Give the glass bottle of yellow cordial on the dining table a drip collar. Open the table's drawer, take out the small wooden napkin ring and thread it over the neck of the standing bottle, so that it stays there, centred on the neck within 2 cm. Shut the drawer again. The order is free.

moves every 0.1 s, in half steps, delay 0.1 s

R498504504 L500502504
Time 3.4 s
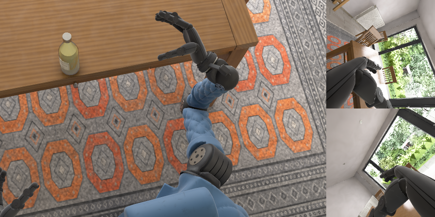C570 R537811413401486494497478597096t517487622i529606624m506607625r482607621e575903396 L448810311535484592584462462096t517513622i529394624m506393625r482393621e435872219

Rm500498500
R500504504m500481499r501490501
Rm500456486r504458495
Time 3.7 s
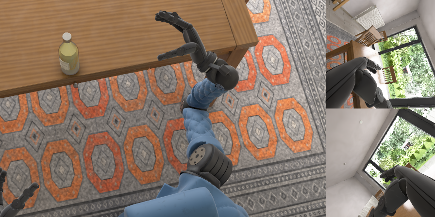C570 R536810413401486494497478597096t517487622i529606624m506605625r482606621e575903396 L448810311535484592584462462096t517513622i529394624m506393625r482393621e435872219

Ri500499500m500445464r505437468
Rm500459457r504449449
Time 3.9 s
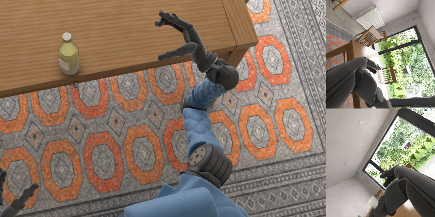C570 R537810413401486494497478597080t517487622i529605624m506562609r486563614e575903396 L448810311535484592584462462096t517513622i529394624m506393625r482393621e435872219

Rm500482469r501477454
hold
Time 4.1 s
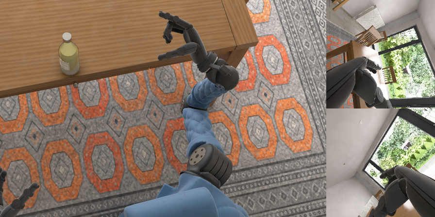C570 R537811413401486494497478597071t517487622i529605624m506545582r487540575e575903396 L448810311535484592584462462096t517513622i529394624m506393625r482393621e435872219

Rm500499494
Ri500499501m500500496r500500498
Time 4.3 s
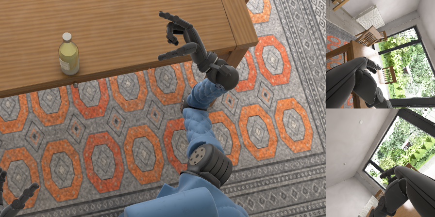C570 R537811413401486494497478597071t517487622i529605624m506544579r487540568e575903396 L448810311535484592584462462096t517513622i529394624m506393625r482393621e435872219

R497514514496498498500t500506502i499489502m500500497
R494530530492496497500t500511502i498484502
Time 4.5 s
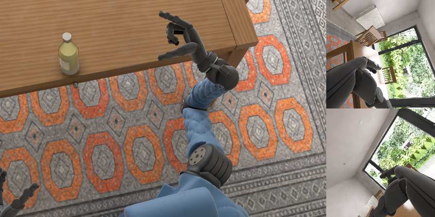C570 R536811413401487494496479598068t517488622i529602625m506544575r487540567e575903396 L448810311535484592584462462096t517513622i529394624m506393625r482393621e435872219

R489548549486494493500t500512501i499487500
R484564561481492491500t500512500i499491499
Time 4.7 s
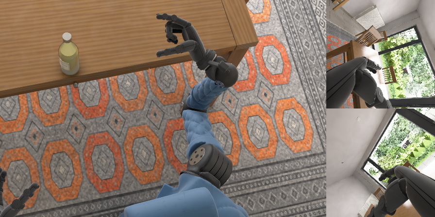C570 R536814416401488493495482598056t517495624i528592626m506544575r487540567e575904395 L448810311535484592584462462096t517513622i529394624m506393625r482393621e435872219

R478578565475494488500t500510500i499490500
R474586564471496486500t500512500i499488500
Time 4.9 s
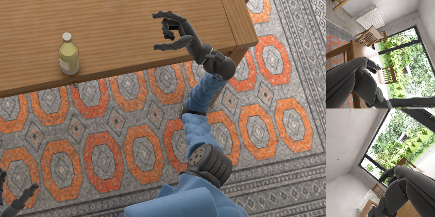C570 R533824425401492490491493599044t517504624i527585625m506544575r487540567e575909391 L448810311535484592584462462096t517513622i529394624m506393625r482393621e435872219

R470590558471500484500t500512500i499488500
R465592550469502482500t500510500i500495500
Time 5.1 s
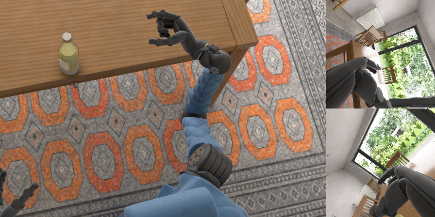C570 R531831429401495490490502599036t517509624i526579625m506544575r487540567e575910390 L448810311535484592584462462096t517513622i529394624m506393625r482393621e435872219

R462592538467504482500t500509500i500495500
R462592528467506484500t500500499i500495500r500500499
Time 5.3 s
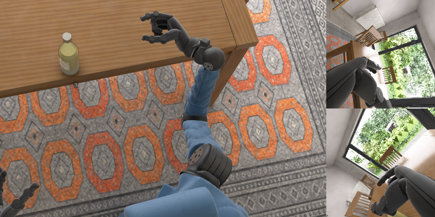C570 R526843435400502491492517598026t517516624i526575625m506544575r487540567e577913386 L448810311535484592584462462096t517513622i529394624m506393625r482393621e435872219

R461590518469510484500t501511498i499483496m500500497r500500497
R461586512469512482500t500501500i500499500m500500499r500501500
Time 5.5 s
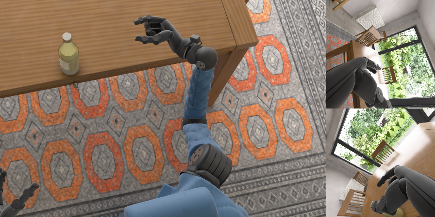C570 R522853437400507494496529596021t517518623i525568624m506544574r487540566e577915383 L448810311535484592584462462096t517513622i529394624m506393625r482393621e435872219

R462584504469512484500t500505500i500498500r500501500
R462584498469514486500t499498501i501508502m500500502r500500501e485514479
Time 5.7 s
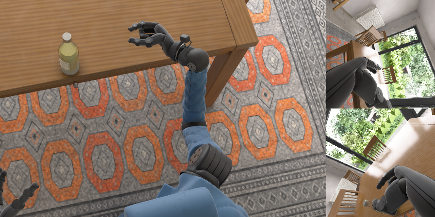C570 R519860437401512496501538593017t517521623i525566624m506544573r487540566e577916382 L448810311535484592584462462096t517513622i529394624m506393625r482393621e435872219

R463582492469516486500
R465578490469516486500
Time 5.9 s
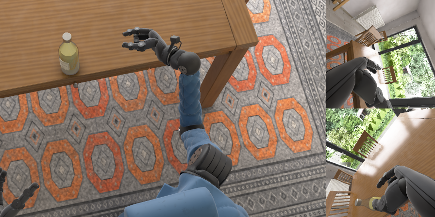C570 R514871436402517501510551586020t517521624i526570625m506544575r487540567e575919378 L448810311535484592584462462096t517513622i529394624m506393625r482393621e435872219

R467578488471518486500
R467580484471520488500
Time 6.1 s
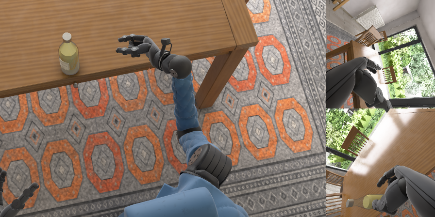C570 R511877435402521504516557580021t517520624i526571625m506544575r487540567e574920377 L448810311535484592584462462096t517513622i529394624m506393625r482393621e435872219

R467578482471520490500
R467578482471520490500
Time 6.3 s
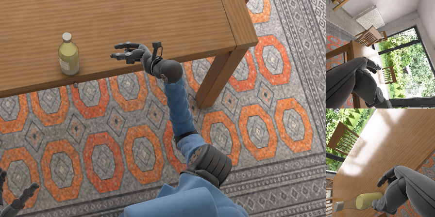C570 R507886433404526510525565572021t517520624i526572625m506544575r487540567e572922374 L448810311535484592584462462096t517513622i529394624m506393625r482393621e435872219

R469578482471522490500
R471578480473524490500
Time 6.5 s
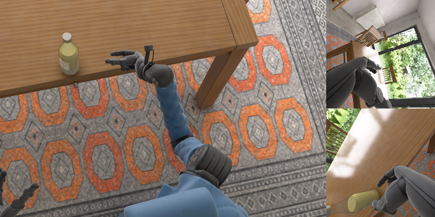C570 R504894431406531514533571563021t517520624i526572625m506544575r487540567e569923370 L448810311535484592584462462096t517513622i529394624m506393625r482393621e435872219

R471580480473524492500e480512467
R469580480474526494500e497508478
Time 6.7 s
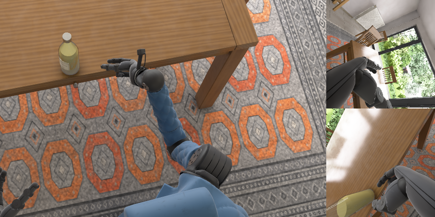C570 R500905428409537520542576549021t517520624i526572625m506544575r487540567e565926364 L448810311535484592584462462096t517513622i529394624m506393625r482393621e435872219

R469582480476526494500e507506488
R471584480476526494500e507504490
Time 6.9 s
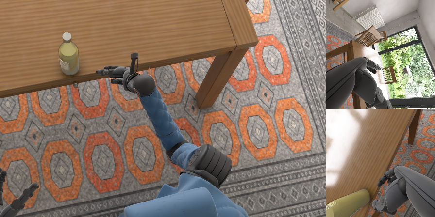C570 R497913426413541526548579537021t517520624i526572625m506544575r487540567e566926363 L448810311535484592584462462096t517513622i529394624m506393625r482393621e435872219

R471588478476528496500e503504488
R469590478478530497500e489508477
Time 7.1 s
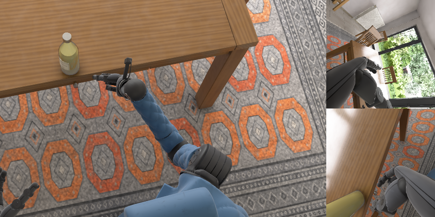C570 R494923423416545531553581524021t517520624i526572625m506544575r487540567e567927362 L448810311535484592584462462096t517513622i529394624m506393625r482393621e435872219

R469594480480530497500e474510462
R467594482482528497500e465508454
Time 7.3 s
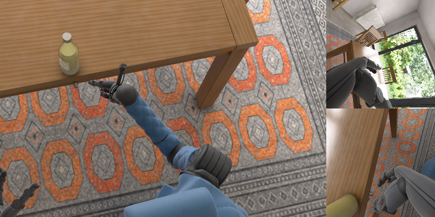C570 R492930422420548536555582515021t517520624i526572625m506544575r487540567e566927360 L448810311535484592584462462096t517513622i529394624m506393625r482393621e435872219

R471586484484526497500e467506458
R475574488488522499500e474504468
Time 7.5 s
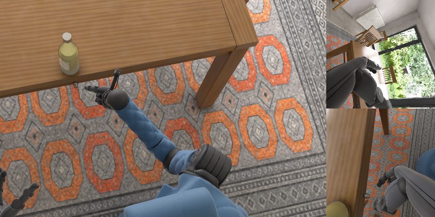C570 R488940420424551541557582504021t517520624i526572625m506544575r487540567e563928356 L448810311535484592584462462096t517513622i529394624m506393625r482393621e435872219

R482558493494516498500
R486542497496510498500
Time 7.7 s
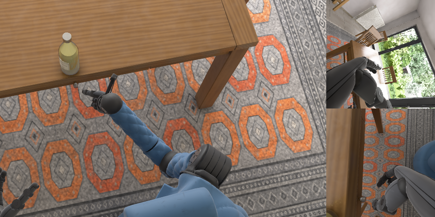C570 R486948418428553545557582495021t517520624i526572625m506544575r487540567e559928352 L448810311535484592584462462096t517513622i529394624m506393625r482393621e435872219

R492526500
R496514502498502500500
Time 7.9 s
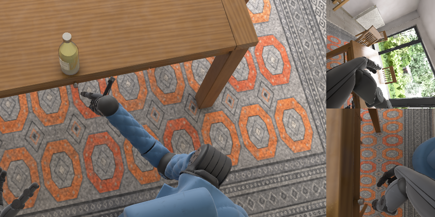C570 R485951418429554546557582493021t517520624i526572625m506544575r487540567e558928351 L448810311535484592584462462096t517513622i529394624m506393625r482393621e435872219

hold
hold
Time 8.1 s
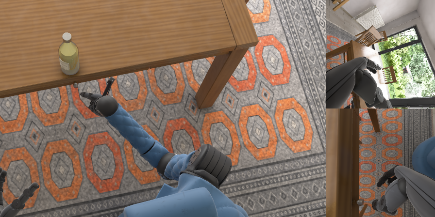C570 R485951418429554546557582493021t517520624i526572625m506544575r487540567e558928351 L448810311535484592584462462096t517513622i529394624m506393625r482393621e435872219

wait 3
R500506504
R498508504
hold
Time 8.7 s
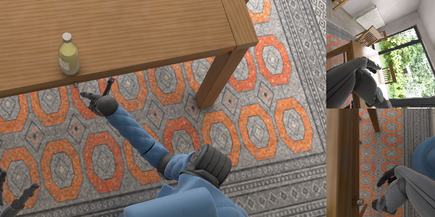C570 R485951418429554546557582493021t517520624i526572625m506544575r487540567e558928351 L448810311535484592584462462096t517513622i529394624m506393625r482393621e435872219

R498504504
hold
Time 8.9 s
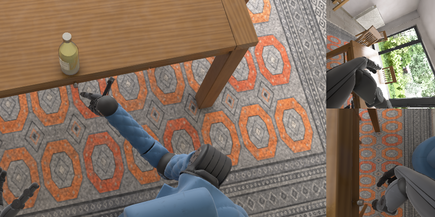C570 R485952418429554546557582493021t517520624i526572625m506544575r487540567e558928351 L448810311535484592584462462096t517513622i529394624m506393625r482393621e435872219

hold
R487508513
R470512526
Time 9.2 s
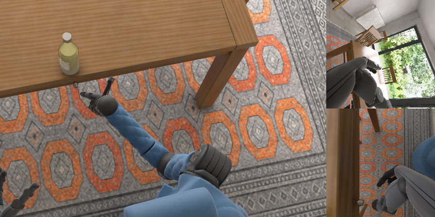C570 R484952419429554546557582493021t517520624i526572625m506544575r487540567e557928352 L448810311535484592584462462096t517513622i529394624m506393625r482393621e435872219

R458514537
R454514539t500503500i500497500
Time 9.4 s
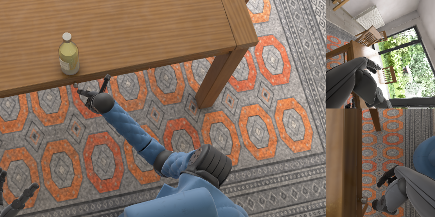C570 R480953422429554546557582493021t517520624i526572625m506544575r487540567e555927353 L448810311535484592584462462096t517513622i529394624m506393625r482393621e435872219

R462512536t500505499i499496499m500500499
R474512532t500502500i500498500m500500499
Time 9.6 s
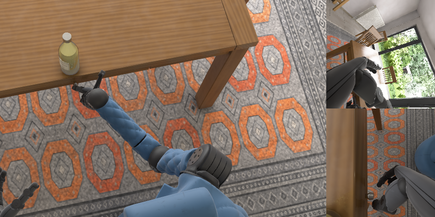C570 R475954427429554546557582493017t517522624i526569625m506544575r487540567e548924357 L448810311535484592584462462096t517513622i529394624m506393625r482393621e435872219

R482512529t500501500m500499500e487488519
R486510525m500500501
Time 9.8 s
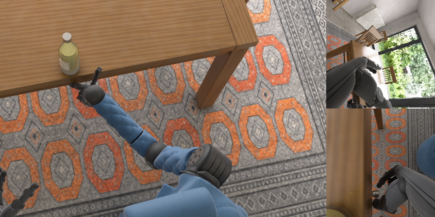C570 R473955429429554546557582493016t517523623i525569625m506544574r487540567e547923359 L448810311535484592584462462096t517513622i529394624m506393625r482393621e435872219

R491508519
R495504510
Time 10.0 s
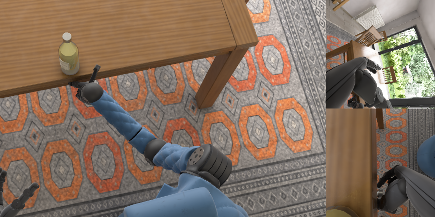C570 R472956431429554546557582493015t516524623i526569625m506544575r487540567e546922361 L448810311535484592584462462096t517513622i529394624m506393625r482393621e435872219

hold
Rt502501501i500497500 L498504506
Rt502504501i500494500
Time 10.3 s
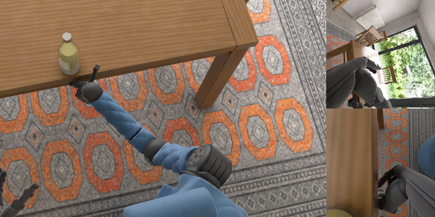C570 R472956431429553546557582493015t515525623i526569625m506544575r487540567e546921361 L448810311535484592584462462096t517513622i529394624m506393625r482393621e435872219

Rt502505500i500494500
Rt501506500i499494500
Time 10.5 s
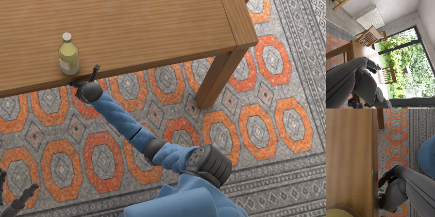C570 R472956432429553546557582493010t515527624i525565625m506544575r487540567e546921361 L448810311535484592584462462096t517513622i529394624m506393625r482393621e435872219

Rt501506500i499494500
Ri499494500
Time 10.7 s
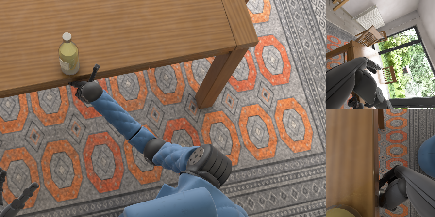C570 R472956432429553546557582493007t516530624i525563625m506544575r487540567e546921362 L448810311535484592584462462096t517513622i529394624m506393625r482393621e435872219

Rt501500500i499493500
Ri500493499
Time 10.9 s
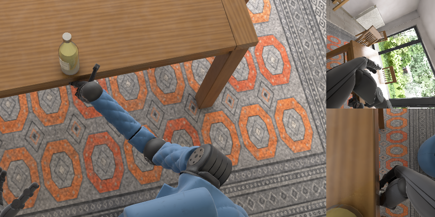C570 R472955432429553546557582493002t516532624i524558625m506544575r487540567e546921362 L448810311535484592584462462096t517513622i529394624m506393625r482393621e435872219

Rt501502499i500494499
Rt501512497i499491496m500500498r500500499
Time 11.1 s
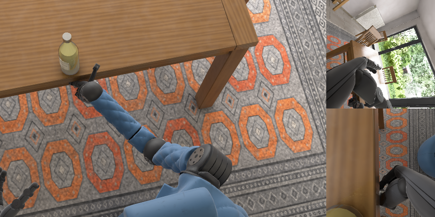C570 R472956432429554546557582493001t516531624i524555625m506544575r487540567e546921362 L448810311535484592584462462096t517513622i529394624m506393625r482393621e435872219

Rt503523492i499483491m500499497r500500497
Rt502520493i499485492m500500497
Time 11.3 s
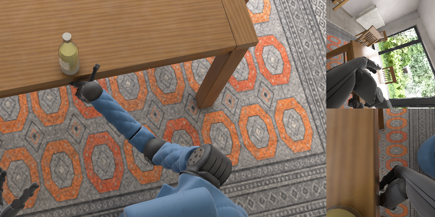C570 R472956432429554546557582493000t516532624i524554625m506544575r487540566e546921362 L448810311535484592584462462096t517513622i529394624m506393625r482393621e435872219

Rt503519493i499484492m500500497r500500497
R504504494498498502500t503521492i498481490m500500497r500500497
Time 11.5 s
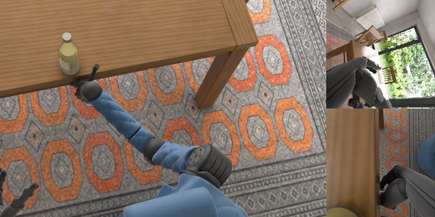C570 R471956432429554546557582493000t516535623i524553624m506544573r487540564e545921362 L448810311535484592584462462096t517513622i529394624m506393625r482393621e435872219

R507504486494494504500t503524490i498478488m500500497r500500497
R512504471489490509500t504527488i498475486m500500497r500500497
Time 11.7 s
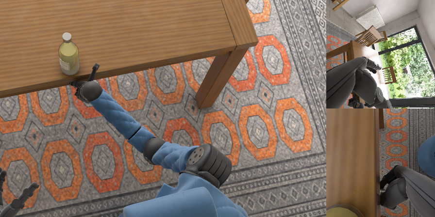C570 R471956431428553545556582492000t516535623i524553624m506544570r487540562e546922361 L448810311535484592584462462096t517513622i529394624m506393625r482393621e435872219

R517504459485486511500t505530487i498472484m500500497r500500497
R521504453483480513500t505531486i498471483m500500497
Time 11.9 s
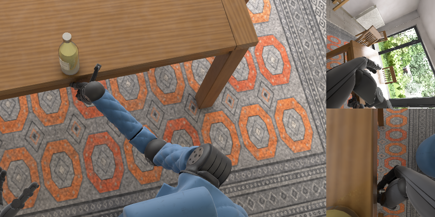C570 R472955429426553541554584491000t516536623i524553624m506544569r487540561e547922360 L448810311535484592584462462096t517513622i529394624m506393625r482393621e435872219

R523504452481478513500m500500497r500501498
R525504450481476513500m500500497
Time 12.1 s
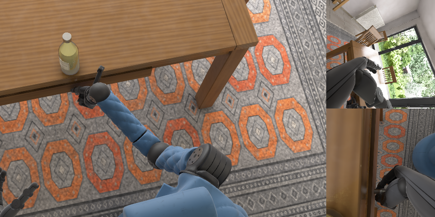C570 R473955424421551533551586489000t516537623i524552624m506544567r487540559e550924358 L448810311535484592584462462096t517513622i529394624m506393625r482393621e435872219

R527502446481474511500
R528502440481472509500m500501498r500501499e545516485
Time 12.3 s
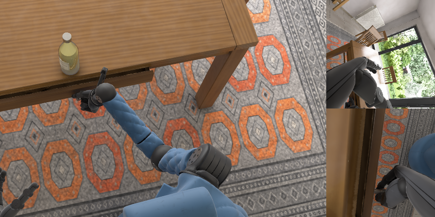C570 R474955418416549522547587487000t516537623i524551624m506544565r487541558e553926356 L448810311535484592584462462096t517513622i529394624m506393625r482393621e435872219

R530502436482472507500e560514496
R532502432486474507500e570512502
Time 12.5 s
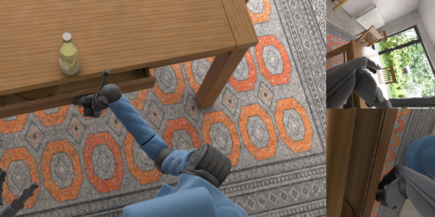C570 R476955411412547510546588485000t516538622i524551623m506544564r487541557e557927355 L447810311535484592584462462096t517513622i529394624m506393625r482393621e435872219

R534502428488478505500e574510501
R533502426490484503500e572508496
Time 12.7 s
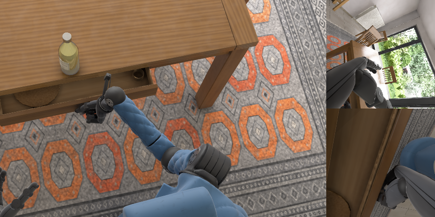C570 R479955401411545497545588485000t516538623i524550623m506545563r487542557e567928356 L448810311535484592584462462096t517513622i529394624m506393625r482393621e435872219

R533502426494488500500e559508478
R533502424496492500500
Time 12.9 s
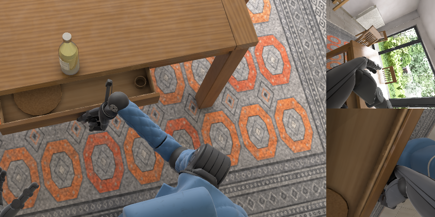C570 R480955395411544493545588484000t516538623i524550623m506545563r487542557e570929356 L448810311535484592584462462096t517513622i529394624m506393625r482393621e435872219

R533502424
R532502430
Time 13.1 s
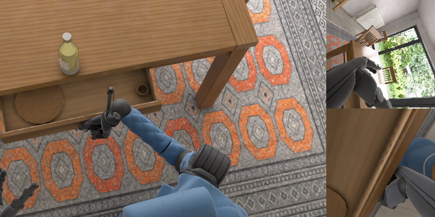C570 R483955385411544489545588484000t516538623i524550623m506545563r487542557e576930350 L448810311535484592584462462096t517513622i529394624m506393625r482393621e435872219

R528502440500498500500
R525502454i498475485r500501499
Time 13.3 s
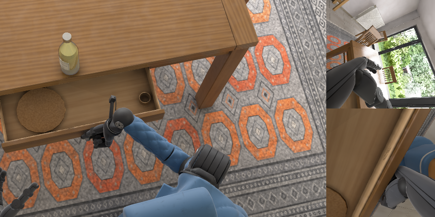C570 R485955379411544489545588484000t516537623i524550623m506545563r487542557e578931347 L448810311535484592584462462096t517513622i529394624m506393625r482393621e435872219

R522502469
R517502483
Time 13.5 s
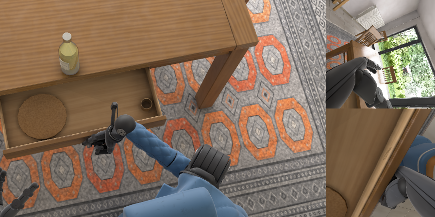C570 R486955373411543489545588485000t516538623i524550623m506545563r486542557e580931343 L448810311535484592584462462096t517513622i529394624m506393625r482393621e435872219

Ri498474484
hold
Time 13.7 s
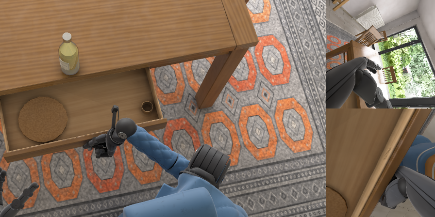C570 R487955371411543489545588484000t516538623i524550623m506545563r486543556e581931342 L448810311535484592584462462096t517513622i529394624m506393625r482393621e435872219

hold
R514502499t503518493i499484492
Rt501503499i500497499
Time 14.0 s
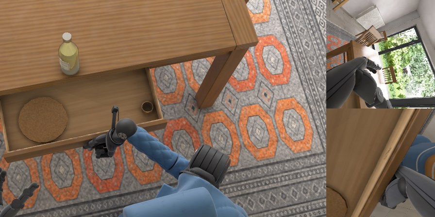C570 R487955371411543489545588484000t516537623i524550623m506545563r486543556e581931342 L448810311535484592584462462096t517513622i529394624m506393625r482393621e435872219

Rt500499500i500501500
Rt500499500i500501500
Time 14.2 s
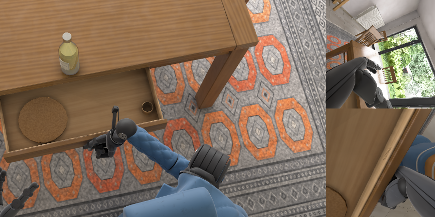C570 R487955371411543489545588484000t516535623i524551624m506545563r486543556e582931341 L448810311535484592584462462096t517513622i529394624m506393625r482393621e435872219

Rt500500499i500500499
Rt500501499i500500499
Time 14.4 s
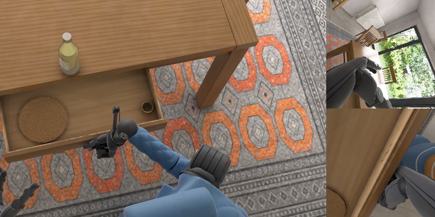C570 R488955371411543489545588485000t516533624i524554624m506545563r486543556e582931341 L448810311535484592584462462096t517513622i529394624m506393625r482393621e435872219

Rt500496499i501508499m500499503r500499503
R504502500t501489500i502516500m500500506r500498506
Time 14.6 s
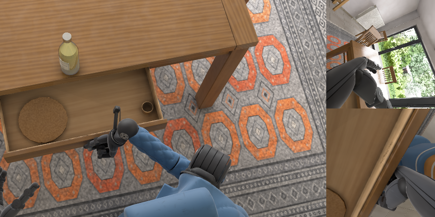C570 R488955371411543489545588485002t516531623i524554624m506545563r486543556e582931341 L448810311535484592584462462096t517513622i529394624m506393625r482393621e435872219

R513494491t501482499i502524500m500501507r500498507
R523486485t501480500i502520501m500500506r500499506
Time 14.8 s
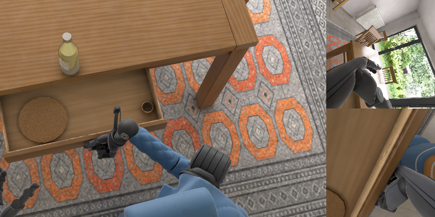C570 R489955371411544489545588485009t516527623i525562624m506544566r487542559e582931341 L448810311535484592584462462096t517513622i529394624m506393625r482393621e435872219

R525474482t500483500i501517501m500499505r500499505
R519464485t500484501i501515501m500499504e514500493
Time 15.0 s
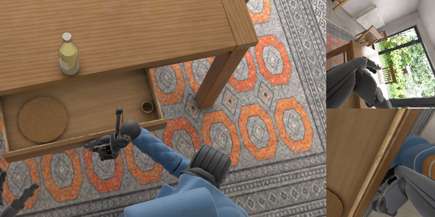C570 R491953369411544489545588485029t517515623i526577624m506545571r487541563e585931340 L448810311535484592584462462096t517513622i529394624m506393625r482393621e435872219

R513458489t500487501i501516500e504500504
R510456495t500486499i501513500e505498520
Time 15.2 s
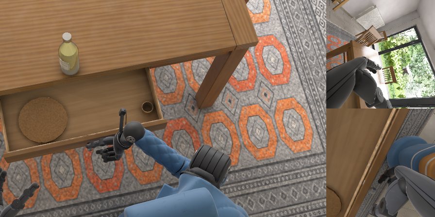C570 R494949367411544489545588485044t516505623i527587625m506544574r487540566e586931339 L448810311535484592584462462096t517513622i529394624m506393625r482393621e435873219

R506452502498496506500t500488498i501510499e517492543
R509448511499490512500i501508499e523490547
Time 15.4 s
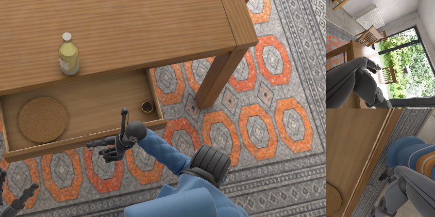C570 R495944366411544489545588485058t516496624i528597625m506544574r487540566e587931341 L448810311535484592584462462096t517513622i529394624m506393625r482393621e435872219

R518442535499486518500e521490543
R528436556499484522500e527484554
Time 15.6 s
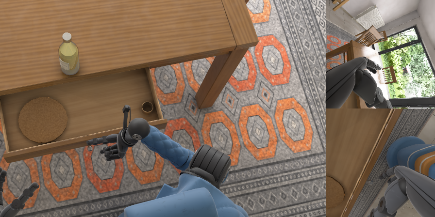C570 R496936367409538485540591486068t516489622i529604624m506544575r487540566e591929349 L448810311535484592584462462096t517513622i529394624m506393625r482393621e435872219

R537442574503484516500e530478562 L498502504
R543454583506488508500e526476557
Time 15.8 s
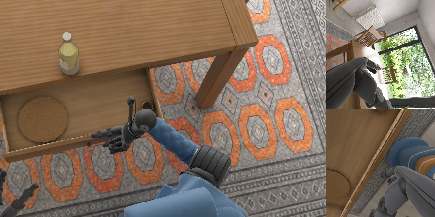C570 R500928374407531479534593489070t516488622i529605624m506544575r487540566e594927357 L448810311535484592584462462096t517513622i529394624m506393625r482393621e435872219

R549470585510494499500e527474548
R557488585515500491500e533474544
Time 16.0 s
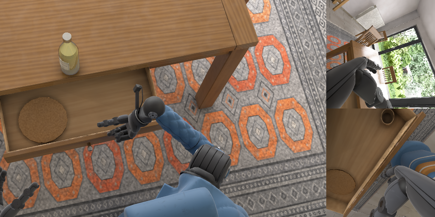C570 R505923383408530477533594493070t516488622i529605624m506544575r487540566e597924362 L448810311535484592584462462096t517513622i529394624m506393625r482393621e435872219

R563508578517504483500e543470539
R562522570516506475500e557456545
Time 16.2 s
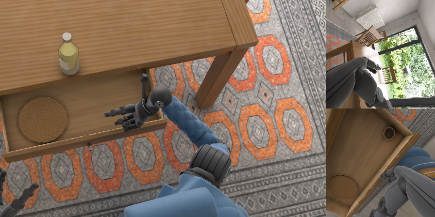C570 R510922390408534478535593497070t516488622i529605624m506544575r487540566e599922365 L448810311535484592584462462096t517513622i529394624m506393625r482393621e435873219

R558530561516510471500e553456539
R553534549516512469500
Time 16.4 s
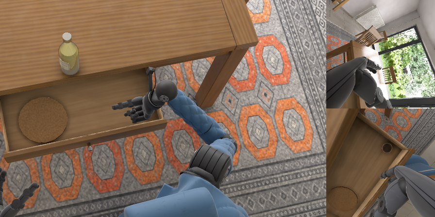C570 R517924397412543483544590502070t516488622i529605624m506544575r487540566e605918369 L448810311535484592584462462096t517513622i529394624m506393625r482393621e435872219

R544536537512512469500
R536534532508510471500
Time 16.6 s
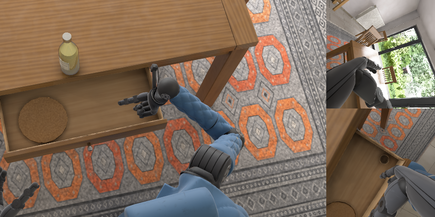C570 R523928403417554489554584506070t516488622i529605624m506544575r487540566e609914372 L448810311535484592584462462096t517513622i529394624m506393625r482393621e435873219

R528532524506510474500
R521526519505508478500
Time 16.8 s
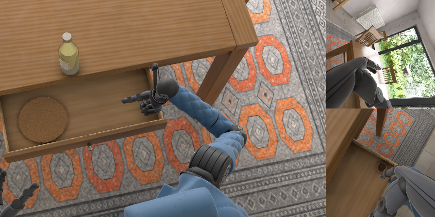C570 R529932407424565495565576506070t516488622i529605624m506544575r487540566e610911375 L448810311535484592584462462096t517513622i529394624m506393625r482393621e435873219

R515520513503506486500
R508516507501504490500
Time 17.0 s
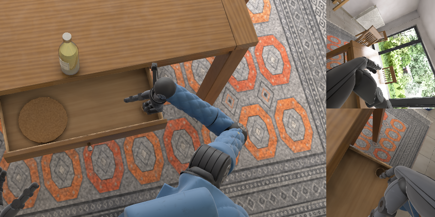C570 R531934408428570498570572505070t516488622i529605624m506544575r487540566e610911376 L448810311535484592584462462096t517513622i529394624m506393625r482393621e435873219

hold
R500504504500502498500
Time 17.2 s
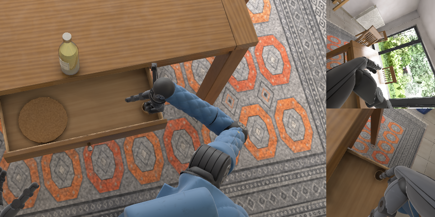C570 R532936409431572500572569505070t516488622i529605624m506544575r487540566e610911377 L448810311535484592584462462096t517513622i529394624m506393625r482393621e435873219

hold
hold
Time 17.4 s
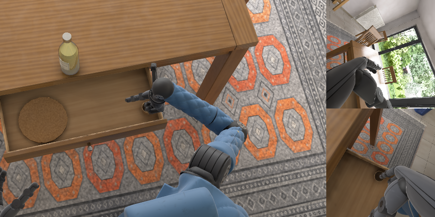C570 R532936409432573500573568504070t516488622i529605624m506544575r487540566e610910377 L448810311535484592584462462096t517513622i529394624m506393625r482393621e435873219

R496518504
R494534506
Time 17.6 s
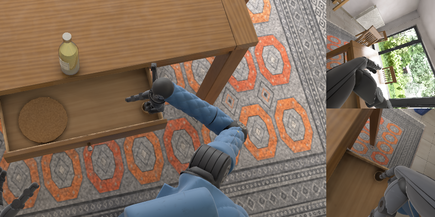C570 R532936409431573501573568504070t516488622i529605624m506544575r487540566e610911377 L448810311535484592584462462096t517513622i529394624m506393625r482393621e435873219

R494540506
R494538506
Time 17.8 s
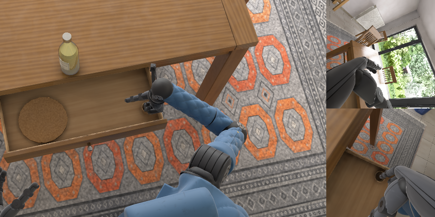C570 R531940410432573500573568504070t516488622i529605624m506544575r487540566e610912376 L448810311535484592584462462096t517513622i529394624m506393625r482393621e435873219

R494534504
R494528502
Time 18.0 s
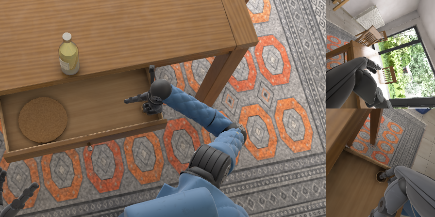C570 R531944410431573500573568504070t516488622i529605624m506544575r487540566e610912375 L448810311535484592584462462096t517513622i529394624m506393625r482393621e435873219

R488518503504498500500
R478510505508494500500
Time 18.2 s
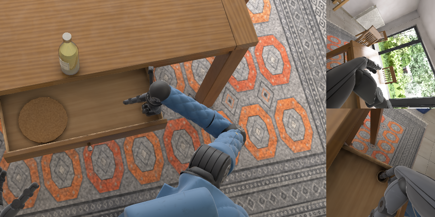C570 R530946410431573500573568504070t516488622i529605624m506544575r487540566e609913374 L448810311535484592584462462096t517513622i529394624m506393625r482393621e435873219

R468506504512490499500
R460506502518488499500
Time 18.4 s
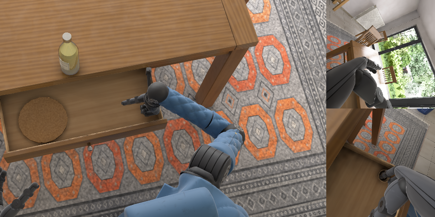C570 R528946410432573501573568508070t516488622i529605624m506544575r487540566e608913375 L448810311535484592584462462096t517513622i529394624m506393625r482393621e435873219

R458508499522486499500
R458508499526484500500e489498511
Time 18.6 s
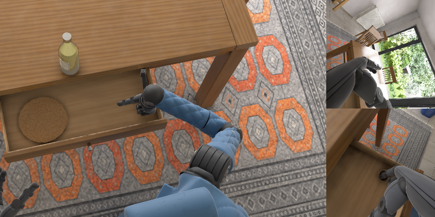C570 R524947410432573503573567515070t516488622i529605624m506544575r487540566e606913376 L448810311535484592584462462096t517513622i529394624m506393625r482393621e435873219

R460510498528482498500e489496511
R462512496528482496500e487500509
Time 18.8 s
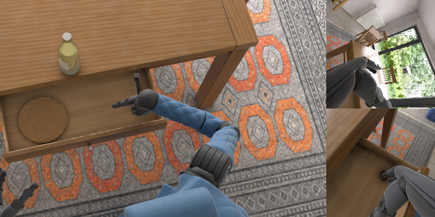C570 R518947410432573507571564529070t516488622i529605624m506544575r487540566e604913378 L448810311535484592584462462096t517513622i529394624m506393625r482393621e435872219

R464514496528482496500
R466514498528482496500
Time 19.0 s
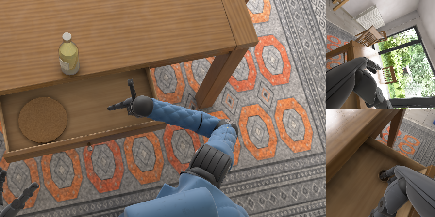C570 R514948409433573510570559541070t516488622i529605624m506544575r487540566e602913379 L448810311535484592584462462096t517513622i529394624m506393625r482393621e435873219

R468514500528482496500
R470516498528482494500
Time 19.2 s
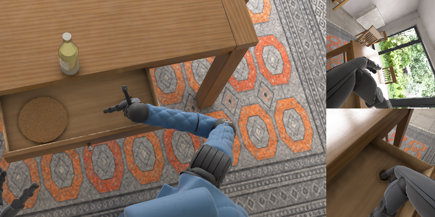C570 R511949409433573512568554549070t516488622i529605624m506544575r487540566e601913379 L448810311535484592584462462096t517513622i529394624m506393625r482393621e435872219

R472516498528482494500
R474518500526482492500
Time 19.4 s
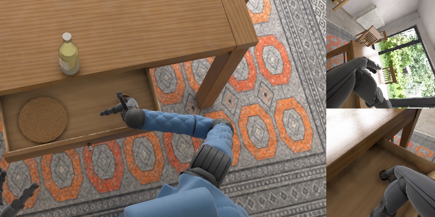C570 R507951409434573516565545562070t516488622i529605624m506544575r487540566e598914379 L448810311535484592584462462096t517513622i529394624m506393625r482393621e435872219

R476516501524484493500
R478514501520486495500
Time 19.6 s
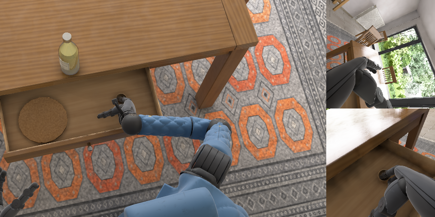C570 R505952408434573518562539568070t516488622i529605624m506544575r487540566e597915379 L448810311535484592584462462096t517513622i529394624m506393625r482393621e435872219

R484514501516488495500
R488508503514490495500t501509502i500498501
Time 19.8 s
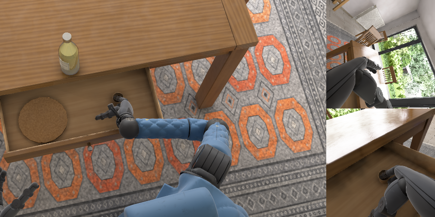C570 R503953408435573521558530575070t516488622i529605624m506544575r487540566e595915379 L448810311535484592584462462096t517513622i529394624m506393625r482393621e435872219

R500492500512492497500t500514502i499492501e503492510
R512478499512492497500t500515501i499489501
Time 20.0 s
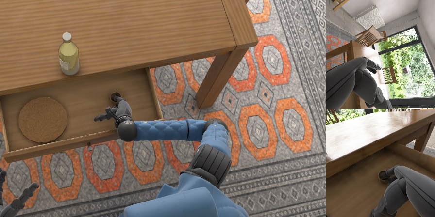C570 R502954409436573522557526578068t517490622i529605624m506544575r487540566e595915379 L448810311535484592584462462096t517513622i529394624m506393625r482393621e435872219

R529480514512492495500t500505500i499488500
R542492529512490493500t500503500i500496500
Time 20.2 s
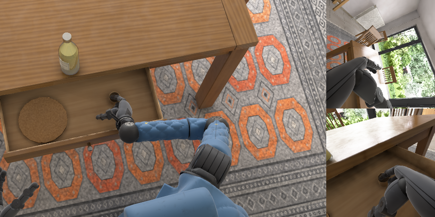C570 R504950408436573524554521582050t517502624i528595625m506544575r487540566e599912382 L448810311535484592584462462096t517513622i529394624m506393625r482393621e435872219

R549500541512490495500t500502500i500496500
R549506543510492495500t500506500e550454523
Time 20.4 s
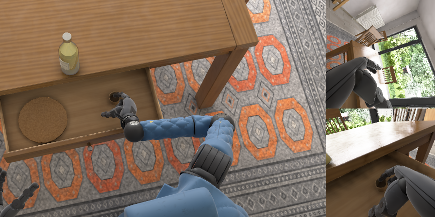C570 R508949411437573525552517584049t517502624i528591625m506544575r487540566e601910383 L448810311535484592584462462096t517513622i529394624m506393625r482393621e435872219

R538506536508496498500t500511500i499491500m500500498r500501498e535460520
R526506524506498498500t500499500i500499500m500500501r500500501
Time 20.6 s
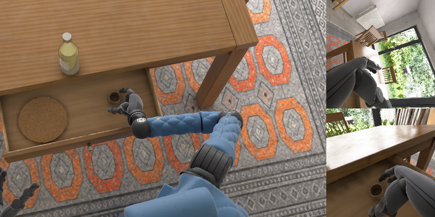C570 R514950417437573526549512586044t517506624i527589625m506544574r487540566e609903387 L448810311535484592584462462096t517513622i529394624m506393625r482393621e435872219

R513506513t500497500i500501500m500500501r500500501
Rt500495500i500502500
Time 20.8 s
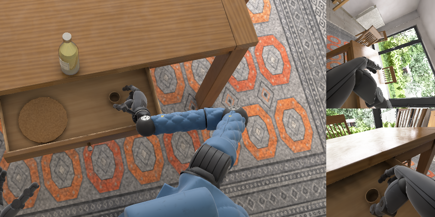C570 R516950418437573527549510587038t517510624i527586625m506544574r487540566e609902387 L448810311535484592584462462096t517513622i529394624m506393625r482393621e435872219

hold
hold
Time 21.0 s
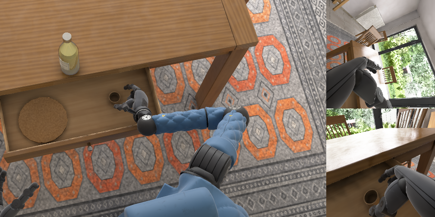C570 R517950419437573527549510587044t517505624i527588625m506544575r487540567e610901388 L448810311535484592584462462096t517513622i529394624m506393625r482393621e435873219

R490516507
R479528511
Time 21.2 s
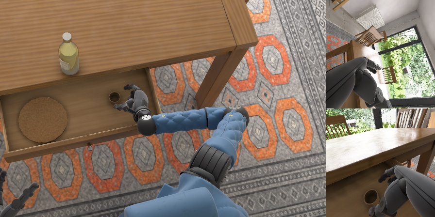C570 R517950419437573527549510587044t517505624i527588625m506544575r487540567e610901388 L448810311535484592584462462096t517513622i529394624m506393625r482393621e435873219

R473534512
R473534512t500501500i500498500
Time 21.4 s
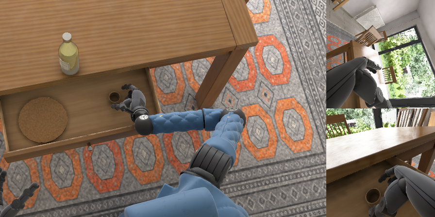C570 R513954420437573527549510587044t517505624i527588625m506544575r487540567e606905386 L448810311535484592584462462096t517513622i529394624m506393625r482393621e435872219

R479528511t500503500i500496500
R486520507
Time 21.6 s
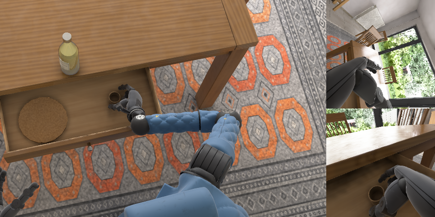C570 R511956421437573527549510587043t517505624i527587625m506544575r487540567e605906385 L448810311535484592584462462096t517513622i529394624m506393625r482393621e435872219

R494514502
Ri500498500m500500499
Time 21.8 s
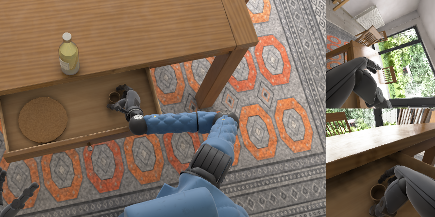C570 R510958421437573527549510587040t517507624i527584625m506544575r487540567e603908385 L448810311535484592584462462096t517513622i529394624m506393625r482393621e435872219

Rt500505500i499493500m500500498r500500498
Rt500502500i500497500m500499500r500500499
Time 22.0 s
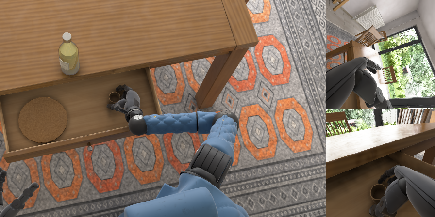C570 R510958421437573527549510587038t517508624i527582625m506544574r487540566e603908384 L448810311535484592584462462096t517513622i529394624m506393625r482393621e435872219

Rt500502500i500495500m500500501r500500501
Rt500502500i500495500r500500501
hold
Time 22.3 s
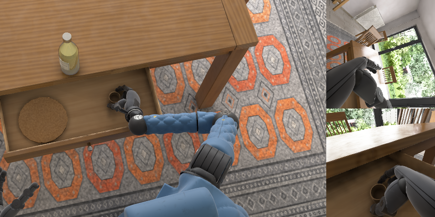C570 R510958421437573527549510587035t517510624i526579625m506543575r487540566e603908385 L448810311535484592584462462096t517513622i529394624m506393625r482393621e435872219

Rt500503500i500494500
Rt500503500i500494500
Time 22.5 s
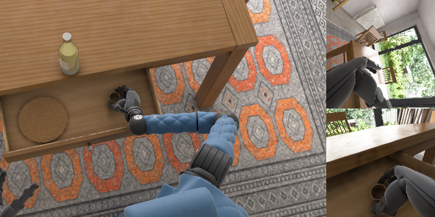C570 R510958421437573527549510587031t517512624i526575625m506544575r487540567e603908385 L448810311535484592584462462096t517513622i529394624m506393625r482393621e435872219

Rt500504500i500494500
Rt500504500i500494500
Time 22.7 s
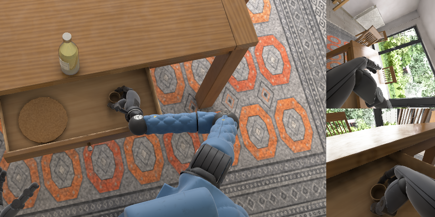C570 R510958421437573527549510587027t517513624i526571625m506544575r487540567e603908385 L448810311535484592584462462096t517513622i529394624m506393625r482393621e435872219

Rt500505500i500494500
Rt500501500i500498500
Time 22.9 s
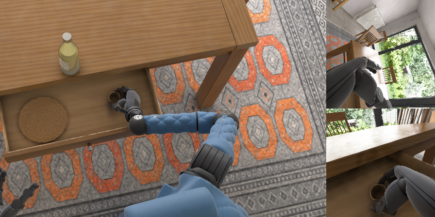C570 R510958421437573527549510587024t517515624i525568626m506544575r487540567e603908385 L448810311535484592584462462096t517513622i529394624m506393625r482393621e435872219

Rt500506499i499494498m500500499r500500499
Rt501511498i499489496m500500497r500500497
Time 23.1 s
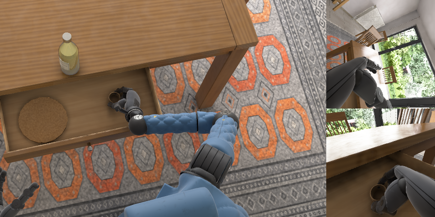C570 R510958421437573527549510587024t517515624i525568626m506544575r487540567e603908385 L448810311535484592584462462096t517513622i529394624m506393625r482393621e435872219

Rt501514498i499487496
Rm500500497r500500497
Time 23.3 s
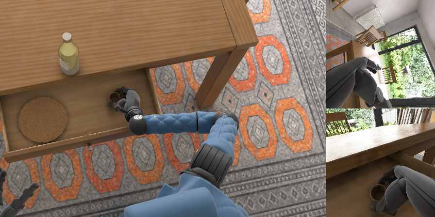C570 R510958421437573527549510587022t516516624i525566625m506544572r487540564e603908385 L448810311535484592584462462096t517513622i529394624m506393625r482393621e435872219

Rt502515498i499487497m500500497r500500497
Rm500500497r500500497
Rm500500497r500500497
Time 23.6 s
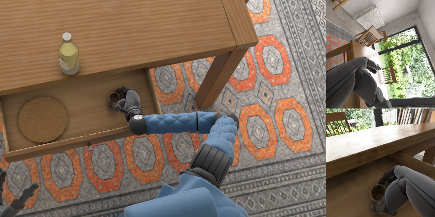C570 R510958421437573527549510587022t516516624i525566625m506544571r487540563e603908385 L448810311535484592584462462096t517513622i529394624m506393625r482393621e435872219

R498502504
R498486504i499487496m500500497r500501497
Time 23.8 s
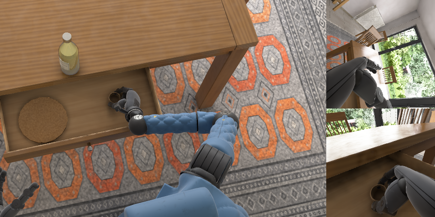C570 R510958421437573527549510587022t516517624i525566625m506544569r487540561e603908385 L448810311535484592584462462096t517513622i529394624m506393625r482393621e435872219

R498466502
R500452502500496500500m500500497r500501498e509474521
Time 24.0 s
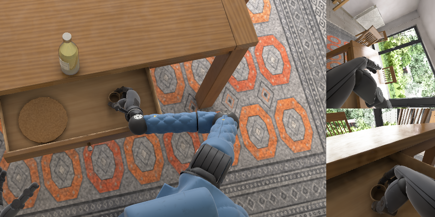C570 R510955421438573527549510587022t516516624i525566625m506544567r487541559e603907386 L448810311535484592584462462096t517513622i529394624m506393625r482393621e435872219

R498442506500494500500e512466529
R495428514500492500500m500501498r500501499e512458535
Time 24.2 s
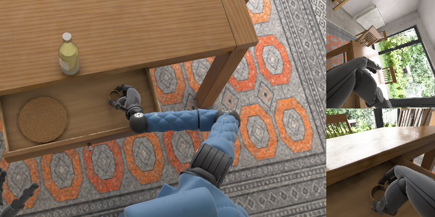C570 R510951421437573526548510587022t516516624i525566625m506544566r487541558e604905387 L448810311535484592584462462096t517513622i529394624m506393625r482393621e435872219

R493414522498490500500e512446539
R494404526498488500500e513436543
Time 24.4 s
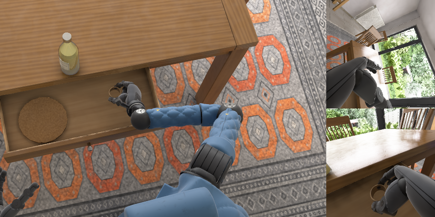C570 R509940423436573524545510589022t516516624i525566625m506545564r487542557e606898393 L448810311535484592584462462096t517513622i529394624m506393625r482393621e435872219

R494404528500486500500e511432541
R492404529500486500500e508430540
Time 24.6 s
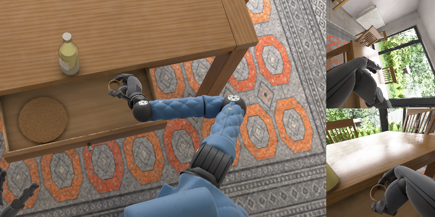C570 R509931425435573521542510590022t516516624i525566625m506545564r487542557e607894395 L448810311535484592584462462096t517513622i529394624m506393625r482393621e435872219

R492402527500488500500e504428536
R489402523500490500500e500434530
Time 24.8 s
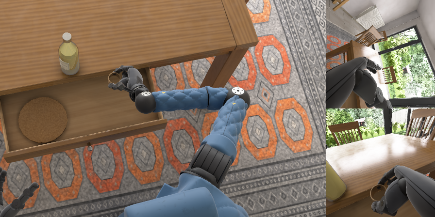C570 R508918428434573517536510593022t516516624i525566625m506545564r487542557e608883401 L448810311535484592584462462096t517513622i529394624m506393625r482393621e435873219

R487402523500490500500e496438526
R483402521500490500500e487448523
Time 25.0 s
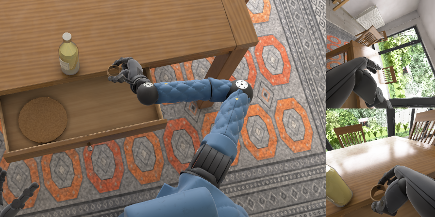C570 R507909430434573516533510594022t516516624i525566625m506545564r487542557e608879403 L448810311535484592584462462096t517513622i529394624m506393625r482393621e435872219

R479404521500492500500e479464521
R473404520
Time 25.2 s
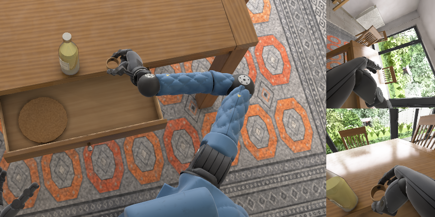C570 R505898431433573513530510595022t516516624i525566625m506545564r487542557e607874405 L448810311535484592584462462096t517513622i529394624m506393625r482393621e435873219

R469408518498496500500
R463412518
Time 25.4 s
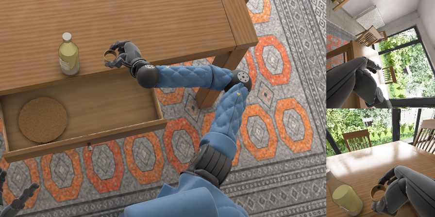C570 R503887433433573512528510595022t516516624i525566625m506545564r487542557e603872407 L448810311535484592584462462096t517513622i529394624m506393625r482393621e435873219

R461420518
R461434516
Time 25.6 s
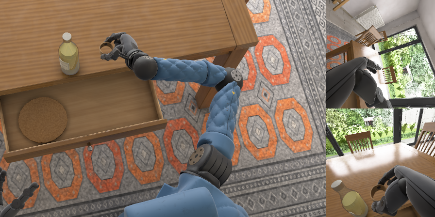C570 R499877435433573511527511596022t516516624i525566625m506545564r487542557e596874409 L448810311535484592584462462096t517513622i529394624m506393625r482393621e435873219

R467450514502502500500
R475466512t504515498m500500499r500501499
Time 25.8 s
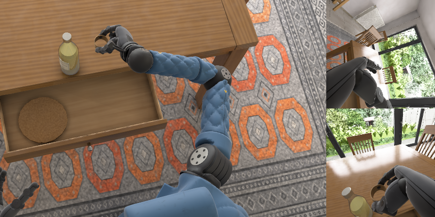C570 R495869436433573510527511596022t516516624i525566625m506545564r487542557e587874411 L448810311535484592584462462096t517513622i529394624m506393625r482393621e435872219

R481478511500502502500
R491492509
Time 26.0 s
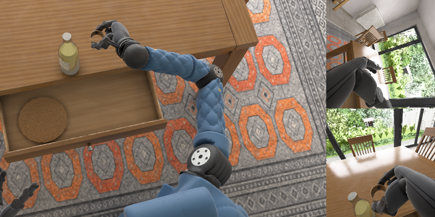C570 R491864437433573512528510596022t517516624i525566625m506545564r486543556e579874412 L448810311535484592584462462096t517513622i529394624m506393625r482393621e435872219

hold
hold
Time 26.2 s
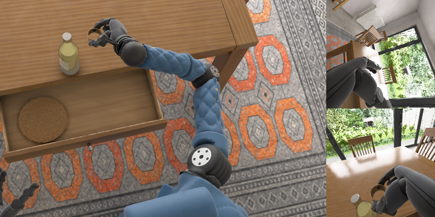C570 R491863438433573512528510595022t517516624i525566625m506545563r486543556e579874412 L448810311535484592584462462096t517513622i529394624m506393625r482393621e435872219

R478506505
R454506509
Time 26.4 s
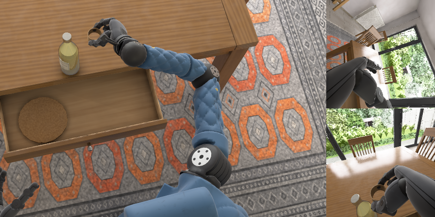C570 R490863438433573512528510595022t517516624i525566625m506545563r486543556e577874412 L448810311535484592584462462096t517513622i529394624m506393625r482393621e435872219

R440508510
R439508512
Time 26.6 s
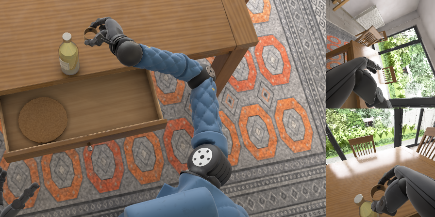C570 R484863439433573512528510595022t517516624i525566625m506545563r486543556e571875412 L448810311535484592584462462096t517513622i529394624m506393625r482393621e435872219

R437508512
R438508510
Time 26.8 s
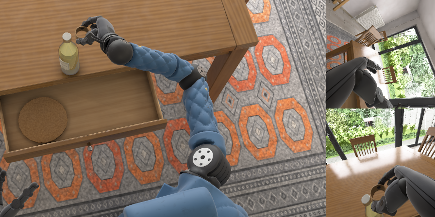C570 R478864440433573512528510595022t517516624i525566625m506545563r486543556e564875411 L448810311535484592584462462096t517513622i529394624m506393625r482393621e435872219

R452514509e455492493
R468520508t501515498e474494496
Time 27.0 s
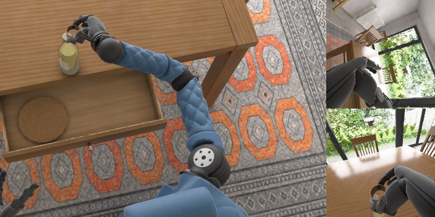C570 R473864440433573512528510595022t517516624i525566625m506545563r486543556e561875410 L448810311535484592584462462096t517513622i529394624m506393625r482393621e435872219

R484524505
R494526504
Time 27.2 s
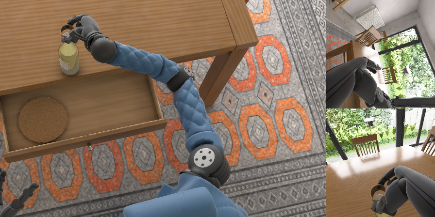C570 R469866441433573512528510595022t517516624i525566625m506545563r486543556e558875410 L448810311535484592584462462096t517513622i529394624m506393625r482393621e435872219

R498526502
R500528504
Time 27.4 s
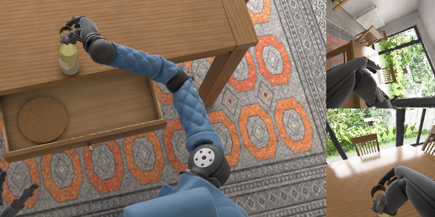C570 R468868441433573512528510595022t516516624i525566625m506545563r486543556e559876409 L448810311535484592584462462096t517513622i529394623m506393625r482393621e435872219

R500536504
R500546504
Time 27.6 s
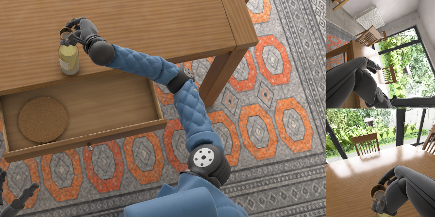C570 R468871441433573512528510596022t516516624i525566625m506545563r486543556e560877409 L448810311535484592584462462096t517513622i529394624m506393625r482393621e435872219

R500550504
R498546504
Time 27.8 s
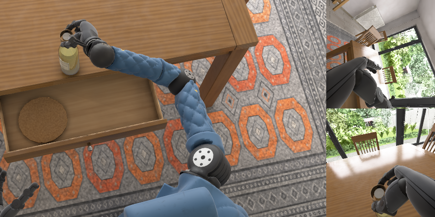C570 R468875441433573512528510595022t516516624i525566625m506545563r486543556e561880409 L448810311535484592584462462096t517513622i529394624m506393625r482393621e435872219

R498536502
R498528502
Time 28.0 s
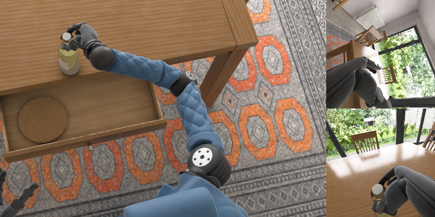C570 R468880441433573512528510595022t516516624i525566625m506545563r486543556e562882408 L448810311535484592584462462096t517513622i529394624m506393625r482393621e435872219

hold
R500508504
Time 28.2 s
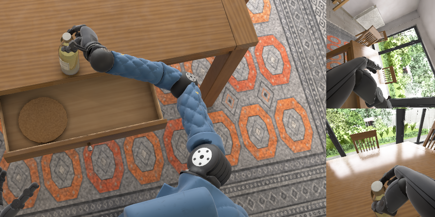C570 R468882441433573512528510595022t516516624i525566625m506545563r486543556e563883408 L448810311535484592584462462096t517513622i529394624m506393625r482393621e435872219

hold
hold
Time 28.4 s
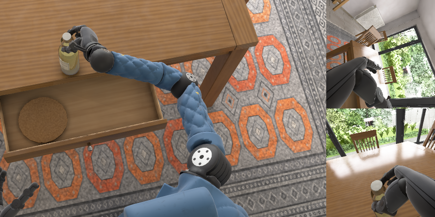C570 R468883441433573512528510595022t516516624i525566625m506545563r486543556e563883408 L448810311535484592584462462096t517513622i529394623m506393625r482393621e435872219

Rt502511498i499490497
Rt501504499i500497499
Rt500499500i500501500
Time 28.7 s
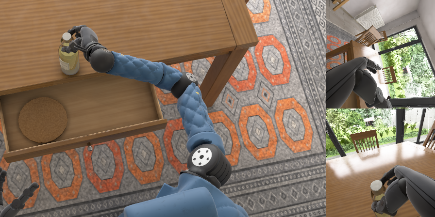C570 R468883441433573512528510595023t516516624i525566625m506545563r486543556e563883408 L448810311535484592584462462096t517513622i529394624m506393625r482393621e435872219

Rt500499500i500501500
Rt500498500i500501500
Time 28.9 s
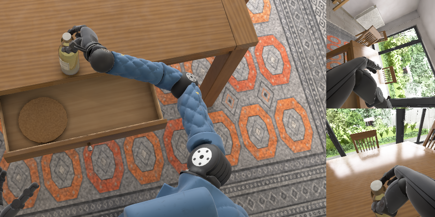C570 R468883441433573512528510595024t516515623i525568625m506545563r486543556e563883408 L448810311535484592584462462096t517513622i529394623m506393625r482393621e435872219

Rt500498500i500502500
Rt501495500i501507500m500500502r500499502
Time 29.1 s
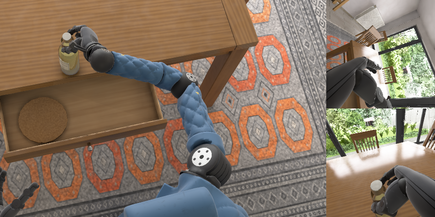C570 R468883441433573512528510595026t516514623i525568625m506545563r486543556e563883408 L448810311535484592584462462096t517513622i529394623m506393625r482393621e435872219

Ri501510500m500499506r500498506
Rt501499500m500500506r500497506
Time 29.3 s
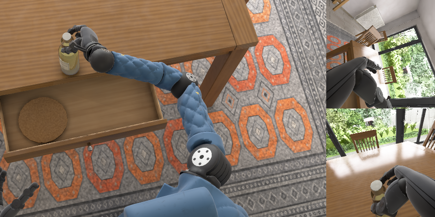C570 R468883441433573512528510595032t517511624i526574625m506544565r487542558e563883408 L448810311535484592584462462096t517513622i529394623m506393625r482393621e435872219

Rt500503500m500500506r500498506
R500502502t500502500i500503500m500500506r500499505
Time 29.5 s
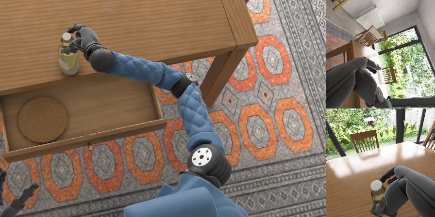C570 R468883441433573512528510595033t517511624i526578625m506544570r487540562e563883408 L448810311535484592584462462096t517513622i529394624m506393625r482393621e435872219

R512490501t500499500i501504500r500500504
R526478498
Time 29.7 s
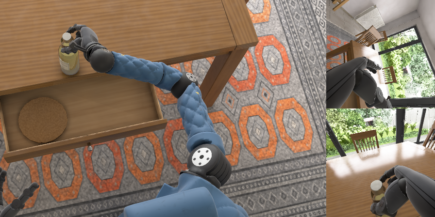C570 R469882441433573512528510595033t517512624i526579625m506544573r487540565e563883408 L448810311535484592584462462096t517513622i529394624m506393625r482393621e435872219

R534474494m500500501e523480511
R537480488498496502500m500500501
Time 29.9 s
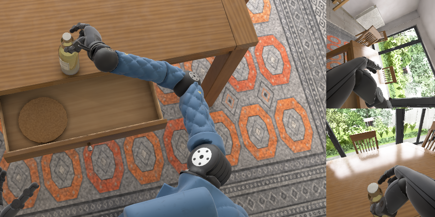C570 R473878440433573512528510595036t517511624i527582625m506544574r487540566e567881409 L448810311535484592584462462096t517513622i529394624m506393625r482393621e435872219

R540508467498494506500
R539544445497492510500
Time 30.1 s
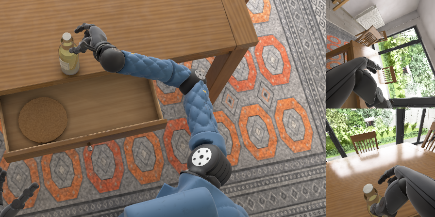C570 R477877438431572511526511596036t517511624i527582625m506544574r487540566e570880410 L448810311535484592584462462096t517513622i529394624m506393625r482393621e435872219

R528568434495492512500
R516578431495494512500
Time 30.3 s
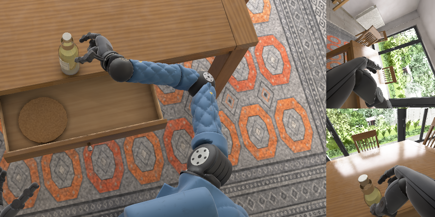C570 R481884428427568507522514597036t517510624i527582625m506544575r487540566e581884408 L448810311535484592584462462096t517513622i529394624m506393625r482393621e435872219

R504582430495496512500e529534482
R498582430493500512500e513540477
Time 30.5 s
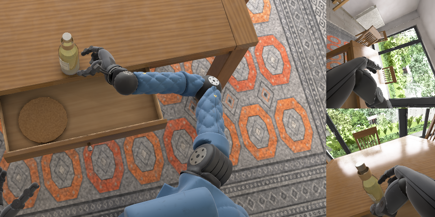C570 R482893420424565505520516597036t517510624i527582625m506544575r487540566e585888406 L448810311535484592584462462096t517513622i529394624m506393625r482393621e435873219

R496582430493504510500e498552470
R493580426493506510500e486560463
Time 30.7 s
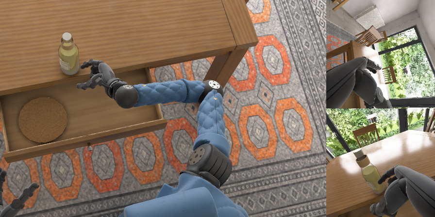C570 R481899414422562504520519596036t517510624i527582625m506544575r487540566e586890404 L448810311535484592584462462096t517513622i529394624m506393625r482393621e435872219

R493580424493508508500e479564459
R495578422492512506500e475566451
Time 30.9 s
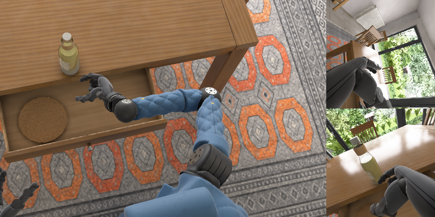C570 R480909404419559505523523595036t517510624i527582625m506544575r487540566e585900398 L448810311535484592584462462096t517513622i529394624m506393625r482393621e435873219

R501574420492514506500e474566443
R509570417492516506500e478568435
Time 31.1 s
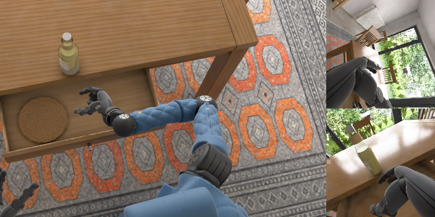C570 R480917395418557508527526593036t517510624i527582625m506544575r487540566e583907392 L448810311535484592584462462096t517513622i529394624m506393625r482393621e435872219

R519566417492518506500e488580411
R529562418492520504500e501588380
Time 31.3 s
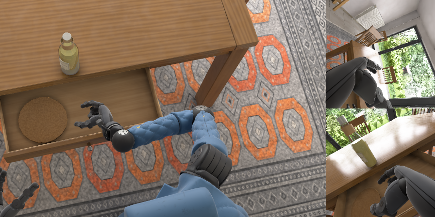C570 R482924385417555512532529590036t517510624i527582625m506544575r487540566e582915384 L448810311535484592584462462096t517513622i529394624m506393625r482393621e435872219

R541558419492522502500e517580361
R551554425492524502500e533562352
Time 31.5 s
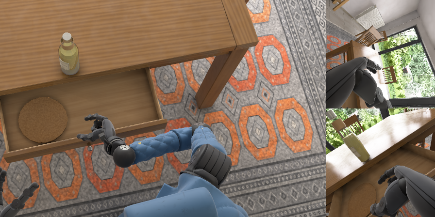C570 R487930376418554517539533586036t517510624i527582625m506544575r487540566e585924369 L448810311535484592584462462096t517513622i529394624m506393625r482393621e435872219

R564552432494526502500e549542349
R571554444494526500500e559522350
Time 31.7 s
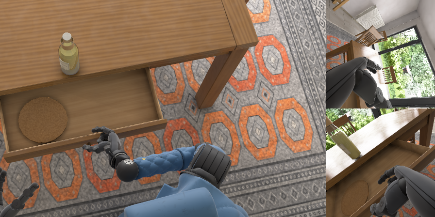C570 R494935368419554523547535581036t517510624i527582625m506544575r487540566e591928353 L448810311535484592584462462096t517513622i529394623m506393625r482393621e435872219

R572560465494528498500e561504378
R567566488496528496500
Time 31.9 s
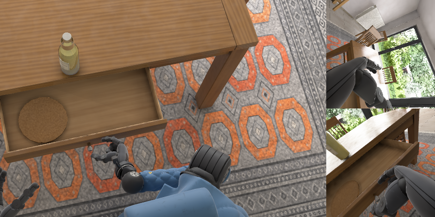C570 R500939364421555528553537577036t517510624i527582625m506544575r487540566e594929346 L448810311535484592584462462096t517513622i529394624m506393625r482393621e435872219

R545566513496524496500
R522560531496520496500
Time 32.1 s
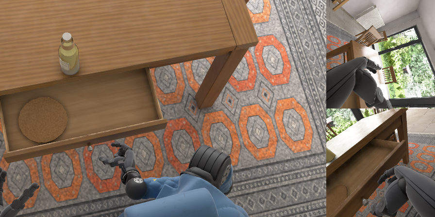C570 R507946364425556536561537570036t517510624i527582625m506544575r487540566e600928337 L448810311535484592584462462096t517513622i529394624m506393625r482393621e435872219

R504546534496516496500
R498532526498512498500
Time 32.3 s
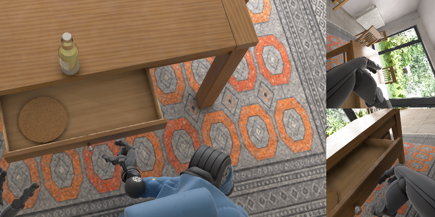C570 R509952368429558540566537565036t517510624i527582625m506544575r487540566e601928336 L448810311535484592584462462096t517513622i529394624m506393625r482393621e435872219

R497518516
hold
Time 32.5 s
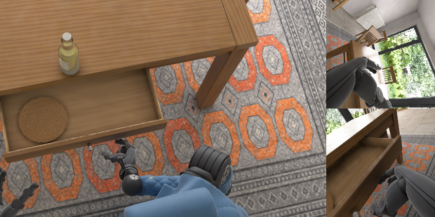C570 R508954370430558542569537562036t517510624i527582625m506544575r487540566e600928336 L448810311535484592584462462096t517513622i529394624m506393625r482393621e435872219

hold
hold
R495504516
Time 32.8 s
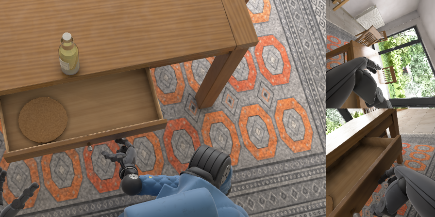C570 R508955371430558542569537562036t517510624i527582625m506544575r487540566e599928336 L448810311535484592584462462096t517513622i529394624m506393625r482393621e435872219

R490504531e489504517
R489504541
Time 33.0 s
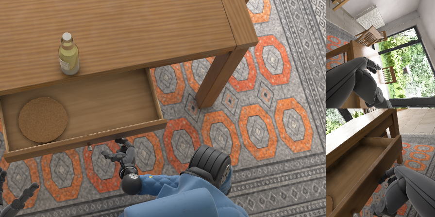C570 R508954372430558542569537562036t517510624i527582625m506544575r487540566e599928336 L448810311535484592584462462096t517513622i529394624m506393625r482393621e435872219

R483500555500500500500
R479500575i500504500e476504505
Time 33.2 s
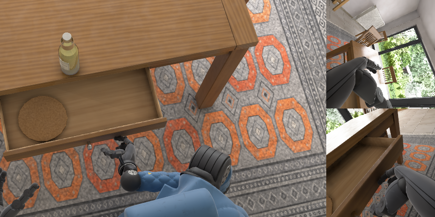C570 R508955375431559542569537562035t517510624i526579625m506544575r487540566e598929339 L448810311535484592584462462096t517513622i529394624m506393625r482393621e435872219

R474502592e473506512
R472502600i501505500e470504534
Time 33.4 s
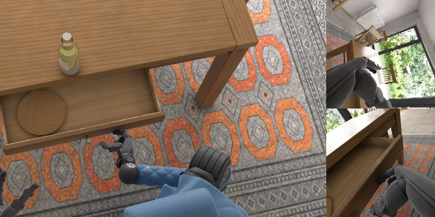C570 R506955382431559542570537561034t517510624i526579625m506544575r487540566e596929340 L448810311535484592584462462096t517513622i529394624m506393625r482393621e435872219

R470502602e469500550
R470502604i501506500e467498554
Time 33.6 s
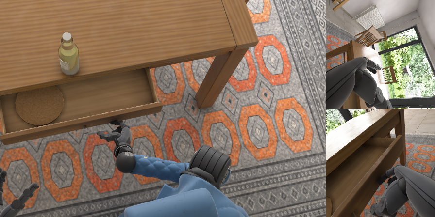C570 R503955392431559542569537562034t517510624i526579625m506544575r487540566e592930344 L448810311535484592584462462096t517513622i529394623m506393625r482393621e435872219

R470502604i501507500e467496552
R470502604i501507501e465492552
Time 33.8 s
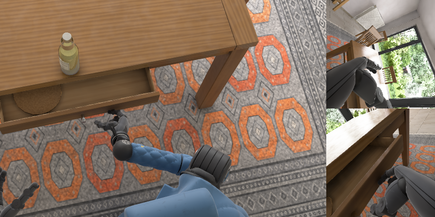C570 R500955402431559542569537562035t517510624i527580624m506544575r487540566e589929350 L448810311535484592584462462096t517513622i529394623m506393625r482393621e435872219

R472500604e465490550
R476502596i501507501e469490546
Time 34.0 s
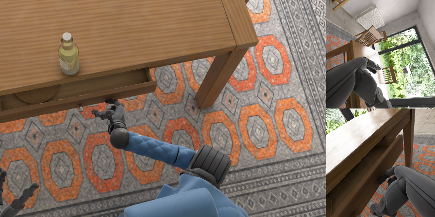C570 R496955415431559542569537562035t517510624i527580625m506544575r487540566e583928358 L448810311535484592584462462096t517513622i529394624m506393625r482393621e435872219

R479502583e472488540
R482502567
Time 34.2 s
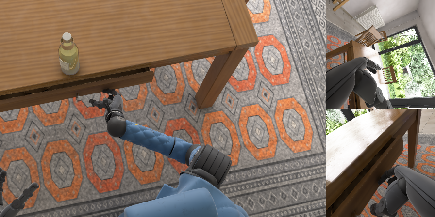C570 R495955422431559542569537562035t517510624i527580625m506544575r487540566e581927361 L448810311535484592584462462096t517513622i529394624m506393625r482393621e435872219

R487502551i501508500
R492502535
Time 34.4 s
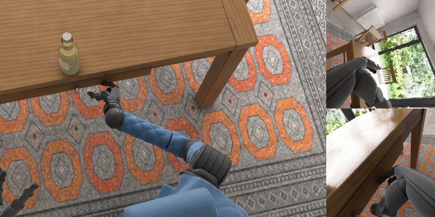C570 R493955429431559542569537562035t517510624i527581625m506544575r487540566e578926364 L448810311535484592584462462096t517513622i529394624m506393625r482393621e435872219

R495502522
R497502516i501508499
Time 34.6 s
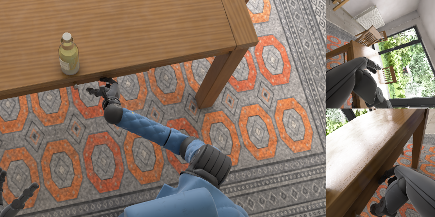C570 R492955432431559542569537562035t517510624i527581625m506544575r487540566e577925366 L448810311535484592584462462096t517513622i529394624m506393625r482393621e435872219

R497502514
Ri501509499
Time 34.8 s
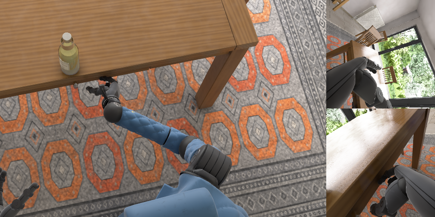C570 R492955433431559542569537562035t517510624i527581625m506544575r487540566e576925366 L448810311535484592584462462096t517513622i529394623m506393625r482393621e435872219

R499502512i501509500
R499502512
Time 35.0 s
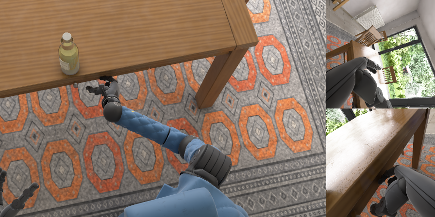C570 R492955433431559542569538562035t517510624i527581624m506544575r487540566e576925366 L448810311535484592584462462096t517513622i529394624m506393625r482393621e435872219

R499502514
Ri501510500
R497502514
R497502516i501511500
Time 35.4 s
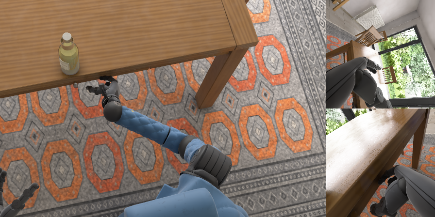C570 R492955433431559542569537561035t517510624i527580624m506544575r487540566e576925367 L448810311535484592584462462096t517513622i529394624m506393625r482393621e435872219

R497500514i501512500
R500498498
R507492478t500498500i501515500
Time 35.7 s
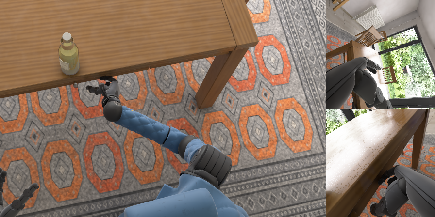C570 R492955433431559542570537561035t517510624i527580624m506544575r487540566e576925367 L448810311535484592584462462096t517513622i529394624m506393625r482393621e435872219

R515484453t500493500i502518499e529508478
R516476435t500487500i501510499
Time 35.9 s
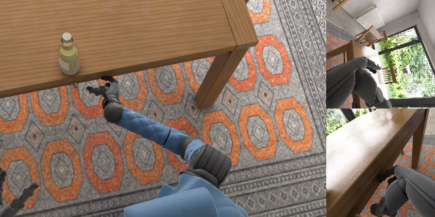C570 R492954431431559542569537562040t517510624i528590625m506544575r487540566e577926365 L448810312535484592584462462096t517513622i529394624m506393625r482393621e435872219

R516464437t500485500i501507500
R513454445t500484498i500506500
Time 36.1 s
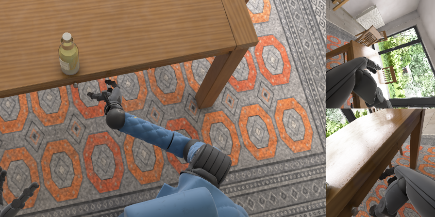C570 R494950424431558542569537562051t517504624i528599624m506544575r487540566e581927363 L448810311535484592584462462096t517513622i529394624m506393625r482393621e435872219

R511454455t500489498
R508460465e503504492
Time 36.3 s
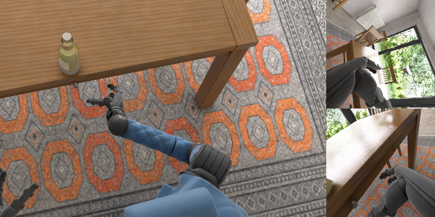C570 R496944416431558542569537562066t517491623i529604624m506544575r487540566e583928359 L448810311535484592584462462096t517513622i529394624m506393625r482393621e435872219

R504472476
R503482484
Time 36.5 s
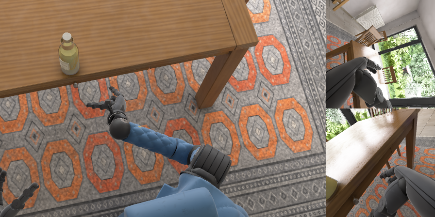C570 R497940413431558542569537562070t517488622i529605624m506544575r487540566e583928359 L448810311535484592584462462096t517513622i529394624m506393625r482393621e435872219

R501492492
hold
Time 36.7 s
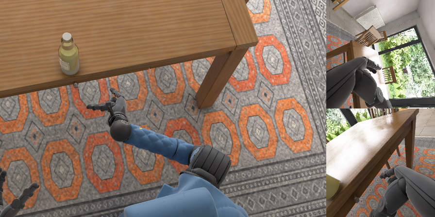C570 R498937411431558542569537562071t517487622i529605624m506544575r487540566e583928359 L448810311535484592584462462096t517513622i529394624m506393625r482393621e435872219

hold
hold
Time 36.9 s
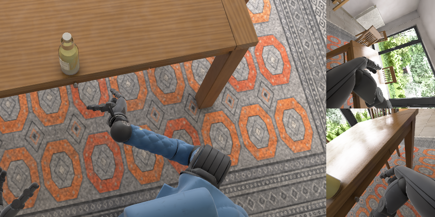C570 R498937411431558542569537562071t517487622i529605624m506544575r487540566e583928358 L448810311535484592584462462096t517513622i529394624m506393625r482393621e435872219

hold
hold
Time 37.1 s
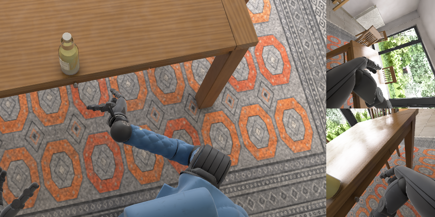C570 R498937411431558542569537562071t517487622i529605624m506544575r487540566e583928358 L448810311535484592584462462096t517513622i529394623m506393625r482393621e435872219

hold
hold
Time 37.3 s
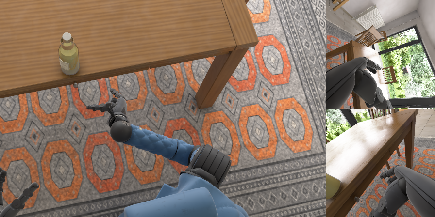C570 R498937411431558542569537562071t517487622i529605624m506544575r487540566e583928358 L448810311535484592584462462096t517513622i529394624m506393625r482393621e435872219

hold
hold
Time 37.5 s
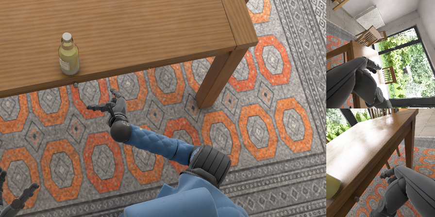C570 R498937411431558542569537562071t517487622i529605624m506544575r487540566e583928358 L448810311535484592584462462096t517513622i529394623m506393625r482393621e435872219

done
